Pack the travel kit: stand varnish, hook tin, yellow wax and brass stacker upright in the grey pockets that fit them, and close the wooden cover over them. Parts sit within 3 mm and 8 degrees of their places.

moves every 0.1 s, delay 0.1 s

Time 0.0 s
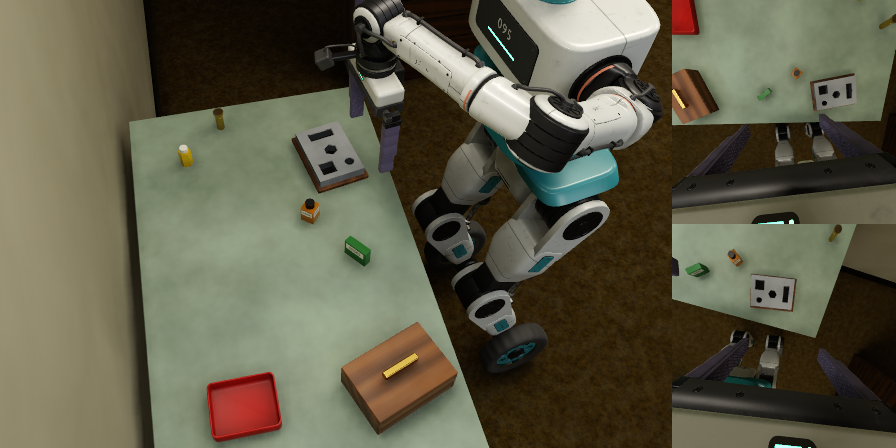C555 R519729524500600500464500593128e516675598 L517730454500600500464500593128e572669403

hold
B504500506
B514500521
B525501537
L498502497 B531501544
R499501498 B528501540
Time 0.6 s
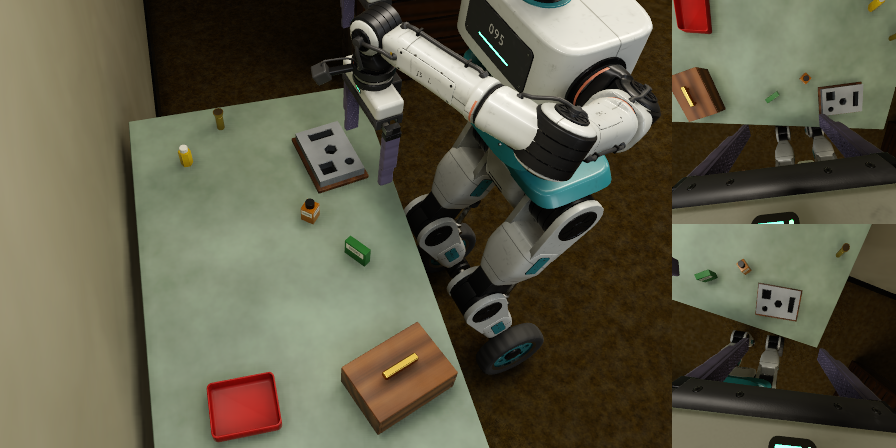C555 R512729514500600500457500590128e506675590 L515730444500600500456500590128e574669399

B518501526
hold
R502499502 L501498503
R501499502
L500500500
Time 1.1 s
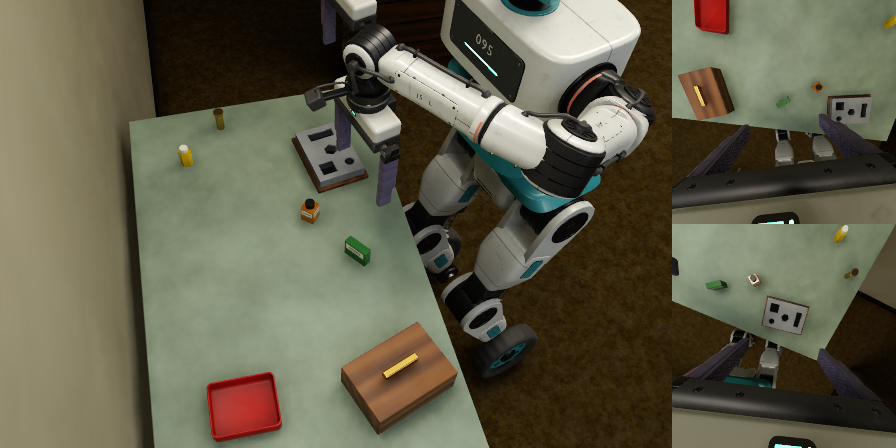C555 R506729505500600500451500587128e492675578 L514730436500600500451500587128e575669393

hold
hold
hold
hold
hold
R499507498500501500460 L504499492500500501500
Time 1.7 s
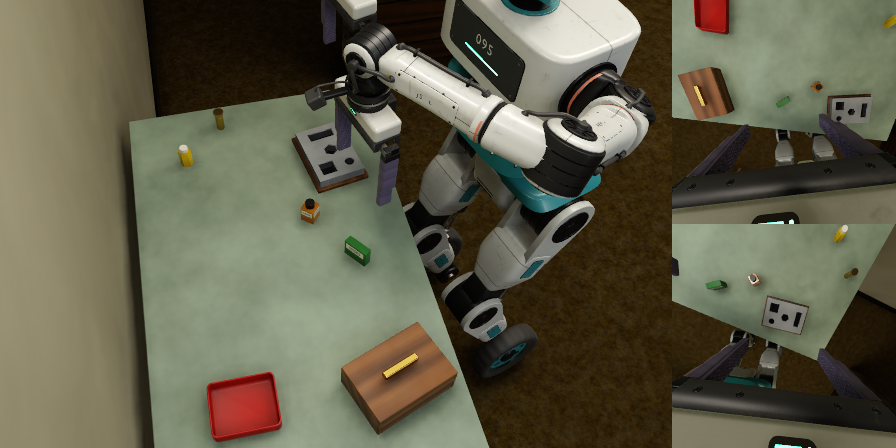C555 R506729505500600500451500587128e492675578 L514730435500600500451500587128e575669393

R498515495500503500460 L509498483499499502500
R496522487500507500460 L514498472498499503500
R493525480500512500500 L518498463498499504500
R490525475500515500460 L521497456497498505500e540504477
R489523472500516500460 L523496454497498505500e544505479
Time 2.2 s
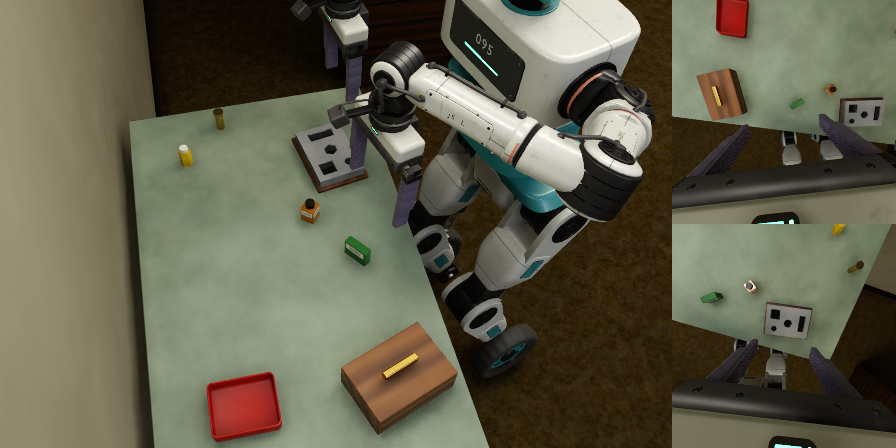C555 R503741497500600501467500594078e489678570 L522729419493600496449500586128e591671383

R489521472499517501476 L525497453497498505500
R489520471499517501500 L524498452496498505500
R489519471500517500500e495502473 L524499453496498504500
R489519472500517500500e497501473 L523499454497498504500
R489520472499517501500e497504474 L520501461497498504500
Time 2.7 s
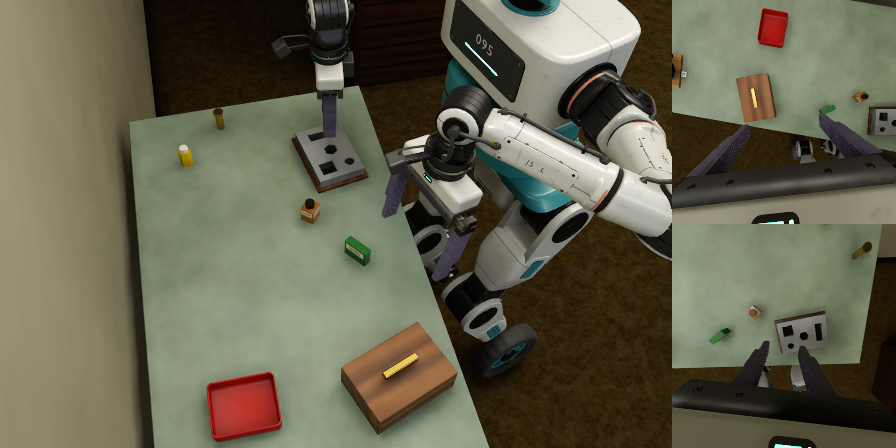C555 R497752481501600501499499600054e486679554 L536728393483598490446499584128e616679374

R489521471499517501500e497507474 L516503469497498503500
R488522471499517500500e498508472 L510504479498499502500
R489525472499517500500 L506505487
R490528473499516501500 L502504494499500500500
R491530476500514501500
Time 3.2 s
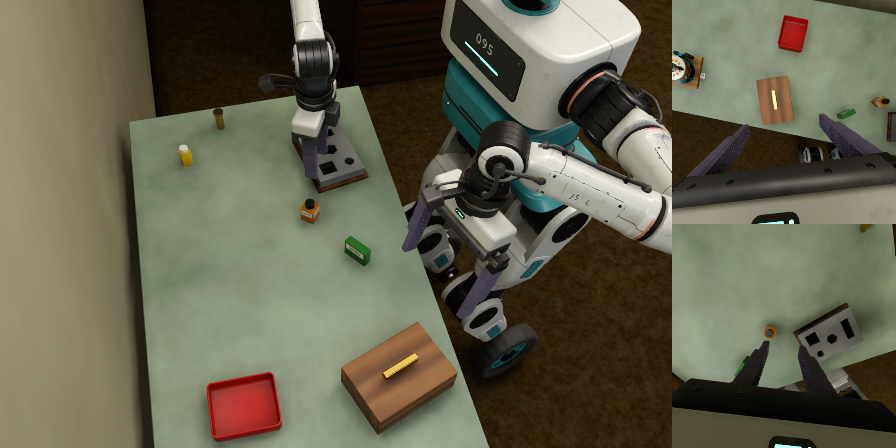C555 R491766465500600500532500595054e485685538 L542730382480597487445500583128e625685372

R493527483500510500500
R495523489499506500500
R498517495499503500500
R499511498499501501500
R499507499
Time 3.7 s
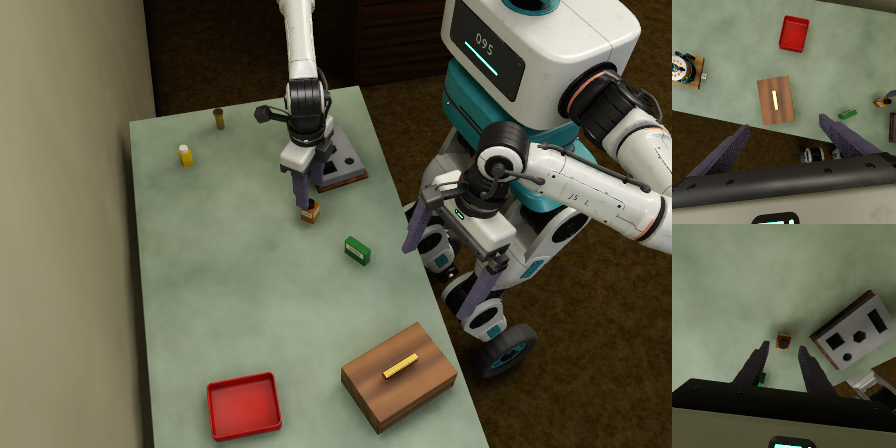C555 R489777459500600500543500591054e485691532 L541730382480597487445500583128e625684372

R500505500
R500503500
hold
hold
R500504500500501500500
R500510500
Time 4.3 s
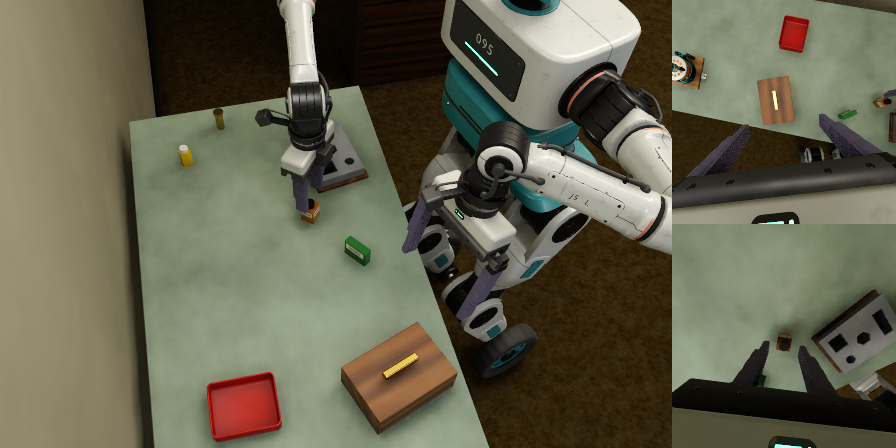C555 R489779459500600500543500590054e485692532 L541730382480597487445500583128e625684372

R500516500500501499500
R500518500
R500516500500501500500
R501513500500501500472 L501500500
R500510500500500500500
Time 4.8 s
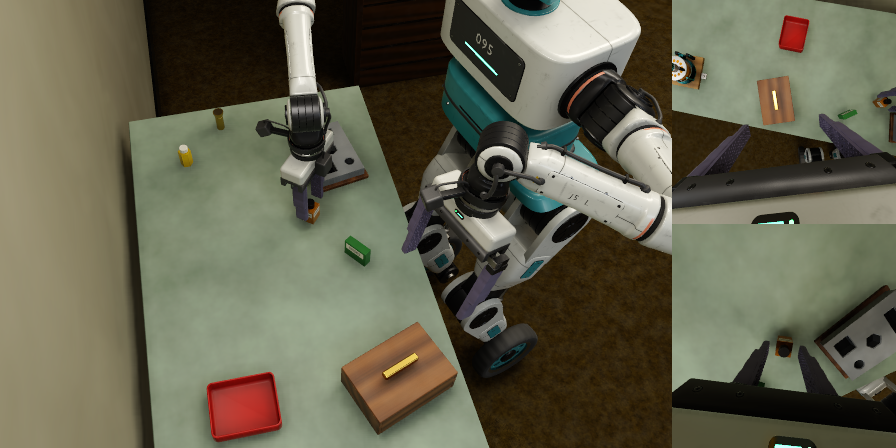C555 R489787459501600500544500590054e484697530 L541730382480597487445500583128e625684372

R500507500 L500500500
R500504500
hold
hold
R500501500500500500495
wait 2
R500493501
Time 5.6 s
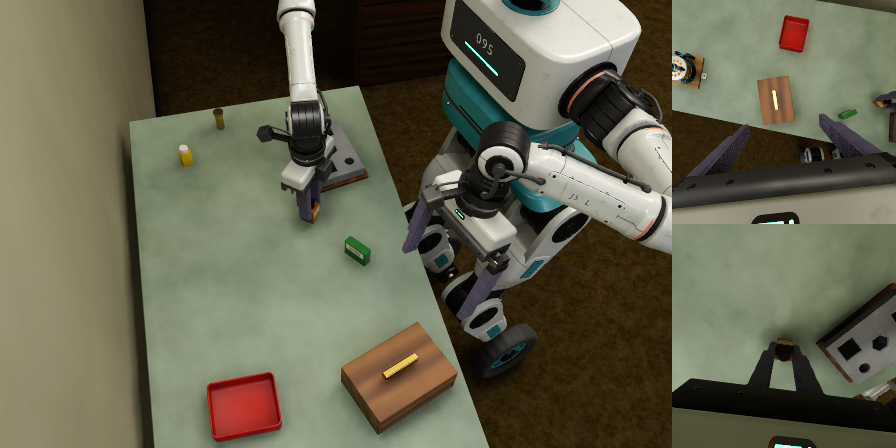C555 R489790459501600500544500590029e484698530 L542730382480597487445500583128e625684372

R501484503500502500500
R503480508500507500500e500483510
R505480515500511500500
R506483521500515500500
R507486524500517500500
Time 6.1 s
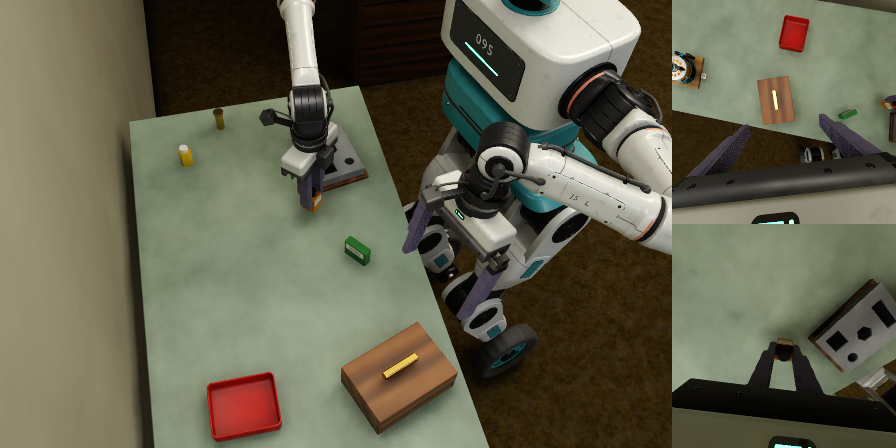C555 R490781464500600500555500583029e484690537 L542730382480597487445500583128e625685372

R508490525501517500500
R508492525501518499500
R508494525500518499500
R508496525500517500500
R507497523501516500500
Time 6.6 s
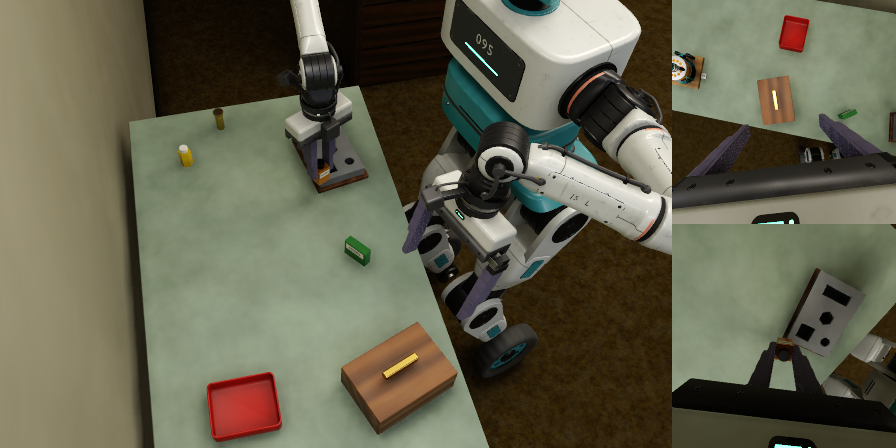C555 R494776478500600499580500560029e484686551 L542730382480597487445500583128e625685372

R507499521501515499500
R505501516501512500500
R503504511500508500500
R502507506500504500500
R501508502
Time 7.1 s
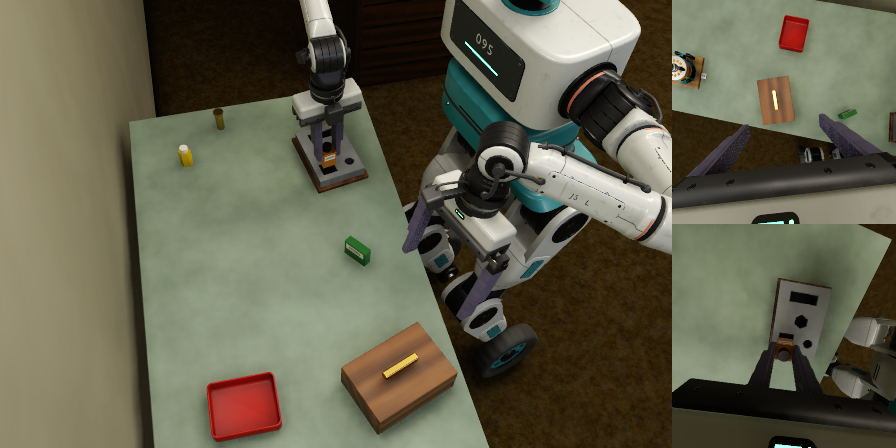C555 R497777487500600500592500540029e484685557 L542730382480597487445500583128e625685372

R500507500
R500505500e500500498
R500502500e501497498
hold
hold
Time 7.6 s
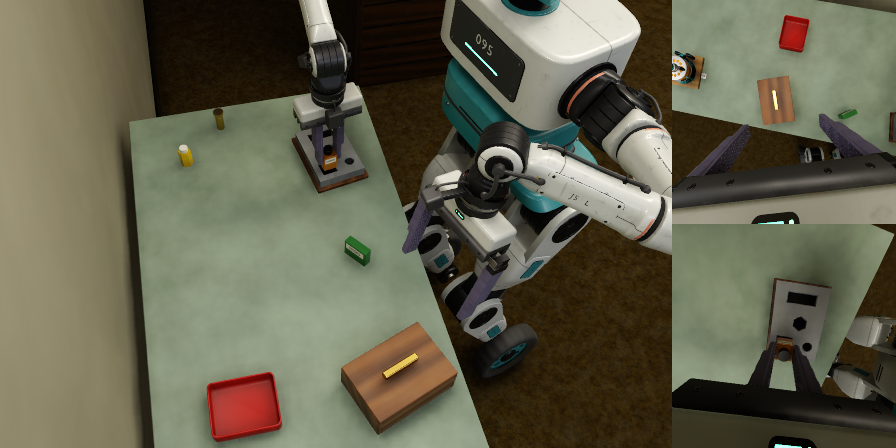C555 R497780488500600500592500540029e484685556 L542730382480597487445500583128e625685372

hold
R500502499
R500504499
R500506499
R500507500
R500507500
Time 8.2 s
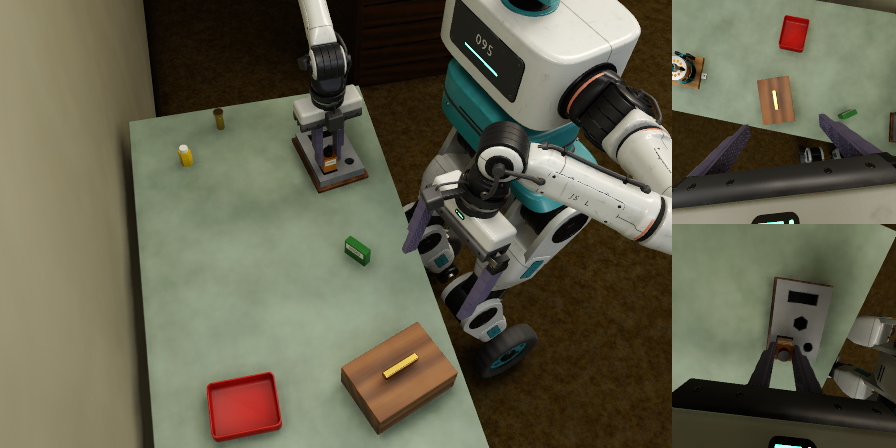C555 R497782487500600500592500540029e483687556 L542730382480597487445500583128e625685372

R500507500
R500508500
R501509500
R501507500
R500505500
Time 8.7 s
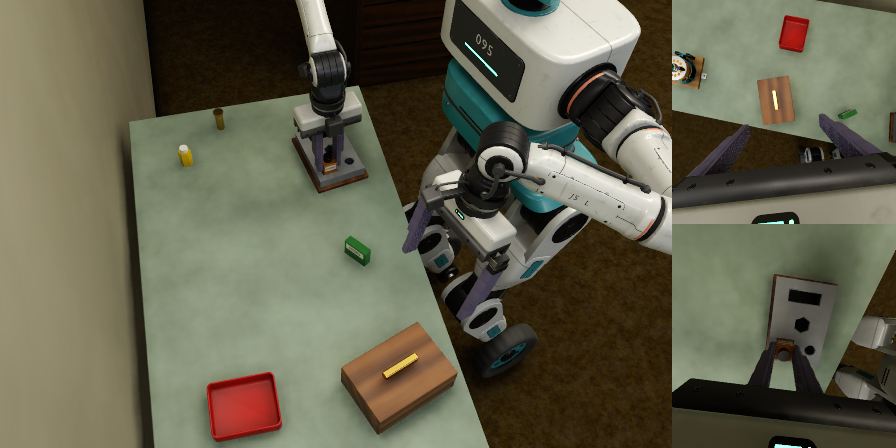C555 R498786487500600500592500540029e483689555 L542730382480597487445500583128e625685372

hold
hold
R500500500500500500510
R500500500500500500509
hold
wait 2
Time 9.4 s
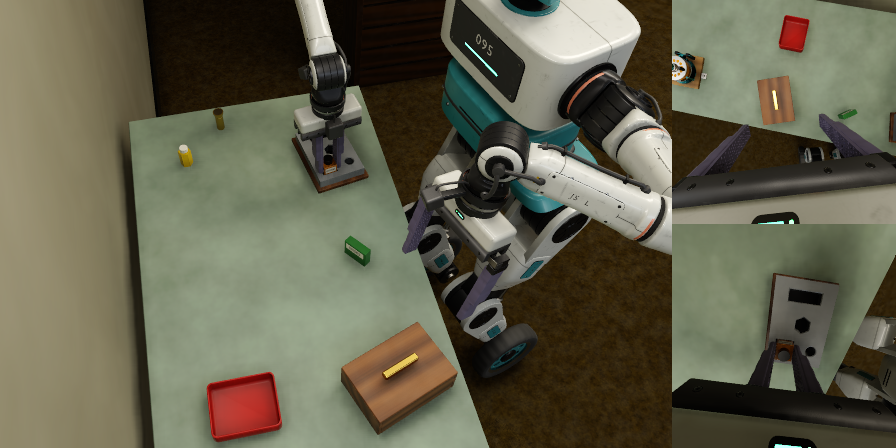C555 R497787487500600500592500540037e483689554 L542730382480597487445500583128e625685372

hold
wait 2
R500491500
R500482499
R500478498
R502478494500499500500
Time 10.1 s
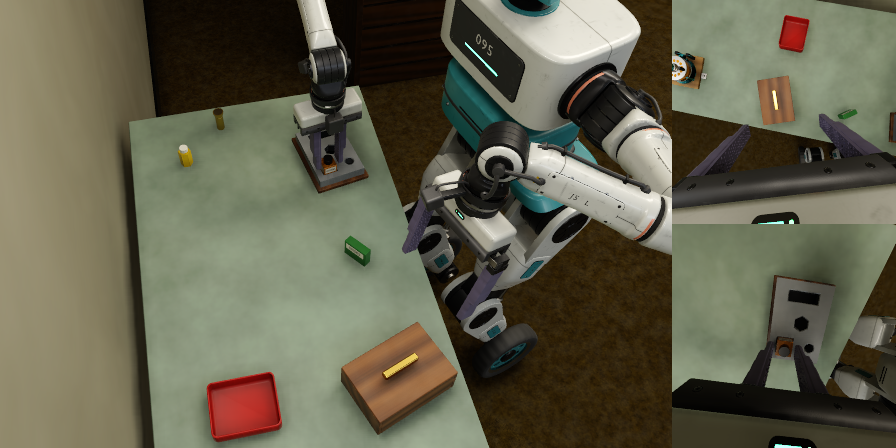C555 R497781487500600500592500540038e483687556 L542730382480597487445500583128e625685372

R506482481500495500500
R509488467500491500504
R512494457501489500500e503497455
R515498450500487500500e506500448
R516501448500487500500e508505449
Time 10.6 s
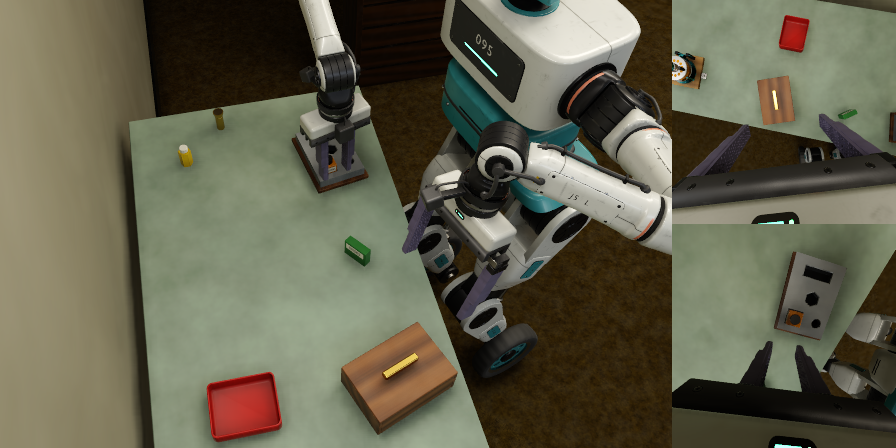C555 R503775468500600501583500555042e485684537 L542730382480597486445500583128e625685372

R515503449499487500500e511509451
R514505449499487500500e514511453
R514507452499487500500e516514456
R511508460499489500500e516512464
R508508470499492500500
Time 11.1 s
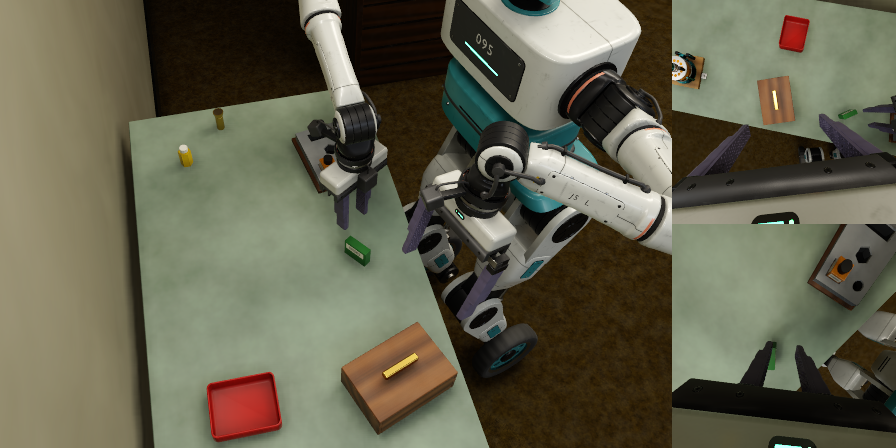C555 R512778442501600501568499574042e494691511 L542730382480597486445500583128e625685372

R505507480499495500500
R503506487499497501500
R501506493
R500505497499499500500
hold
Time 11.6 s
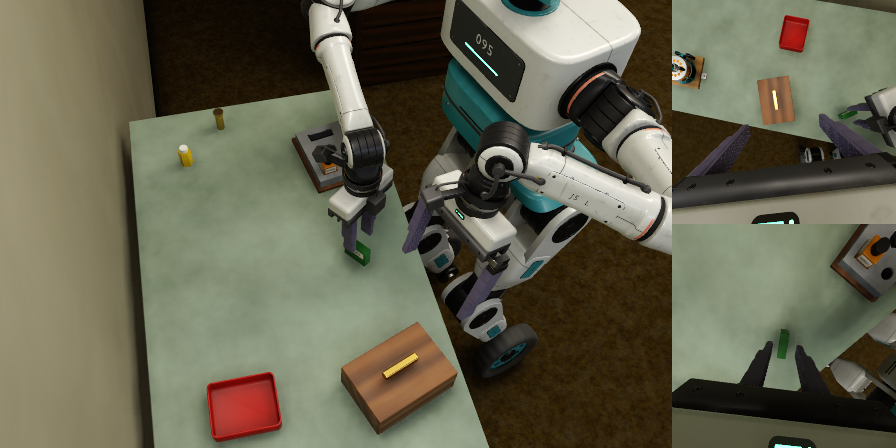C555 R514781435500600500563500578042e497694505 L542730382480597487445500583128e625685372

hold
R500500500
hold
R500501500
R500506500
R500512500
R500515499
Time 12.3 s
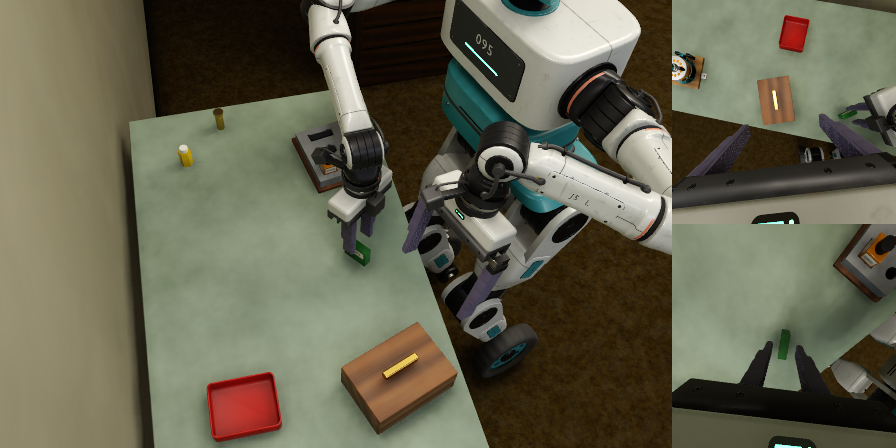C555 R513783435500600500563500578042e497696505 L542730382480597487445500583128e625685372

R500515499500501500472
R500512500
R500509500
R500505500
hold
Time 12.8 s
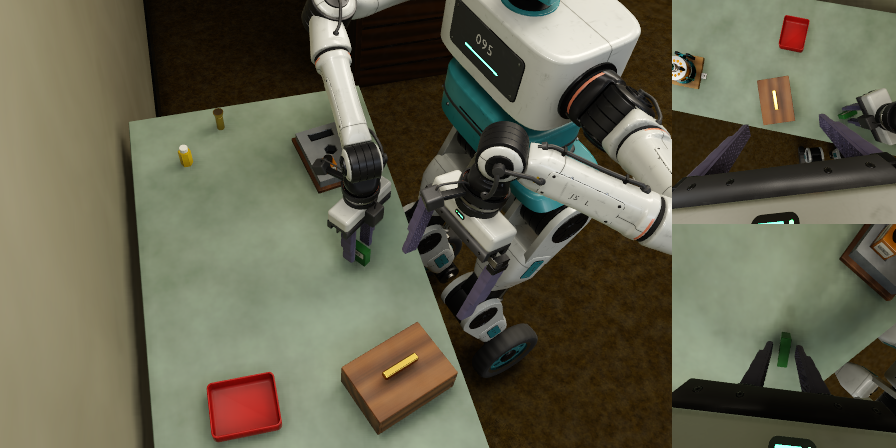C555 R513790435500600500564500577021e498699504 L542730382480597487445500583128e625685372

R500500500500500500495
hold
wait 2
R500492500
R499484503500498500500
R497477513500494500500
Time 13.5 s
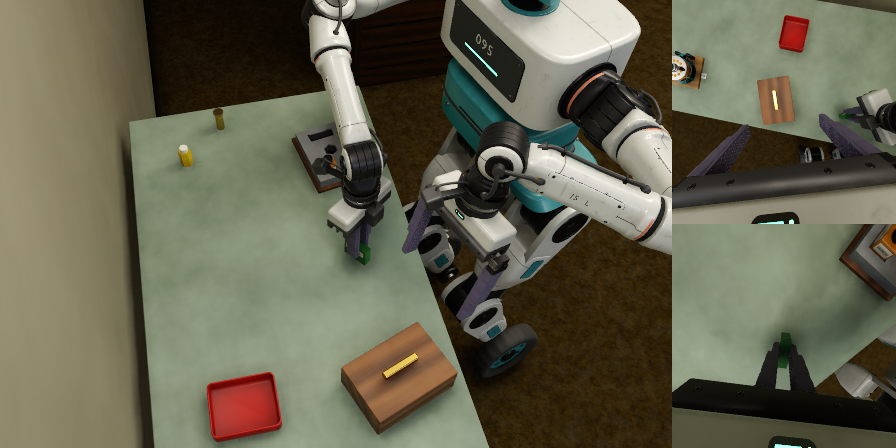C555 R513786435500600500563500578017e497697505 L542730382480597487445500583128e625685372

R494475525500490500500
R491477534500487500500
R489482540501484500500
R489486542501483500500
R490489543501483500500
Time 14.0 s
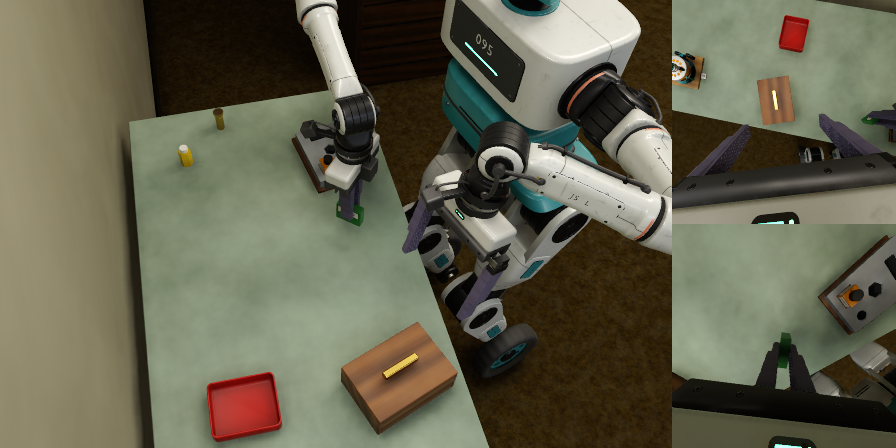C555 R508775454499600499540501591017e488688524 L542730382480597487445500583128e625685372

R490491543501483500500
R489493542501483499500e492495541
R489494542501483499500e495495541
R489495542501483500500e497497542
R489497542501483500500e499500542
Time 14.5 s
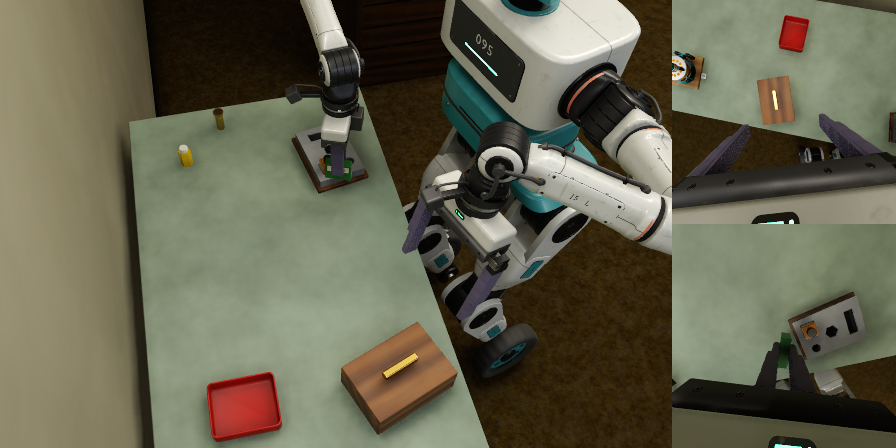C555 R502771477500600499508501600017e484686549 L542730382480597487445500583128e625685372

R489498542501483500500
R489498542501483500500
R490499542501483500500
R491500539501484500500
R491501535501485500500
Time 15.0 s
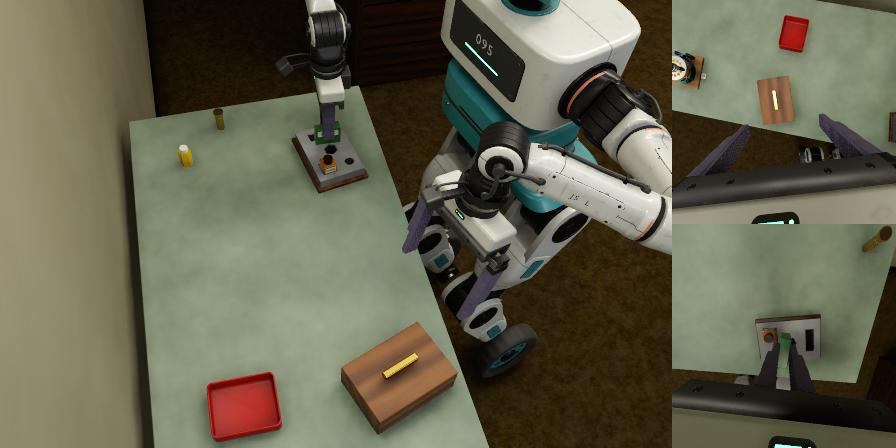C555 R496770500500600499476501597017e486689574 L542730382480597487445500583128e625685372

R493502527501488500500
R495503520501492500500e507503518
R496503513501495500500e505500512
R498503508500496500500
R499503505
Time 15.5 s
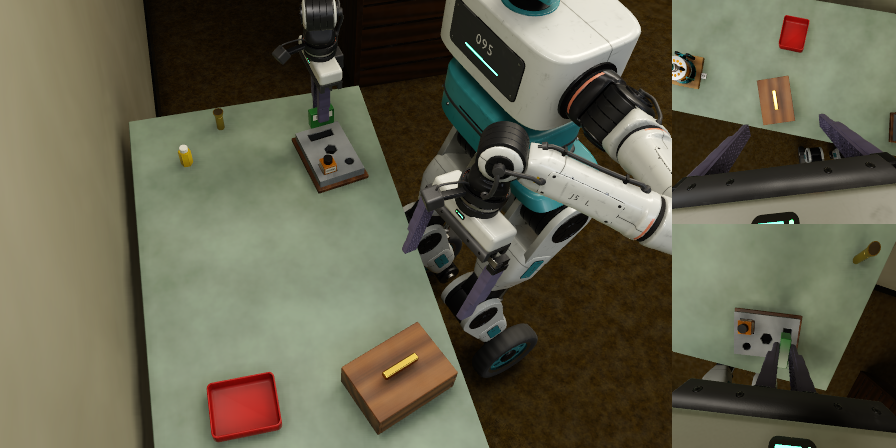C555 R493772511500600500461500592017e490691584 L542730382480597487445500583128e625685372

R499503503
hold
hold
hold
R500504500500499501500
R500509501
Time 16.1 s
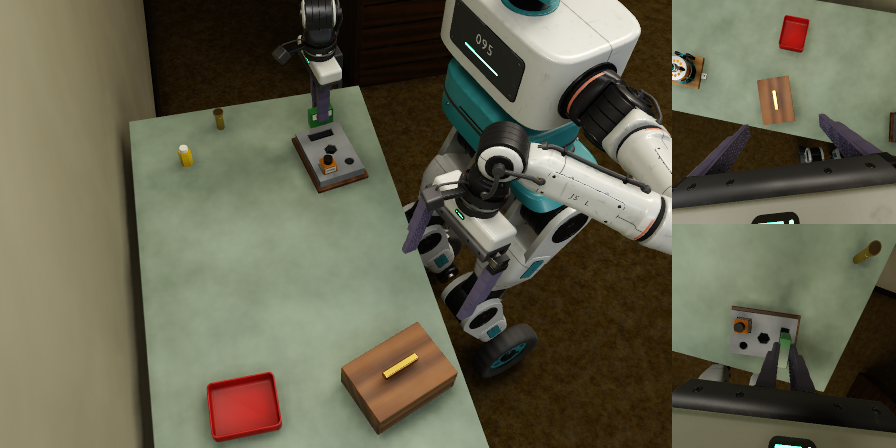C555 R493773511500600500460500592017e490692585 L542730382480597487445500583128e625685372

R500514501
R500516501
R500515500
R500513500
R500509500
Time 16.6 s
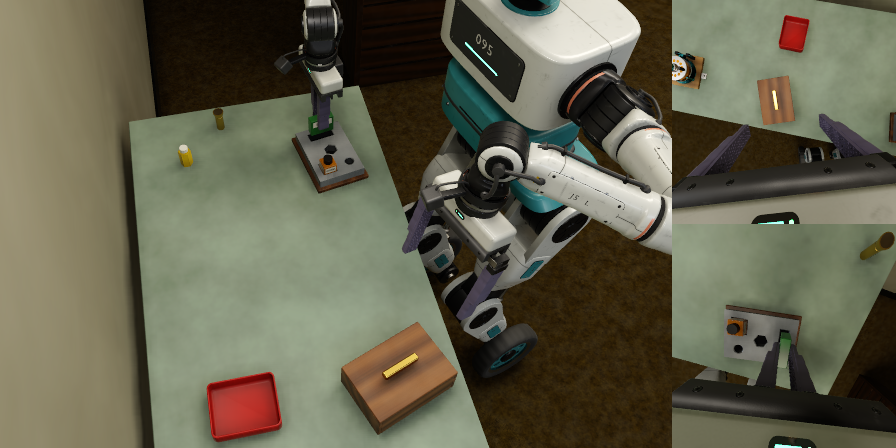C555 R493781512499600500460500591017e489695584 L542730382480597487445500583128e625685372

R500507500
R500507500
R500507500
R500509501
R500509501
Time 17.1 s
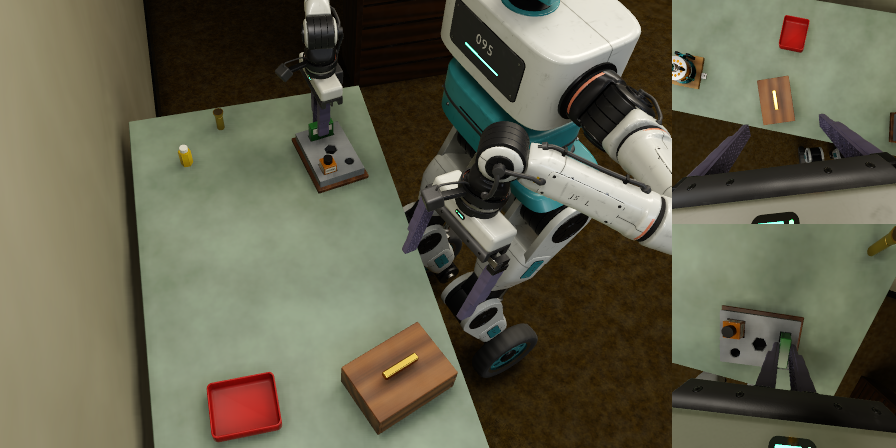C555 R493785511500600500460500592017e488697584 L542730382480597487445500583128e625685372

R500507501
R500505501
hold
R500502501
hold
hold
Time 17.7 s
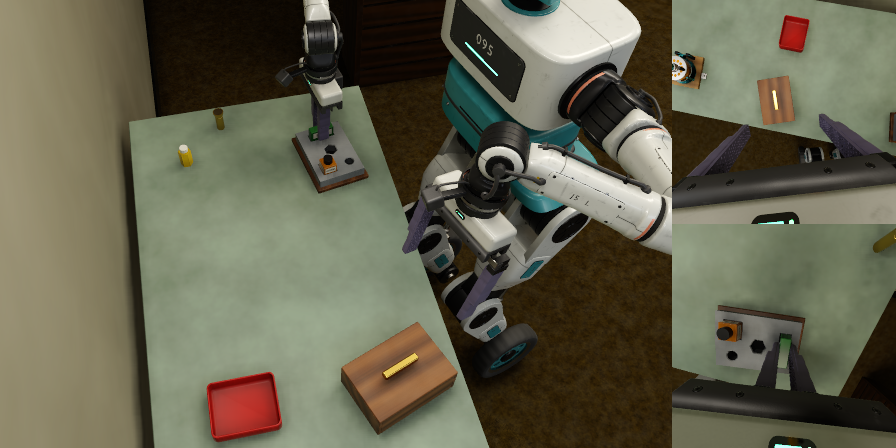C555 R493787511500600500460500592017e488698583 L542730382480597487445500583128e625685372

R500501500500500500510
R500500500500500501509
hold
hold
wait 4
R500492500
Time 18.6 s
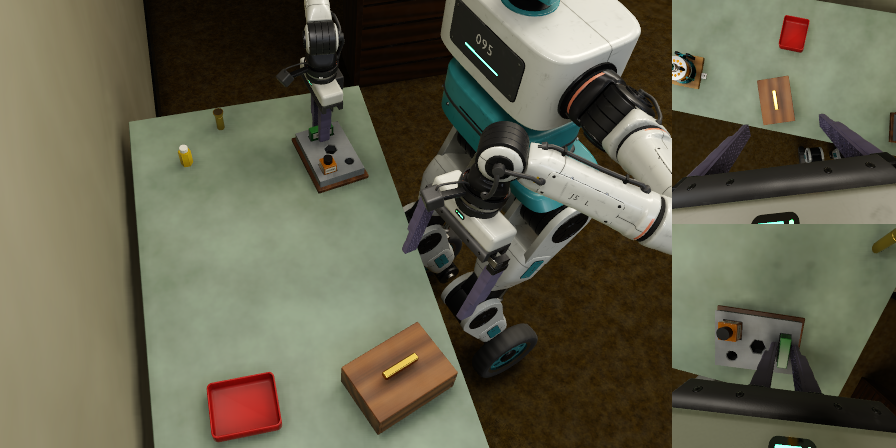C555 R493787512499600500460500592026e488698583 L542730382480597487445500583128e625685372

R500484500e502492502
R498478500e503489503
R492477499e503490503
R478481496499501502500e502493501
R465486492498502503522e500495498
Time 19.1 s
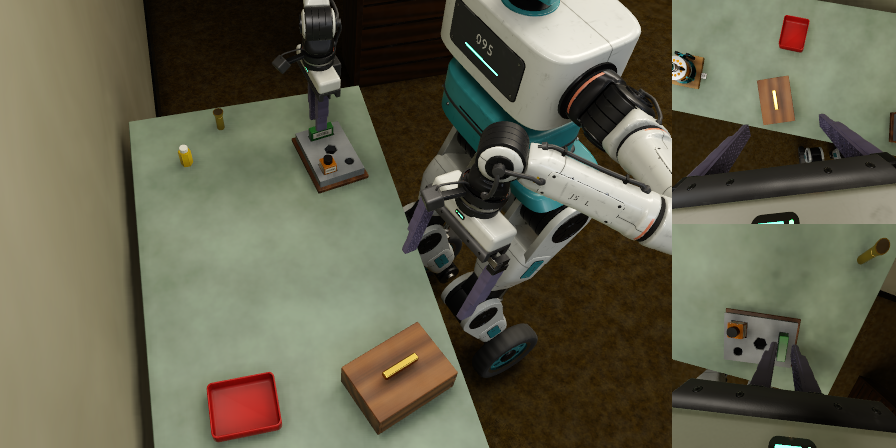C555 R490778511498600499460500592026e489694585 L542730382480597487445500583128e625685372

R456491490499503504500e497495493
R450494490499504505500
R448496490498504505500
R448498490498503505500
R448500489499503505500
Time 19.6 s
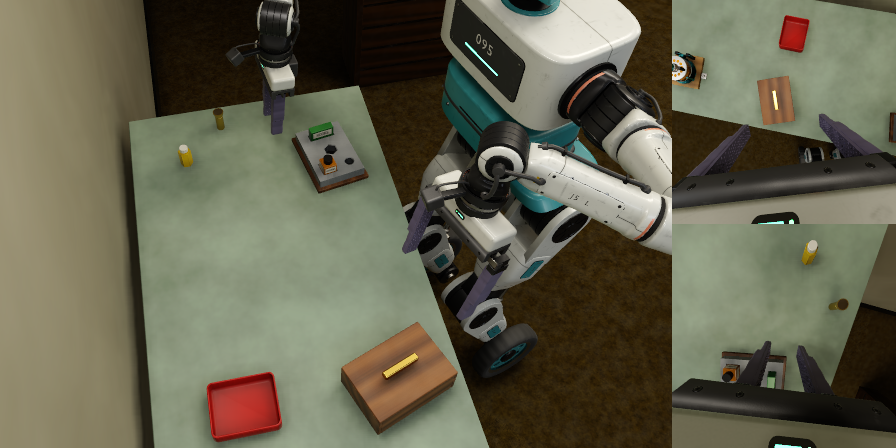C555 R461773505490599496466500594048e487693579 L542730382480597486445500583128e625685372

R448501489499504505500
R449502489498504505500e493502479
R449503489498503505500e493502476
R450505490499503505500
R453506491499503505500
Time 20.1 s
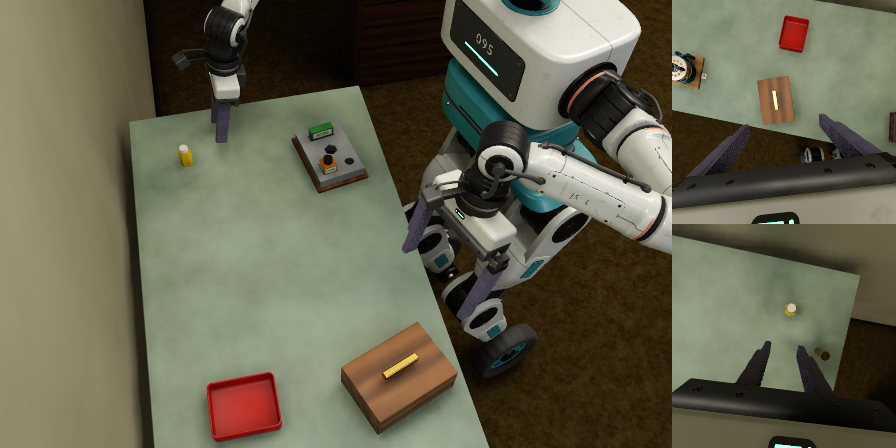C555 R433775498482598495473500596048e483695565 L542730382480597486445500583128e625684372

R463506493499503505500
R472506494499502504500
R481505495499501503500
R488505497
R493504499
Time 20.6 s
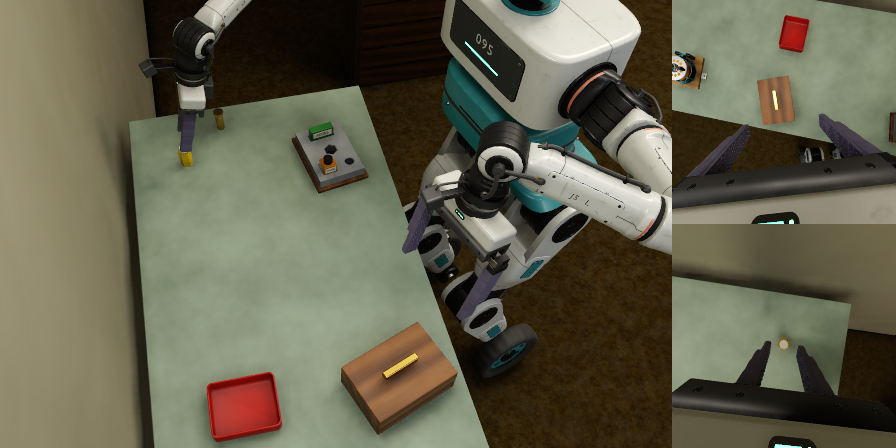C555 R418778495477597494476500597048e481699556 L542730382480597487445500583128e625684372

R497504499500501501500
hold
hold
hold
hold
hold
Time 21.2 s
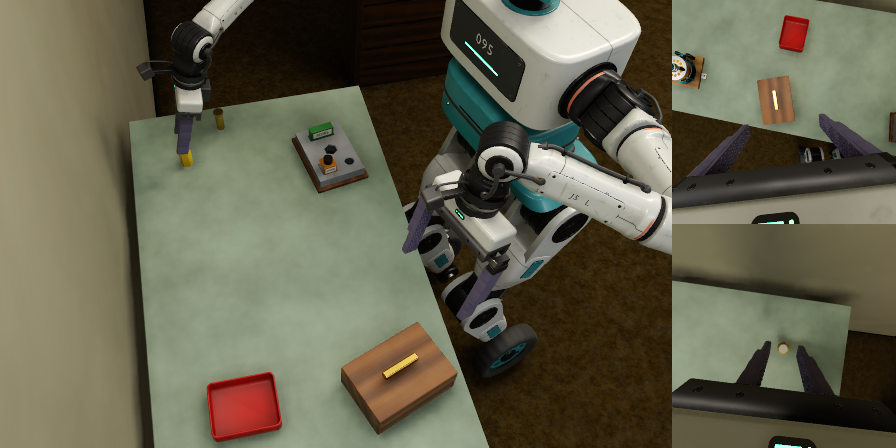C555 R418779495476597495477500597048e481699555 L542730382480597487445500583128e625684372

R499505500
R499510500
R500515500
R500517500
R500516500
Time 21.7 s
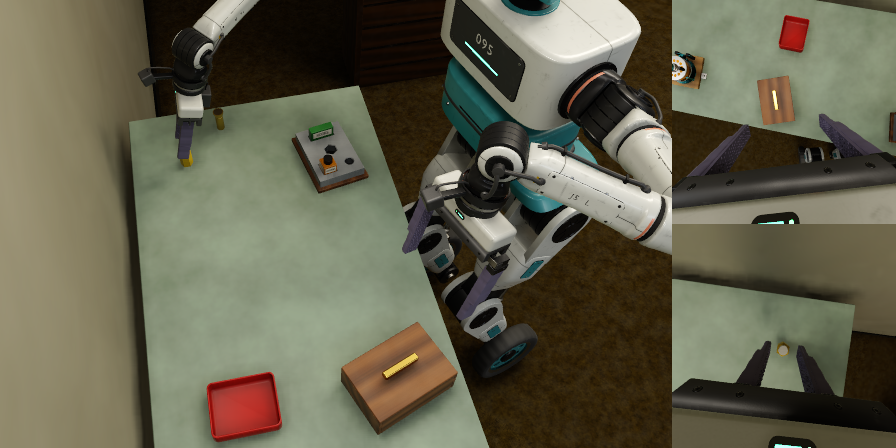C555 R418785495476597495477500597048e481702555 L542730382480597487445500583128e625684372

R499513499500500500472
R500510499
R500506500
R500502500
hold
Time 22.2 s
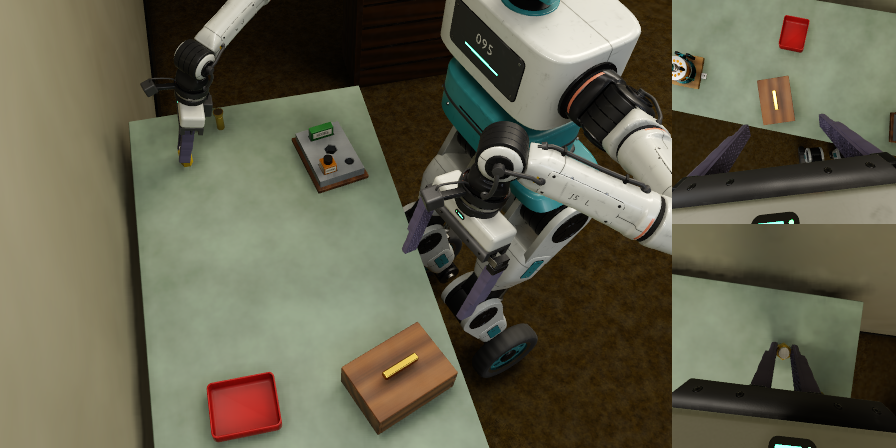C555 R417789495476597495477500597023e481704554 L542730382480597487445500583128e625684372

hold
hold
R500501500499500500495
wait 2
R501493500
R503484501
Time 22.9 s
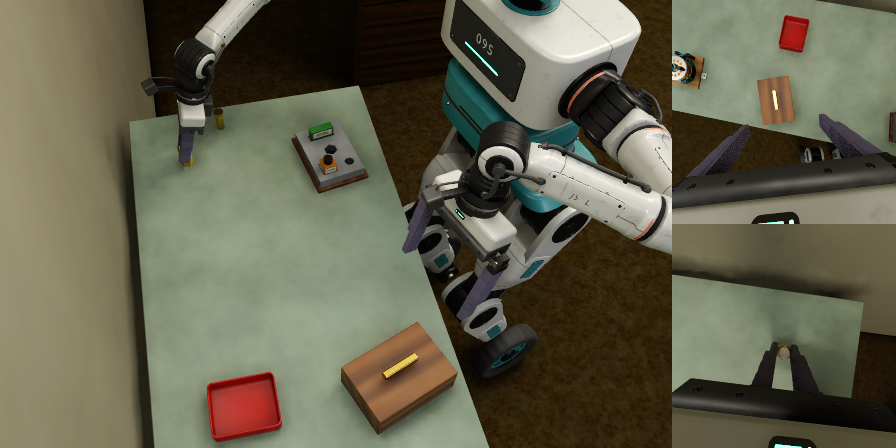C555 R417789495476597494477500597023e481704554 L542730382480597487445500583128e625685372

R513475502500502500500
R527473502501504500500
R538476502501505500500e505478521
R545481502500505499500e506480522
R548486504500506499500
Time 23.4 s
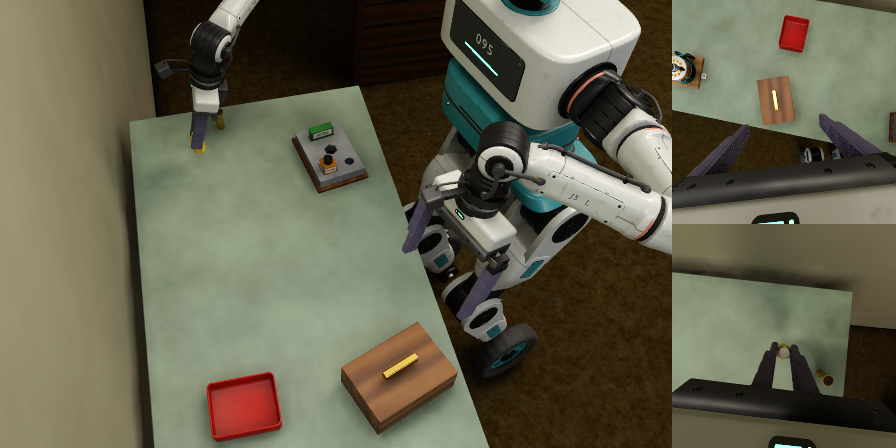C555 R431776496475597496483500598023e483694565 L542730382480597487445500583128e625685372

R550489504500506499500
R551491503500506499500
R551492503500506499500
R551494503501506499500
R552496503501507498500e503490502
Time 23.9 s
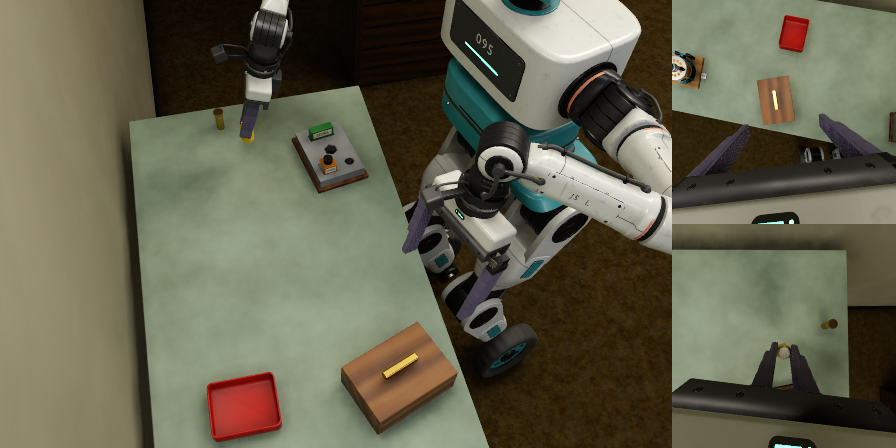C555 R459770498474597498494501600023e486689573 L542730382480597487445500583128e625684372

R551497503500507498500
R551499503500506499500
R549500502500506499500
R544502502501505499500
R535503502501504499500
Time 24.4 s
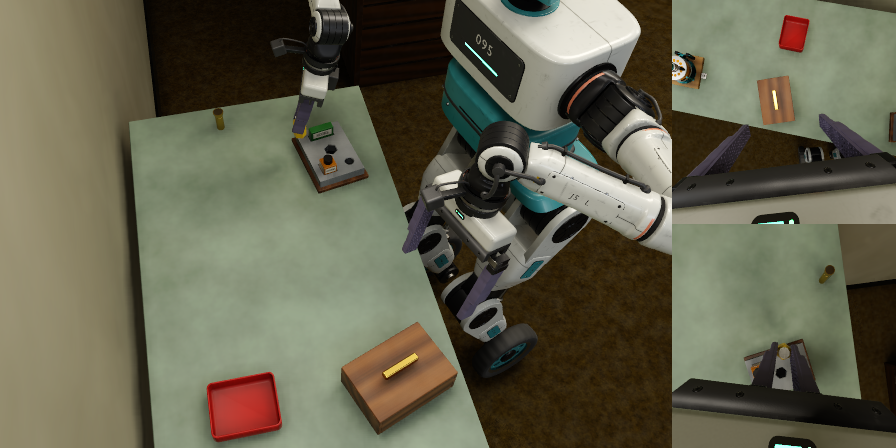C555 R486769500475597501506500600023e486686570 L542730382480597487445500583128e625685372

R525503501500503499500
R516503501500502499500
R511504501e499497494
R506504500500501500500
R503503499
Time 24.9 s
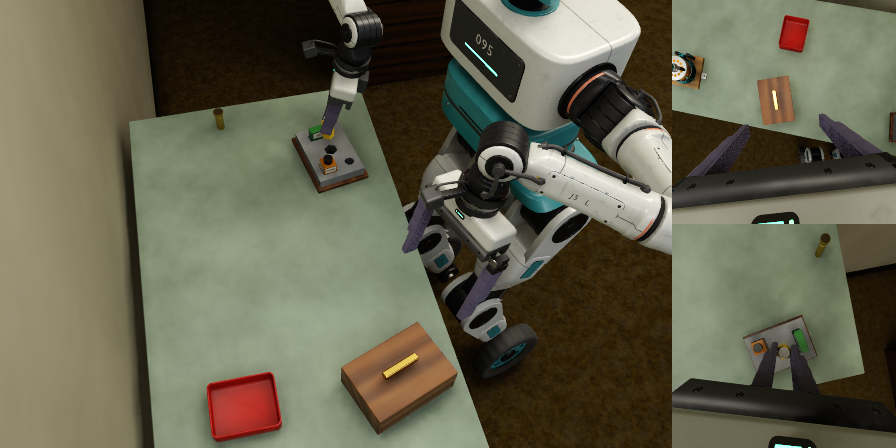C555 R497771501476597503510500599023e485685565 L542730382480597487445500583128e625684372

hold
hold
hold
R502504500
R504509499
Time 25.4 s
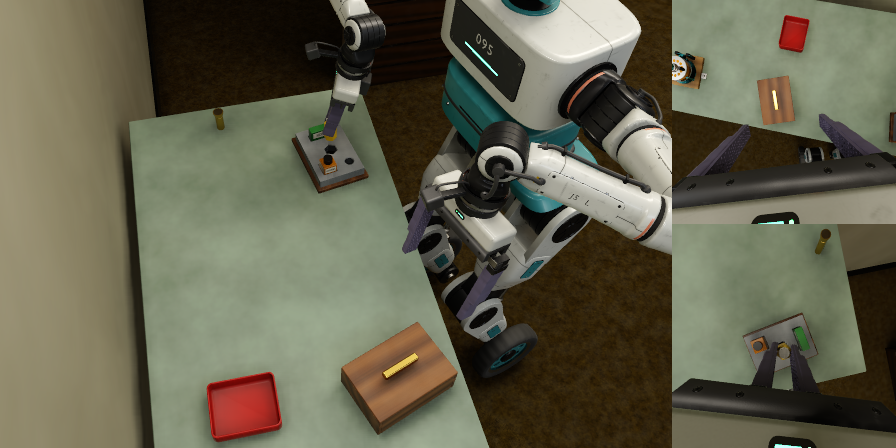C555 R498772501476597503511500599023e485685565 L542730382480597487445500583128e625685372

R502514499
R500516500500501499500
R500515500
R500512500499500500500
R500509500
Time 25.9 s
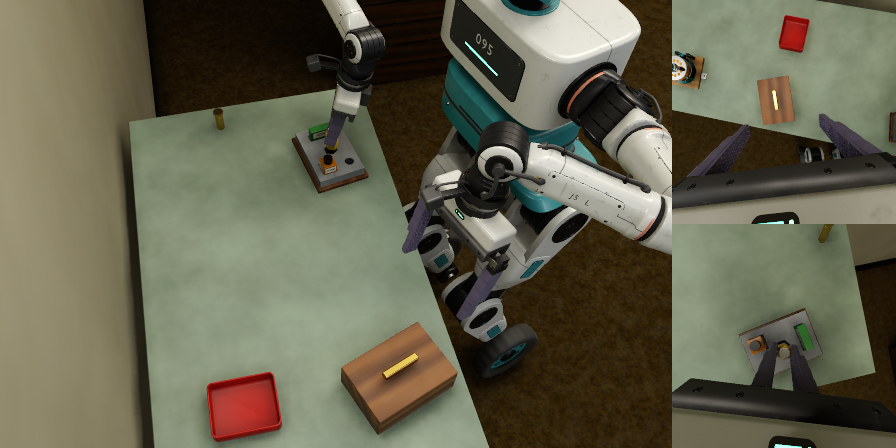C555 R499780501476597503511500599023e483690563 L542730382480597487445500583128e625685372

R500507500
R500507500
R501508500
R502511500
R502510499
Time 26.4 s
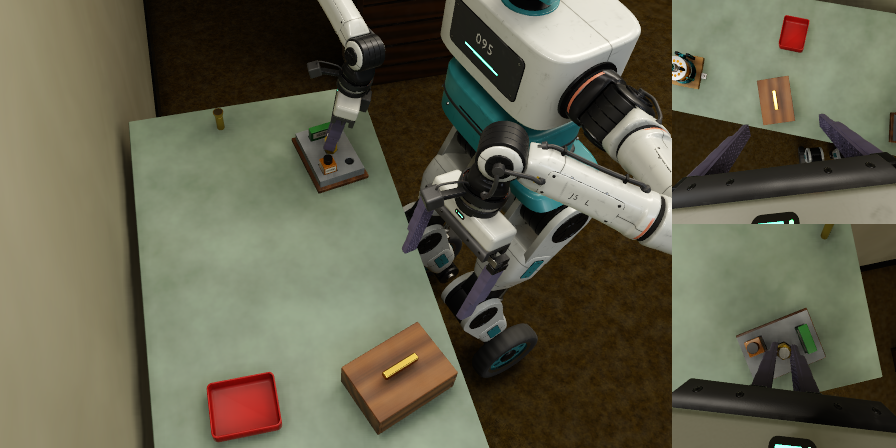C555 R498785501475597502511500599023e483692562 L541730382480597487445500583128e625685372

R502507499
R502505499
hold
hold
R501500500500500499510
R500500500500500500509
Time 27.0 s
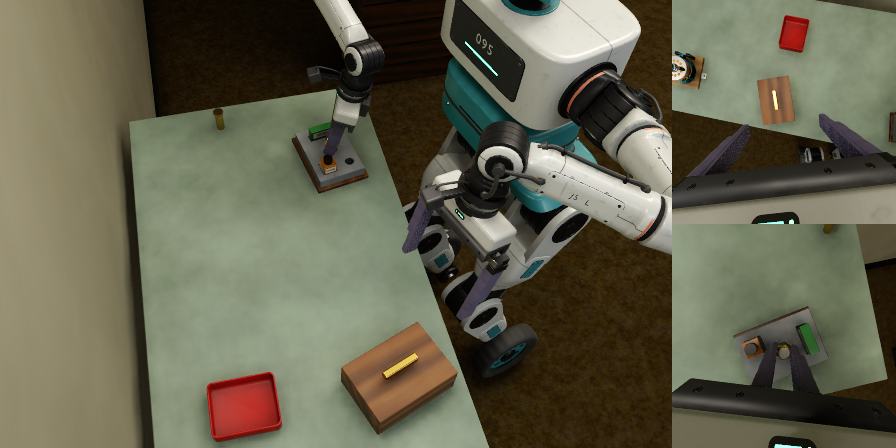C555 R498787501476597503511500599023e482693561 L542730382480597487445500583128e625685372

hold
R500499500
hold
hold
hold
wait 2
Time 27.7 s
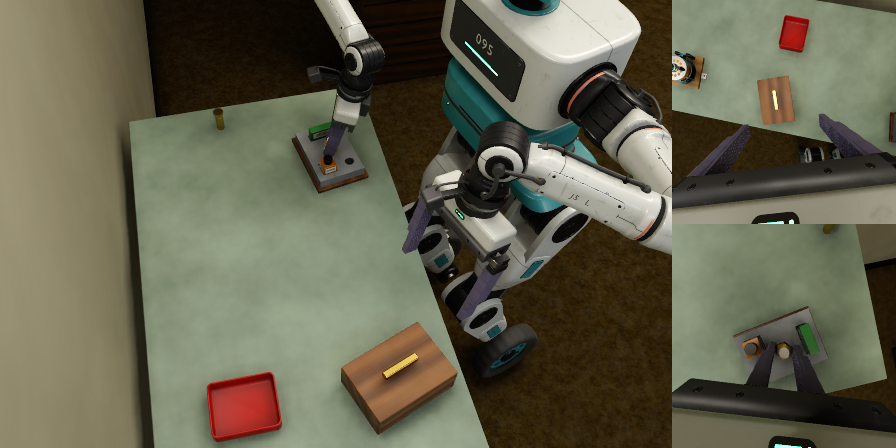C555 R498786501475597503511500599032e482693561 L542730382480597487445500583128e625685372

hold
R500491500
R500482501
R498478502500500499500e505484508
R492477503e505486515
R478482507500499498500e507493525
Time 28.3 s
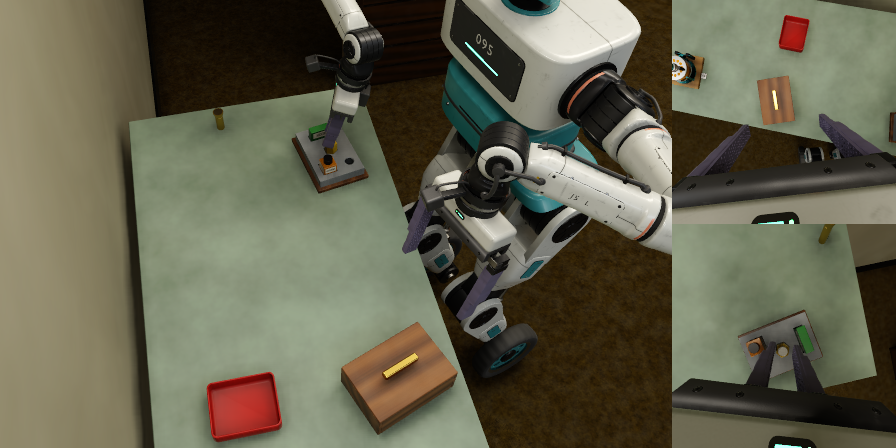C555 R496777501476597502511500599032e484688565 L542730382480597487445500583128e625685372

R464488513500499496516
R455493517500499495500
R452496517499499495500
R451499517499498495500
R450501518500498495500
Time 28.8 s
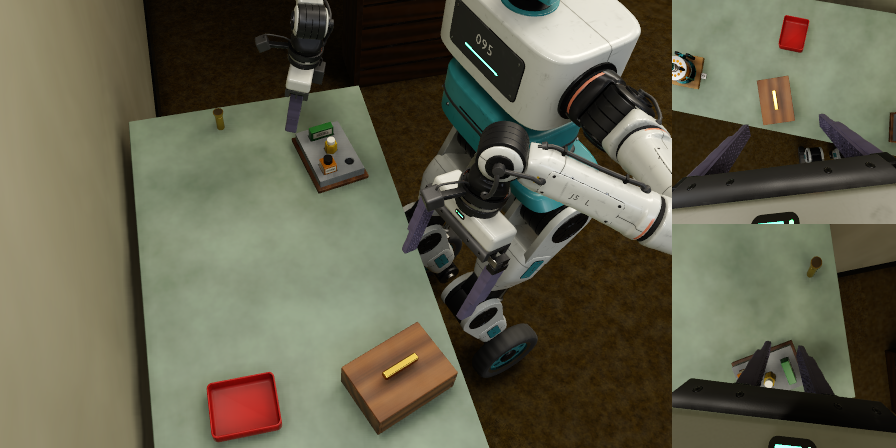C555 R475773509485599501509501600048e488690580 L542730382480597487445500583128e625685372

R450502518500498495500
R450503518500498495500
R451505517500499495500
R454506516500499496500e494503488
R461506513500499497500
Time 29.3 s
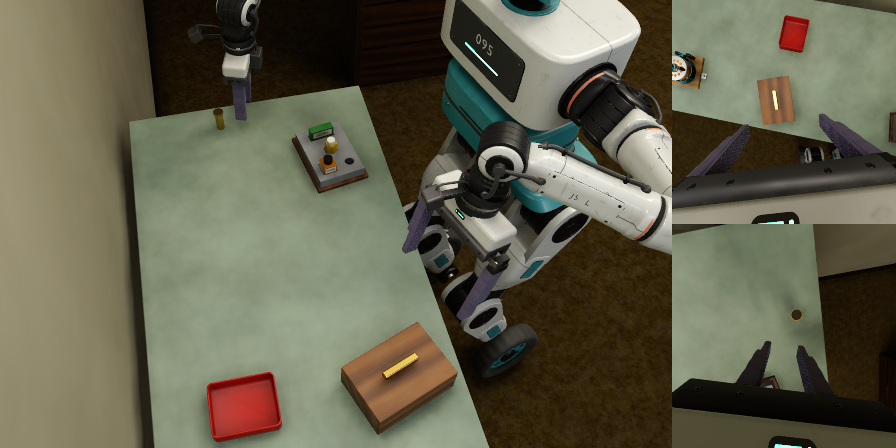C555 R445775519497600500506500600048e488694581 L542730382480597487445500583128e625685372

R470506510500499498500
R479506507500499499500
R487506505500499499500
R493505503
R496504501
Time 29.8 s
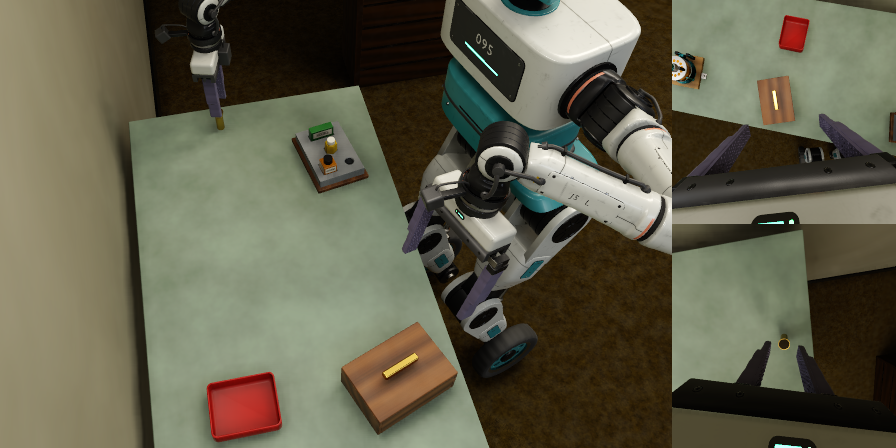C555 R434779523501600500505500600048e485697576 L542730382480597487445500583128e625685372

hold
hold
hold
R499506500
R499511500
R500514500
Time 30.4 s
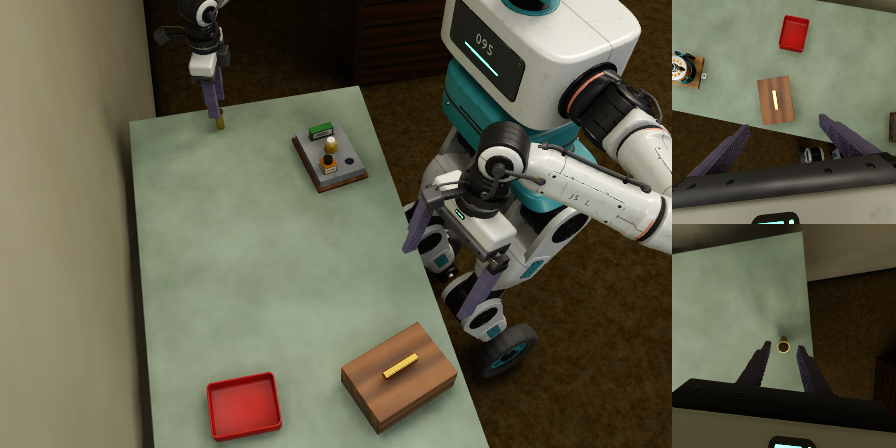C555 R434781523500600500505500600048e485698575 L542730382480597487445500583128e625685372

R500514500500501501472
R499512499
R500508500500500500500
R500503500
R500501500
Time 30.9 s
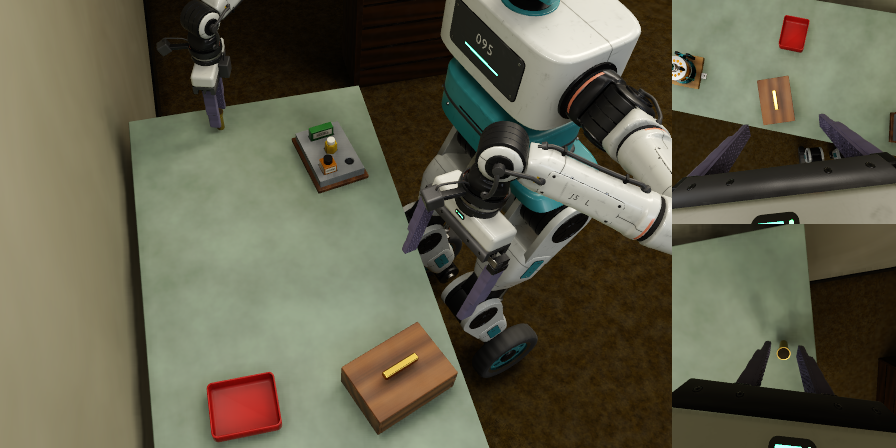C555 R433787523500600500506500600048e485700575 L542730382480597487445500583128e625685372

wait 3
R500500500500500500496
hold
hold
R501492499
R503483498
R513476495
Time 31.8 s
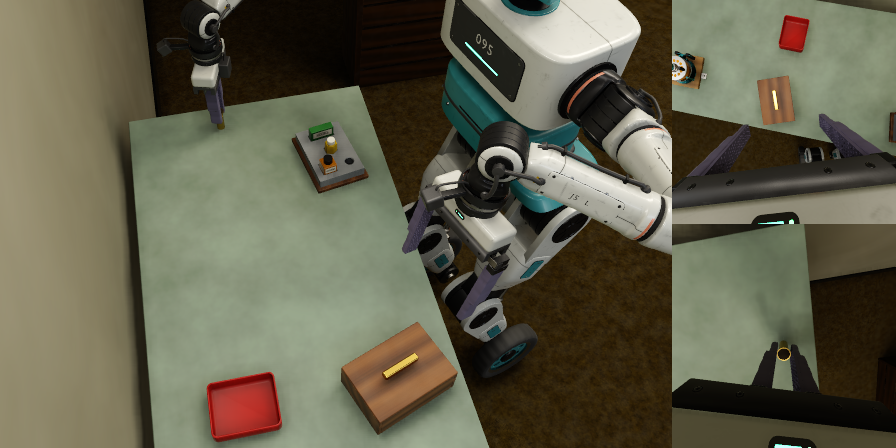C555 R434785522500600500505500600023e485699575 L542730382480597487445500583128e625685372

R525474490
R536476485e506485510
R542481482e505486507
R545486482
R547488481
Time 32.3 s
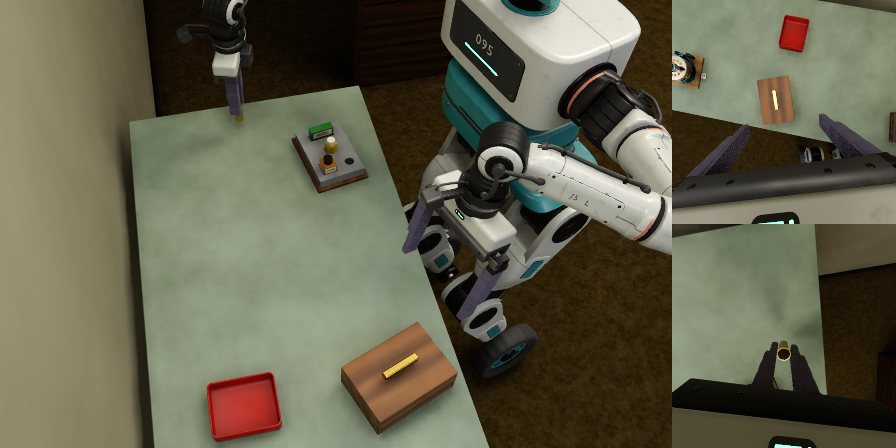C555 R451772515499600500505500600023e488692581 L542730382480597487445500583128e625685372

R548491480
R547492480
R547494480
R548495480e497491487
R548497480e497488485
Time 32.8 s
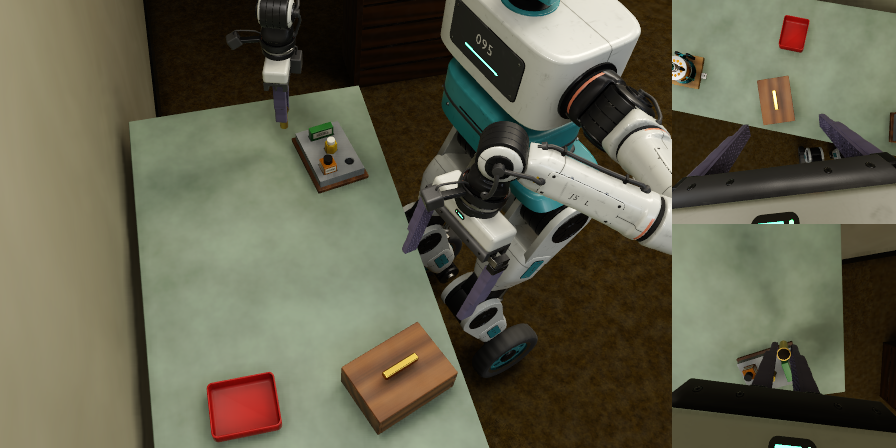C555 R478768505499600500506500600023e488688577 L542730382480597487445500583128e625684372

R547498480
R545499481
R541501483
R533503486
R523503490
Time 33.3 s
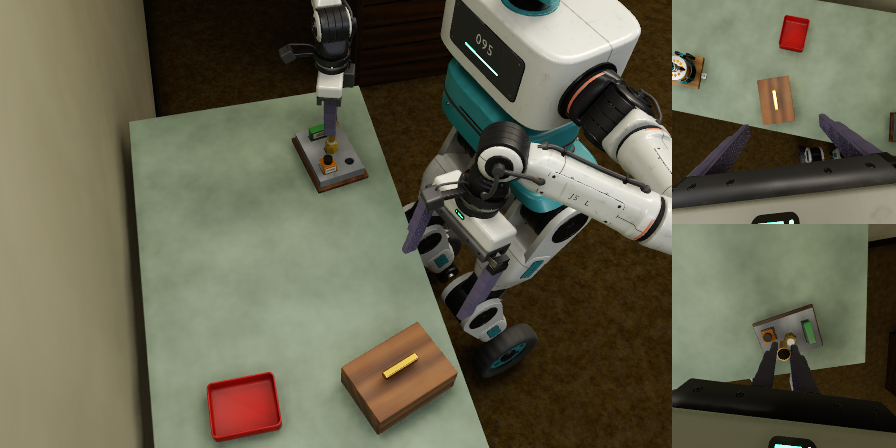C555 R502768495499600500505500600023e485684565 L542730382480597487445500583128e625685372

R515503494
R510503496
R506503497
R503502498
R501501500
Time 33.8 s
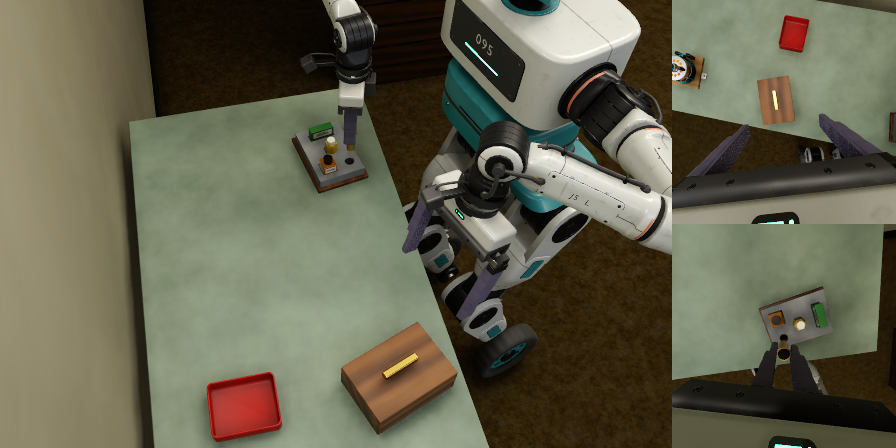C555 R509769492500600500505500600023e485684561 L542730382480597487445500583128e625685372

hold
hold
hold
R499505500
R498510501
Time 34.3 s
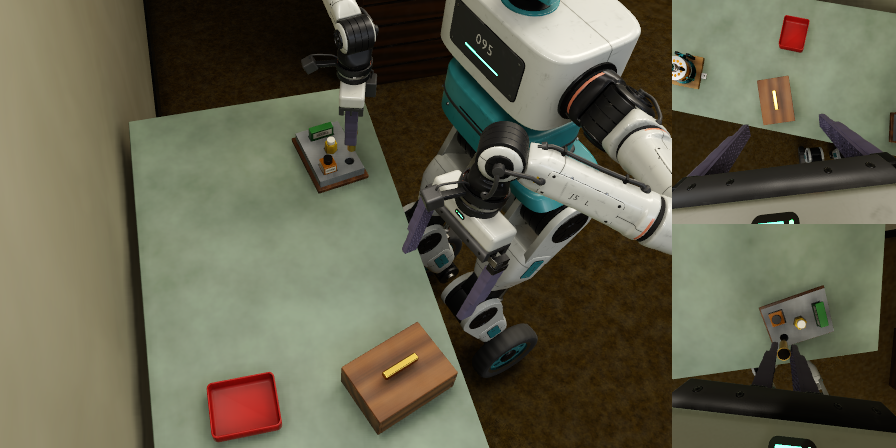C555 R509770492500600500505500600023e484684561 L542730382480597487445500583128e625685372

R498513501
R499515501e498506499
R500515500e498504498
R500513500e499503496
R501510499
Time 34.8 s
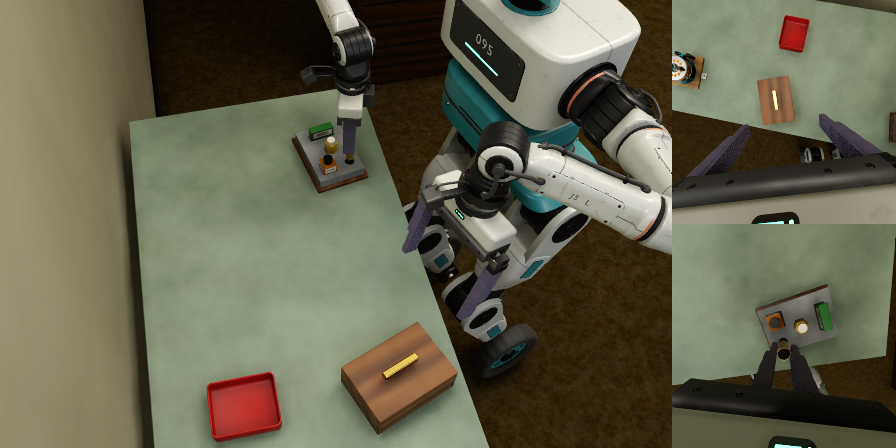C555 R509778493500600500505500600023e484687559 L542730382480597487445500583128e625685372

R500507500
R500506500
R500507500
R500508500
R500509500
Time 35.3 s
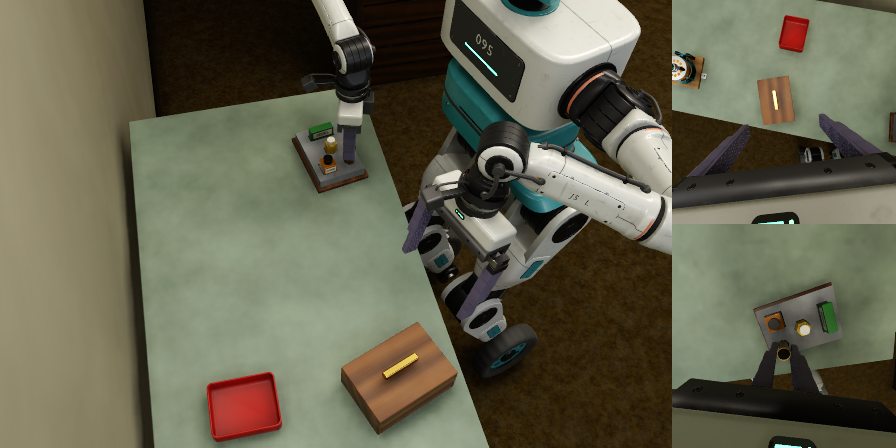C555 R509782493500600500505500600023e483690558 L542730382480597487445500583128e625685372

R500507500
R500505500
hold
hold
R500501500500500500510
R500500500500500500509
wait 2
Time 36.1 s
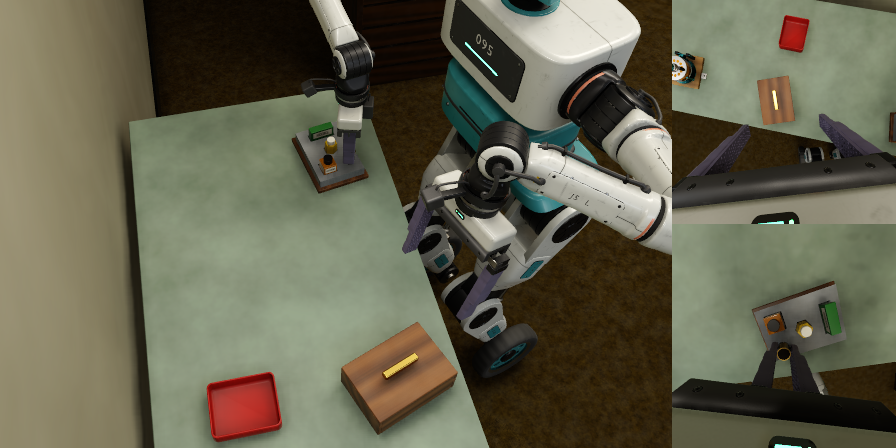C555 R509784493500600500505500600023e483691558 L542730382480597487445500583128e625685372

hold
hold
hold
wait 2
R500493500 L499508499500500500460
R499484500 L498517497500500500460
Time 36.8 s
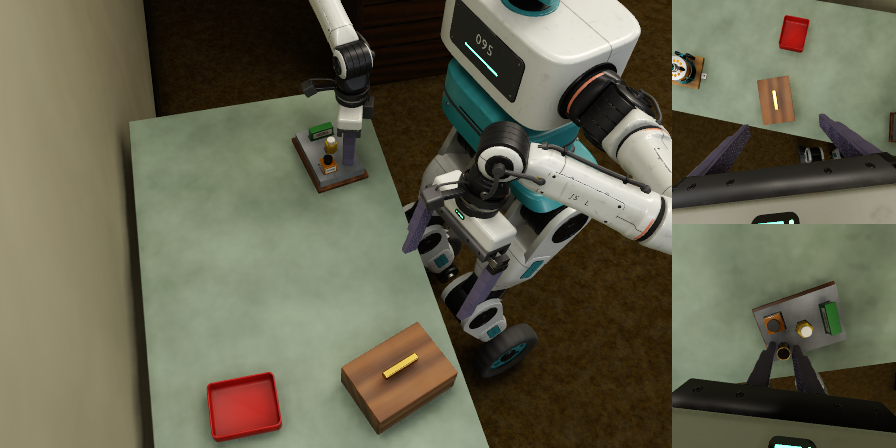C555 R509784493500600500505500600032e483690558 L541730382480597486445500583128e625685372

R497476504 L495527491500500500460
R495471510 L490535486
R488472521 L486540481500499500460e496510497
R482476533500500500512 L484541478500499501460e494508498
R479482540 L485541479500500501460e492509498
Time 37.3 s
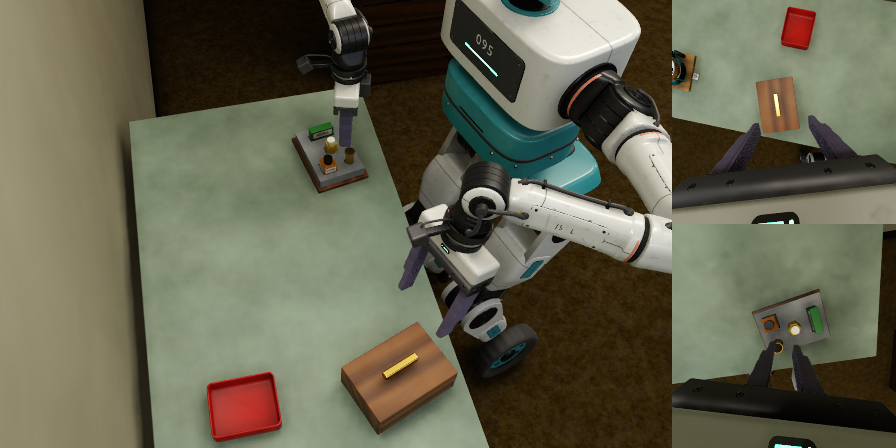C555 R504770499499600500505500600032e487685574 L537749375480597487444500583073e623690371

R477487542 L487540482500500500477
R477491542 L491535487
R477494542e523512542 L495527492499500501500
R477496542e524513537 L497518496
R477498541e524516533 L499513499
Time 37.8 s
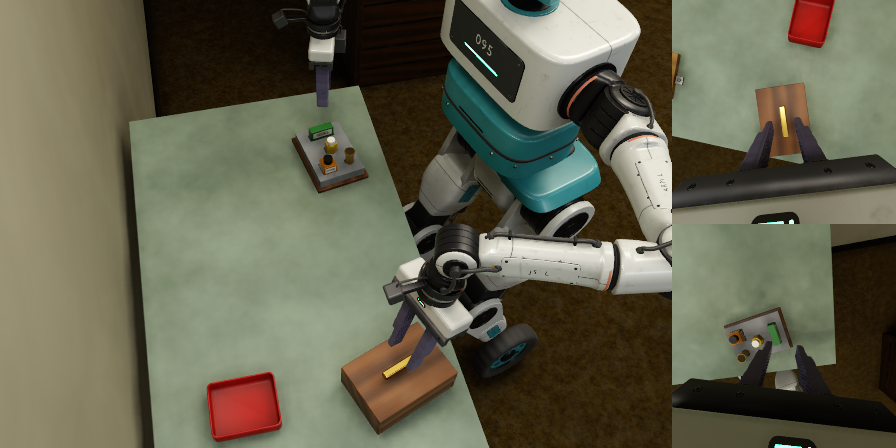C555 R492764522500600499505501600044e499692600 L531767367480597487444500583040e619695370

R481501535 L499508500
R486503526 L500505500
R490505517 L500503500
R493505511
R496503506
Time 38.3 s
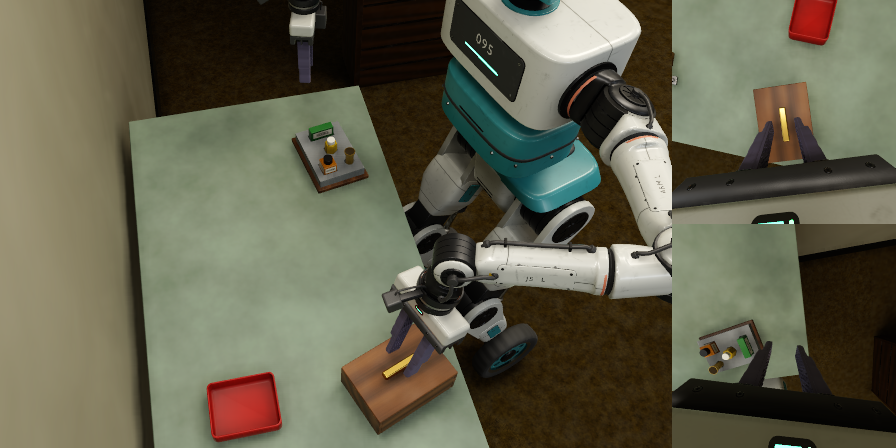C555 R483765537500600499505501600044e507699610 L531771367480597487444500583040e619696370

R499501502501500500500
hold
hold
L500505500
L500510499
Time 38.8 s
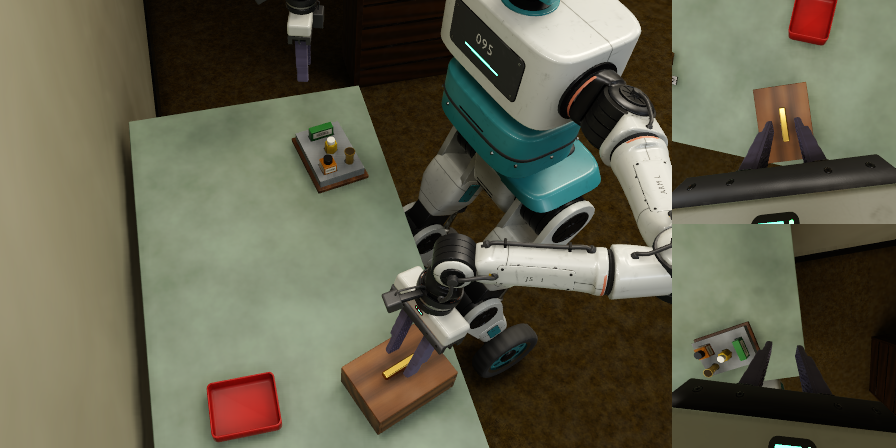C555 R483766538500600500505500600044e507699609 L531771367480597486444500583040e619696370

L500513499
L500513500500501500470
L500511500
L500507500
L500504500
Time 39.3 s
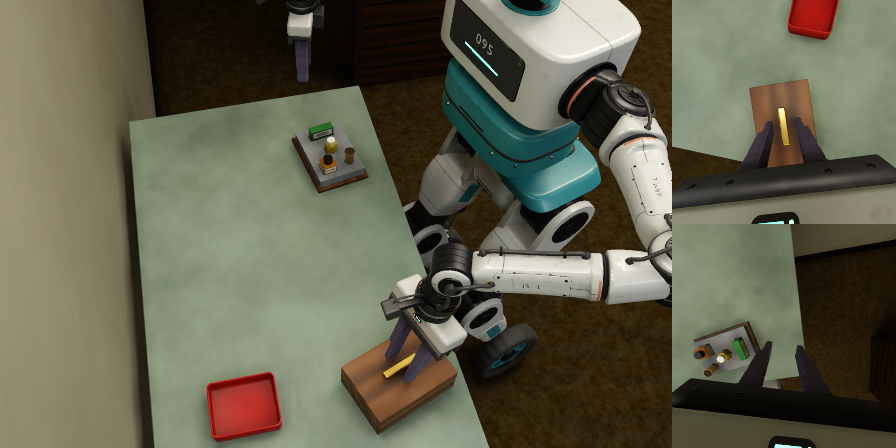C555 R483766538500600500505500600044e507699609 L531777367480597487445500583039e618698369

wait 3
L500500500500500500495
hold
hold
L500492501
L499484504500502500500
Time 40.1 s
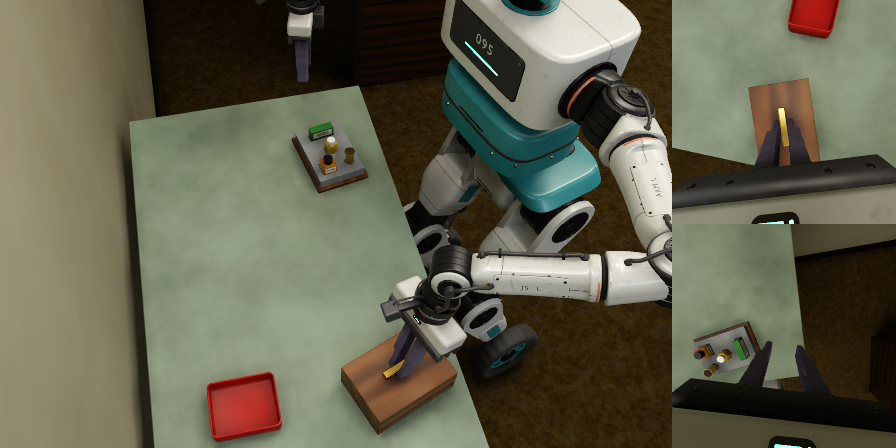C555 R483766538500600500505500600044e507699609 L531777367480597487445500583014e619698369

L495478517500507500500
L492476531500511500500e491488502
L489479541500515500500
L488484547500518500500
L488488548500518500500
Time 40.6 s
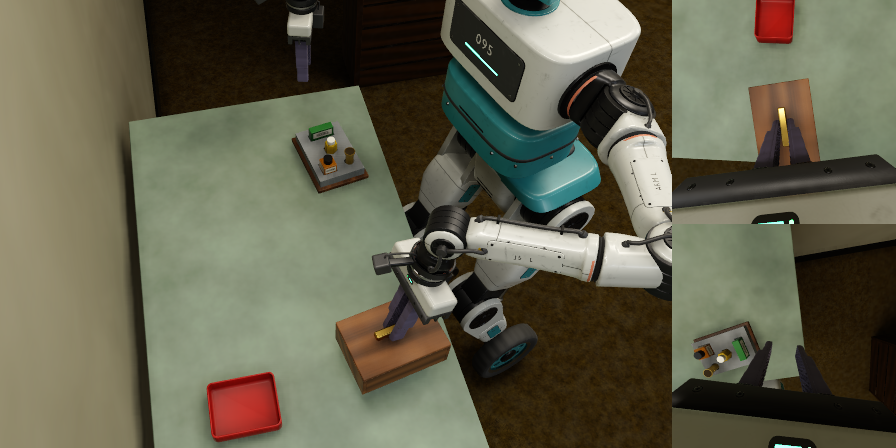C555 R483766538500600500505500600044e507699609 L526766385477597491465500594014e614693370

L488490549500518500500
L488491549501518500500e477490505
L488492548501518500500e475488507
L489493548500518500500
L489494549500518500500
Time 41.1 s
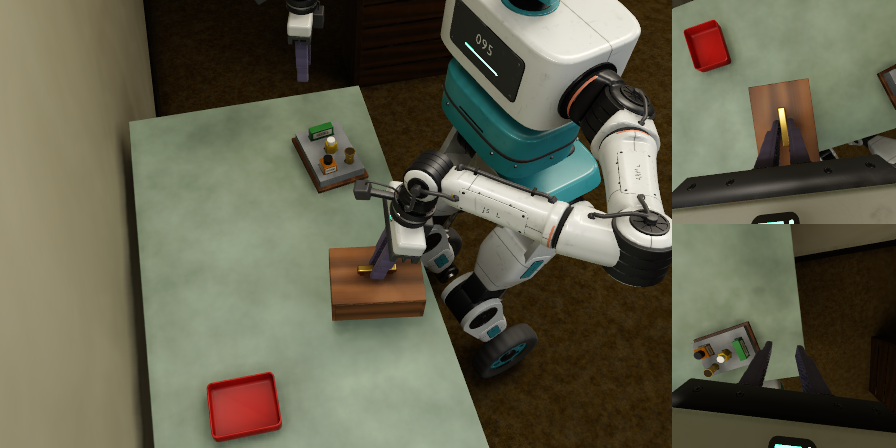C555 R483766538500600500505500600044e507699609 L519762412476597500500500600014e599688373

L488495549501518501500
L488496548501518501500
L489495548500518500500e468493516
L489496548500518500500e467493519
L489496548501518500500e468496520
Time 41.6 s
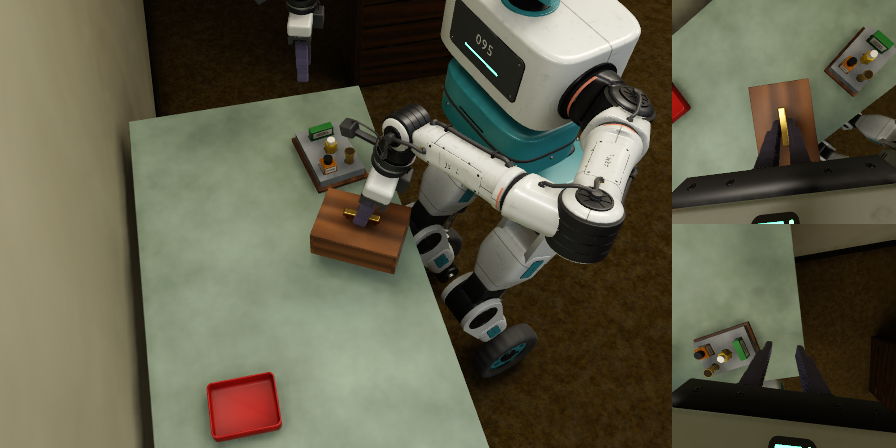C555 R483766538500600500505500600044e507699609 L513760436478597507531500595014e585686379

L489497548501518500500e469498521
L489497548500518501500e469500523
L489498548500517501500e469501526
L489498548501517500500e471503527
L489499547501518500500e472503530
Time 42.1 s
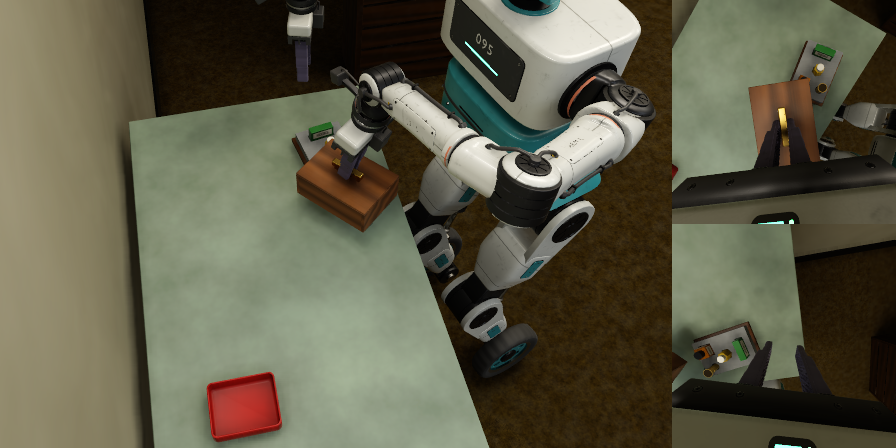C555 R483766538500600500505500600044e507699609 L506758466482597516564499576014e563685395

L489499547500518501500e473505532
L490499547500518501500e475505534
L490501546501517501500e478506534
L490501542501515501500e481507533
L493501533500512500500e486506527
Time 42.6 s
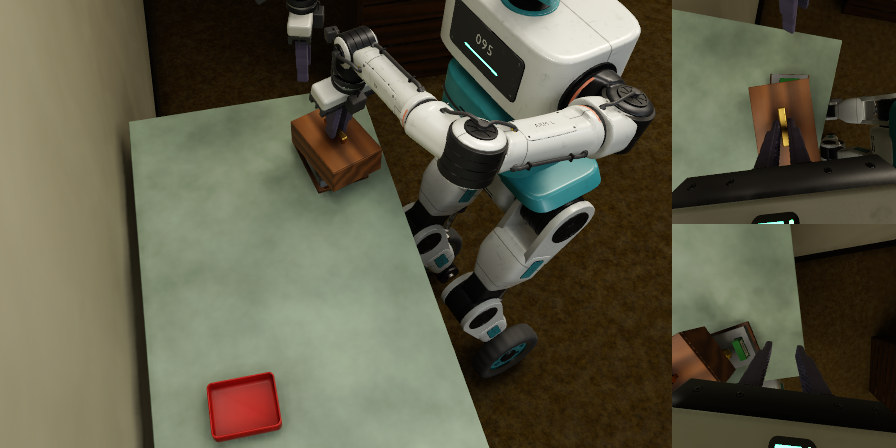C555 R483766538500600500505500600044e507699609 L500759491488597521586500551014e549688414

L495502524500509500500e491504520
L496502516501506501500
L497502510501504501500
L499502506
L500502503500501500500
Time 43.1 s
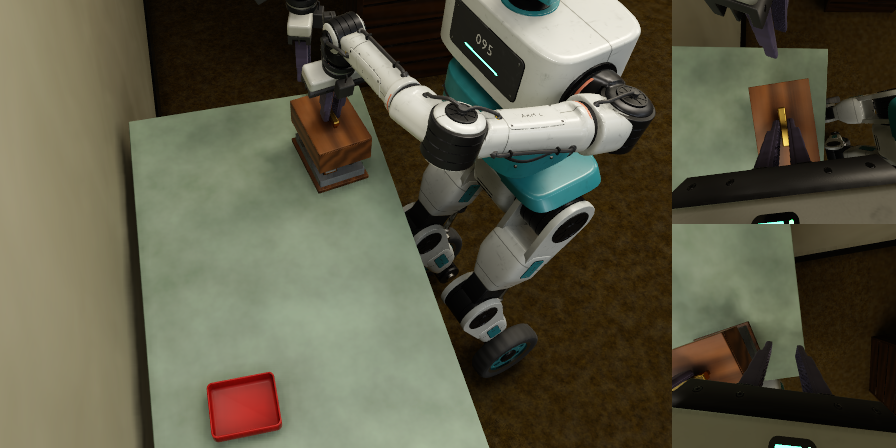C555 R483766538500600500505500600044e507699609 L498760500490597523591500541014e546691422

hold
hold
hold
L499504501
L498509502
L499513502
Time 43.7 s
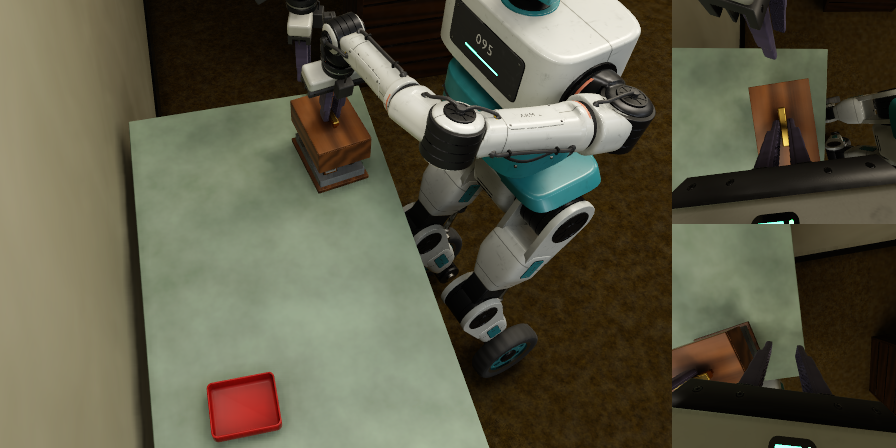C555 R483766538500600500505500600044e507699609 L498762500490597522591500540014e545692423

L500515500
L500514500
L500512500
L500508500
L500506500
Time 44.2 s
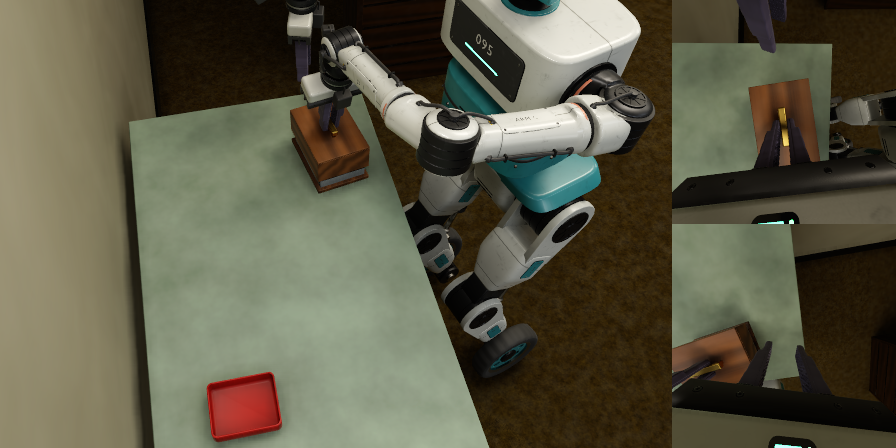C555 R483766538500600500505500600044e507699609 L497770501491597522591500540014e544696423

L500506500
L500508499
L500508500500500501500
L500508501
L500506501
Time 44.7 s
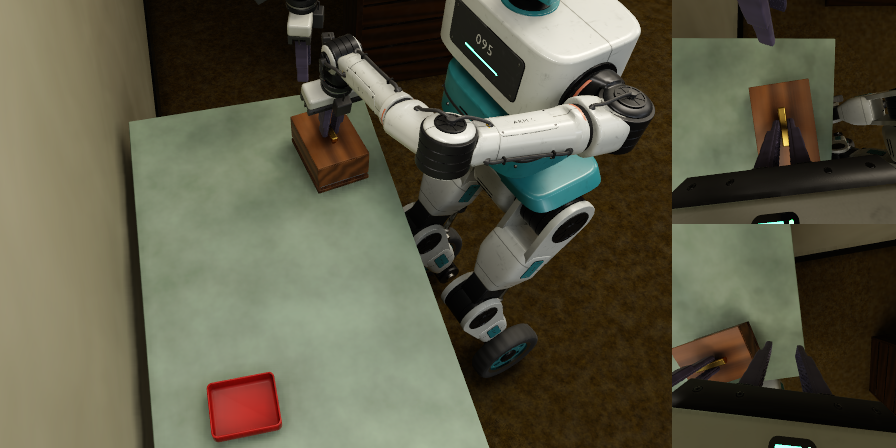C555 R483766538500600500505500600044e507699609 L498774500490597522592500540014e544698423

L500504500
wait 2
L500502501
hold
L500502501500500500526
L500501500e500496501
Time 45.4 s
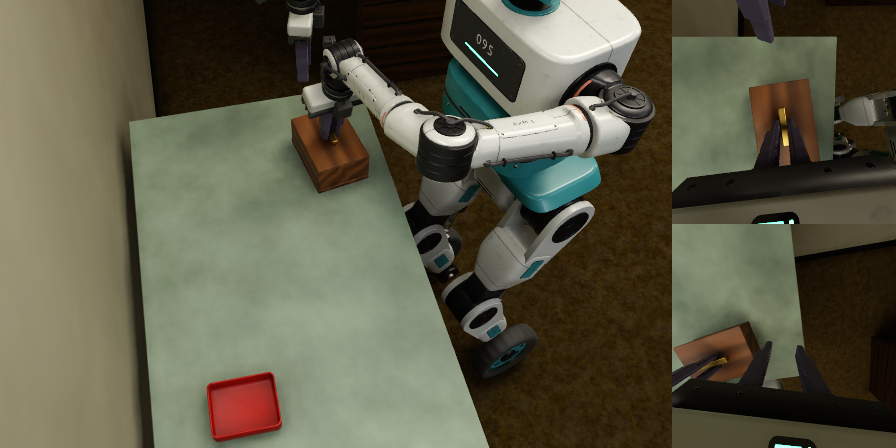C555 R483766538500600500505500600044e507699609 L498775500490597522592500540014e544699423

L500500500
hold
hold
hold
hold
hold
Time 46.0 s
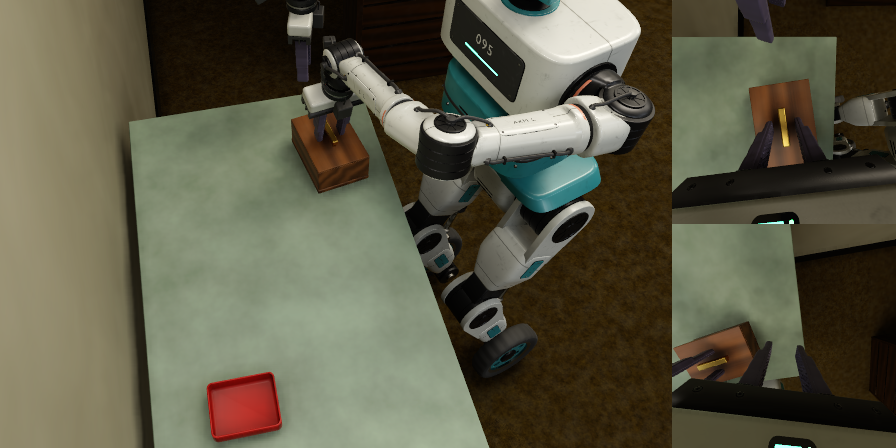C555 R483766538500600500505500600044e507699609 L498775500490597522592500540040e544698423

L500491500500500500540
L501481500500500500540
L506472498500500500540
L513465496500500500536
L519467495
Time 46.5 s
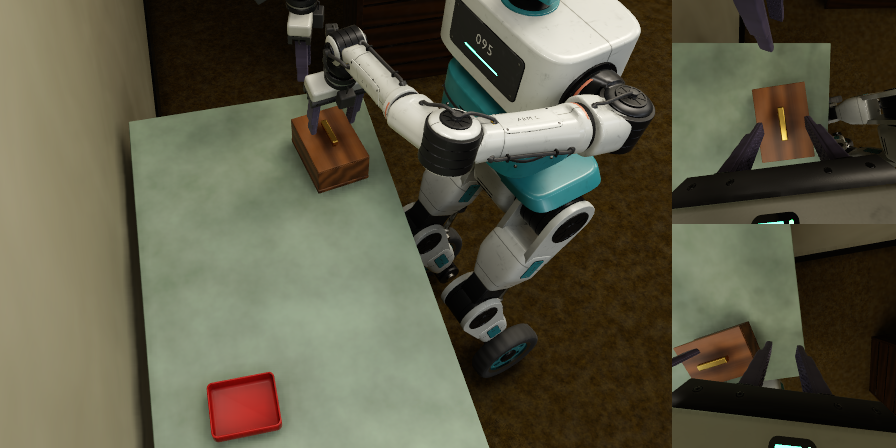C555 R483766538500600500505500600044e507699609 L500763500489597522591501540088e546692420

L521475494e509482487
L516482495e507486491
L510488497e504492496
L504494499
R500500500
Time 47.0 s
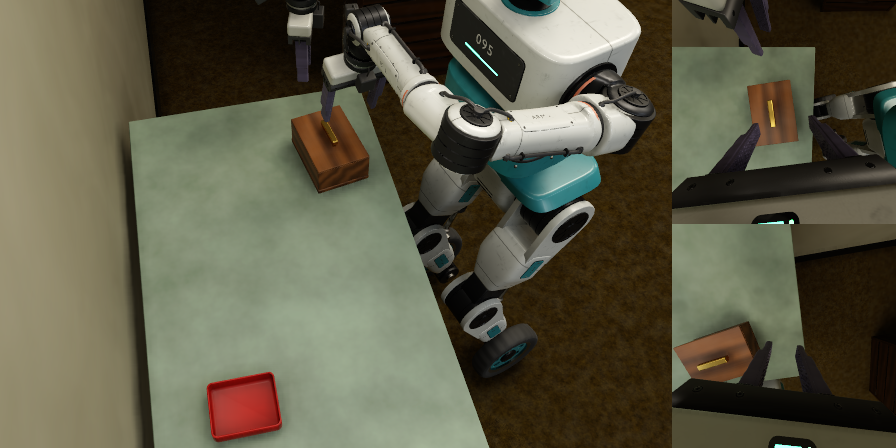C555 R483766538500600500505500600044e507699609 L508754498489597522591501540090e549685416

hold
hold
hold
hold
hold
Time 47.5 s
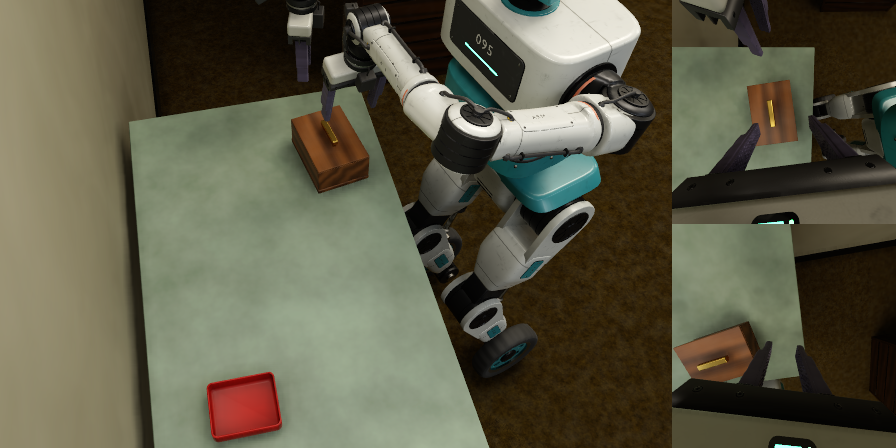C555 R483766538500600500505500600044e507699609 L508754498490597522591501540090e549685416

hold
hold
hold
hold
hold
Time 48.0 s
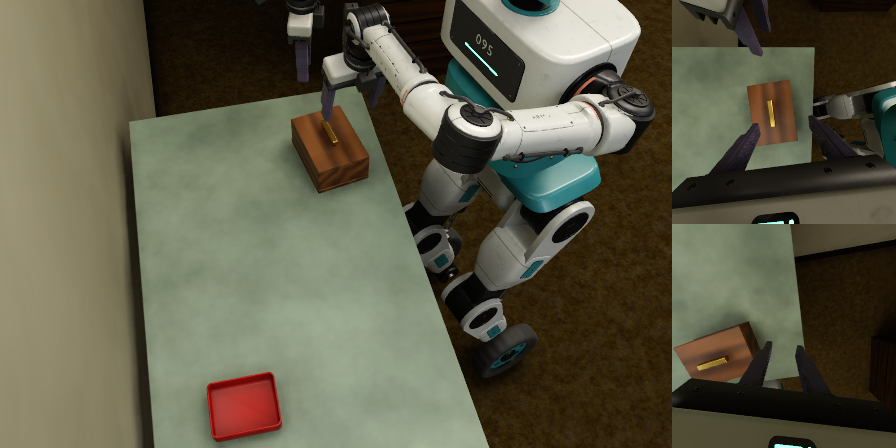C555 R483766538500600500505500600044e507699609 L508754498490597522591501540090e549686416

done
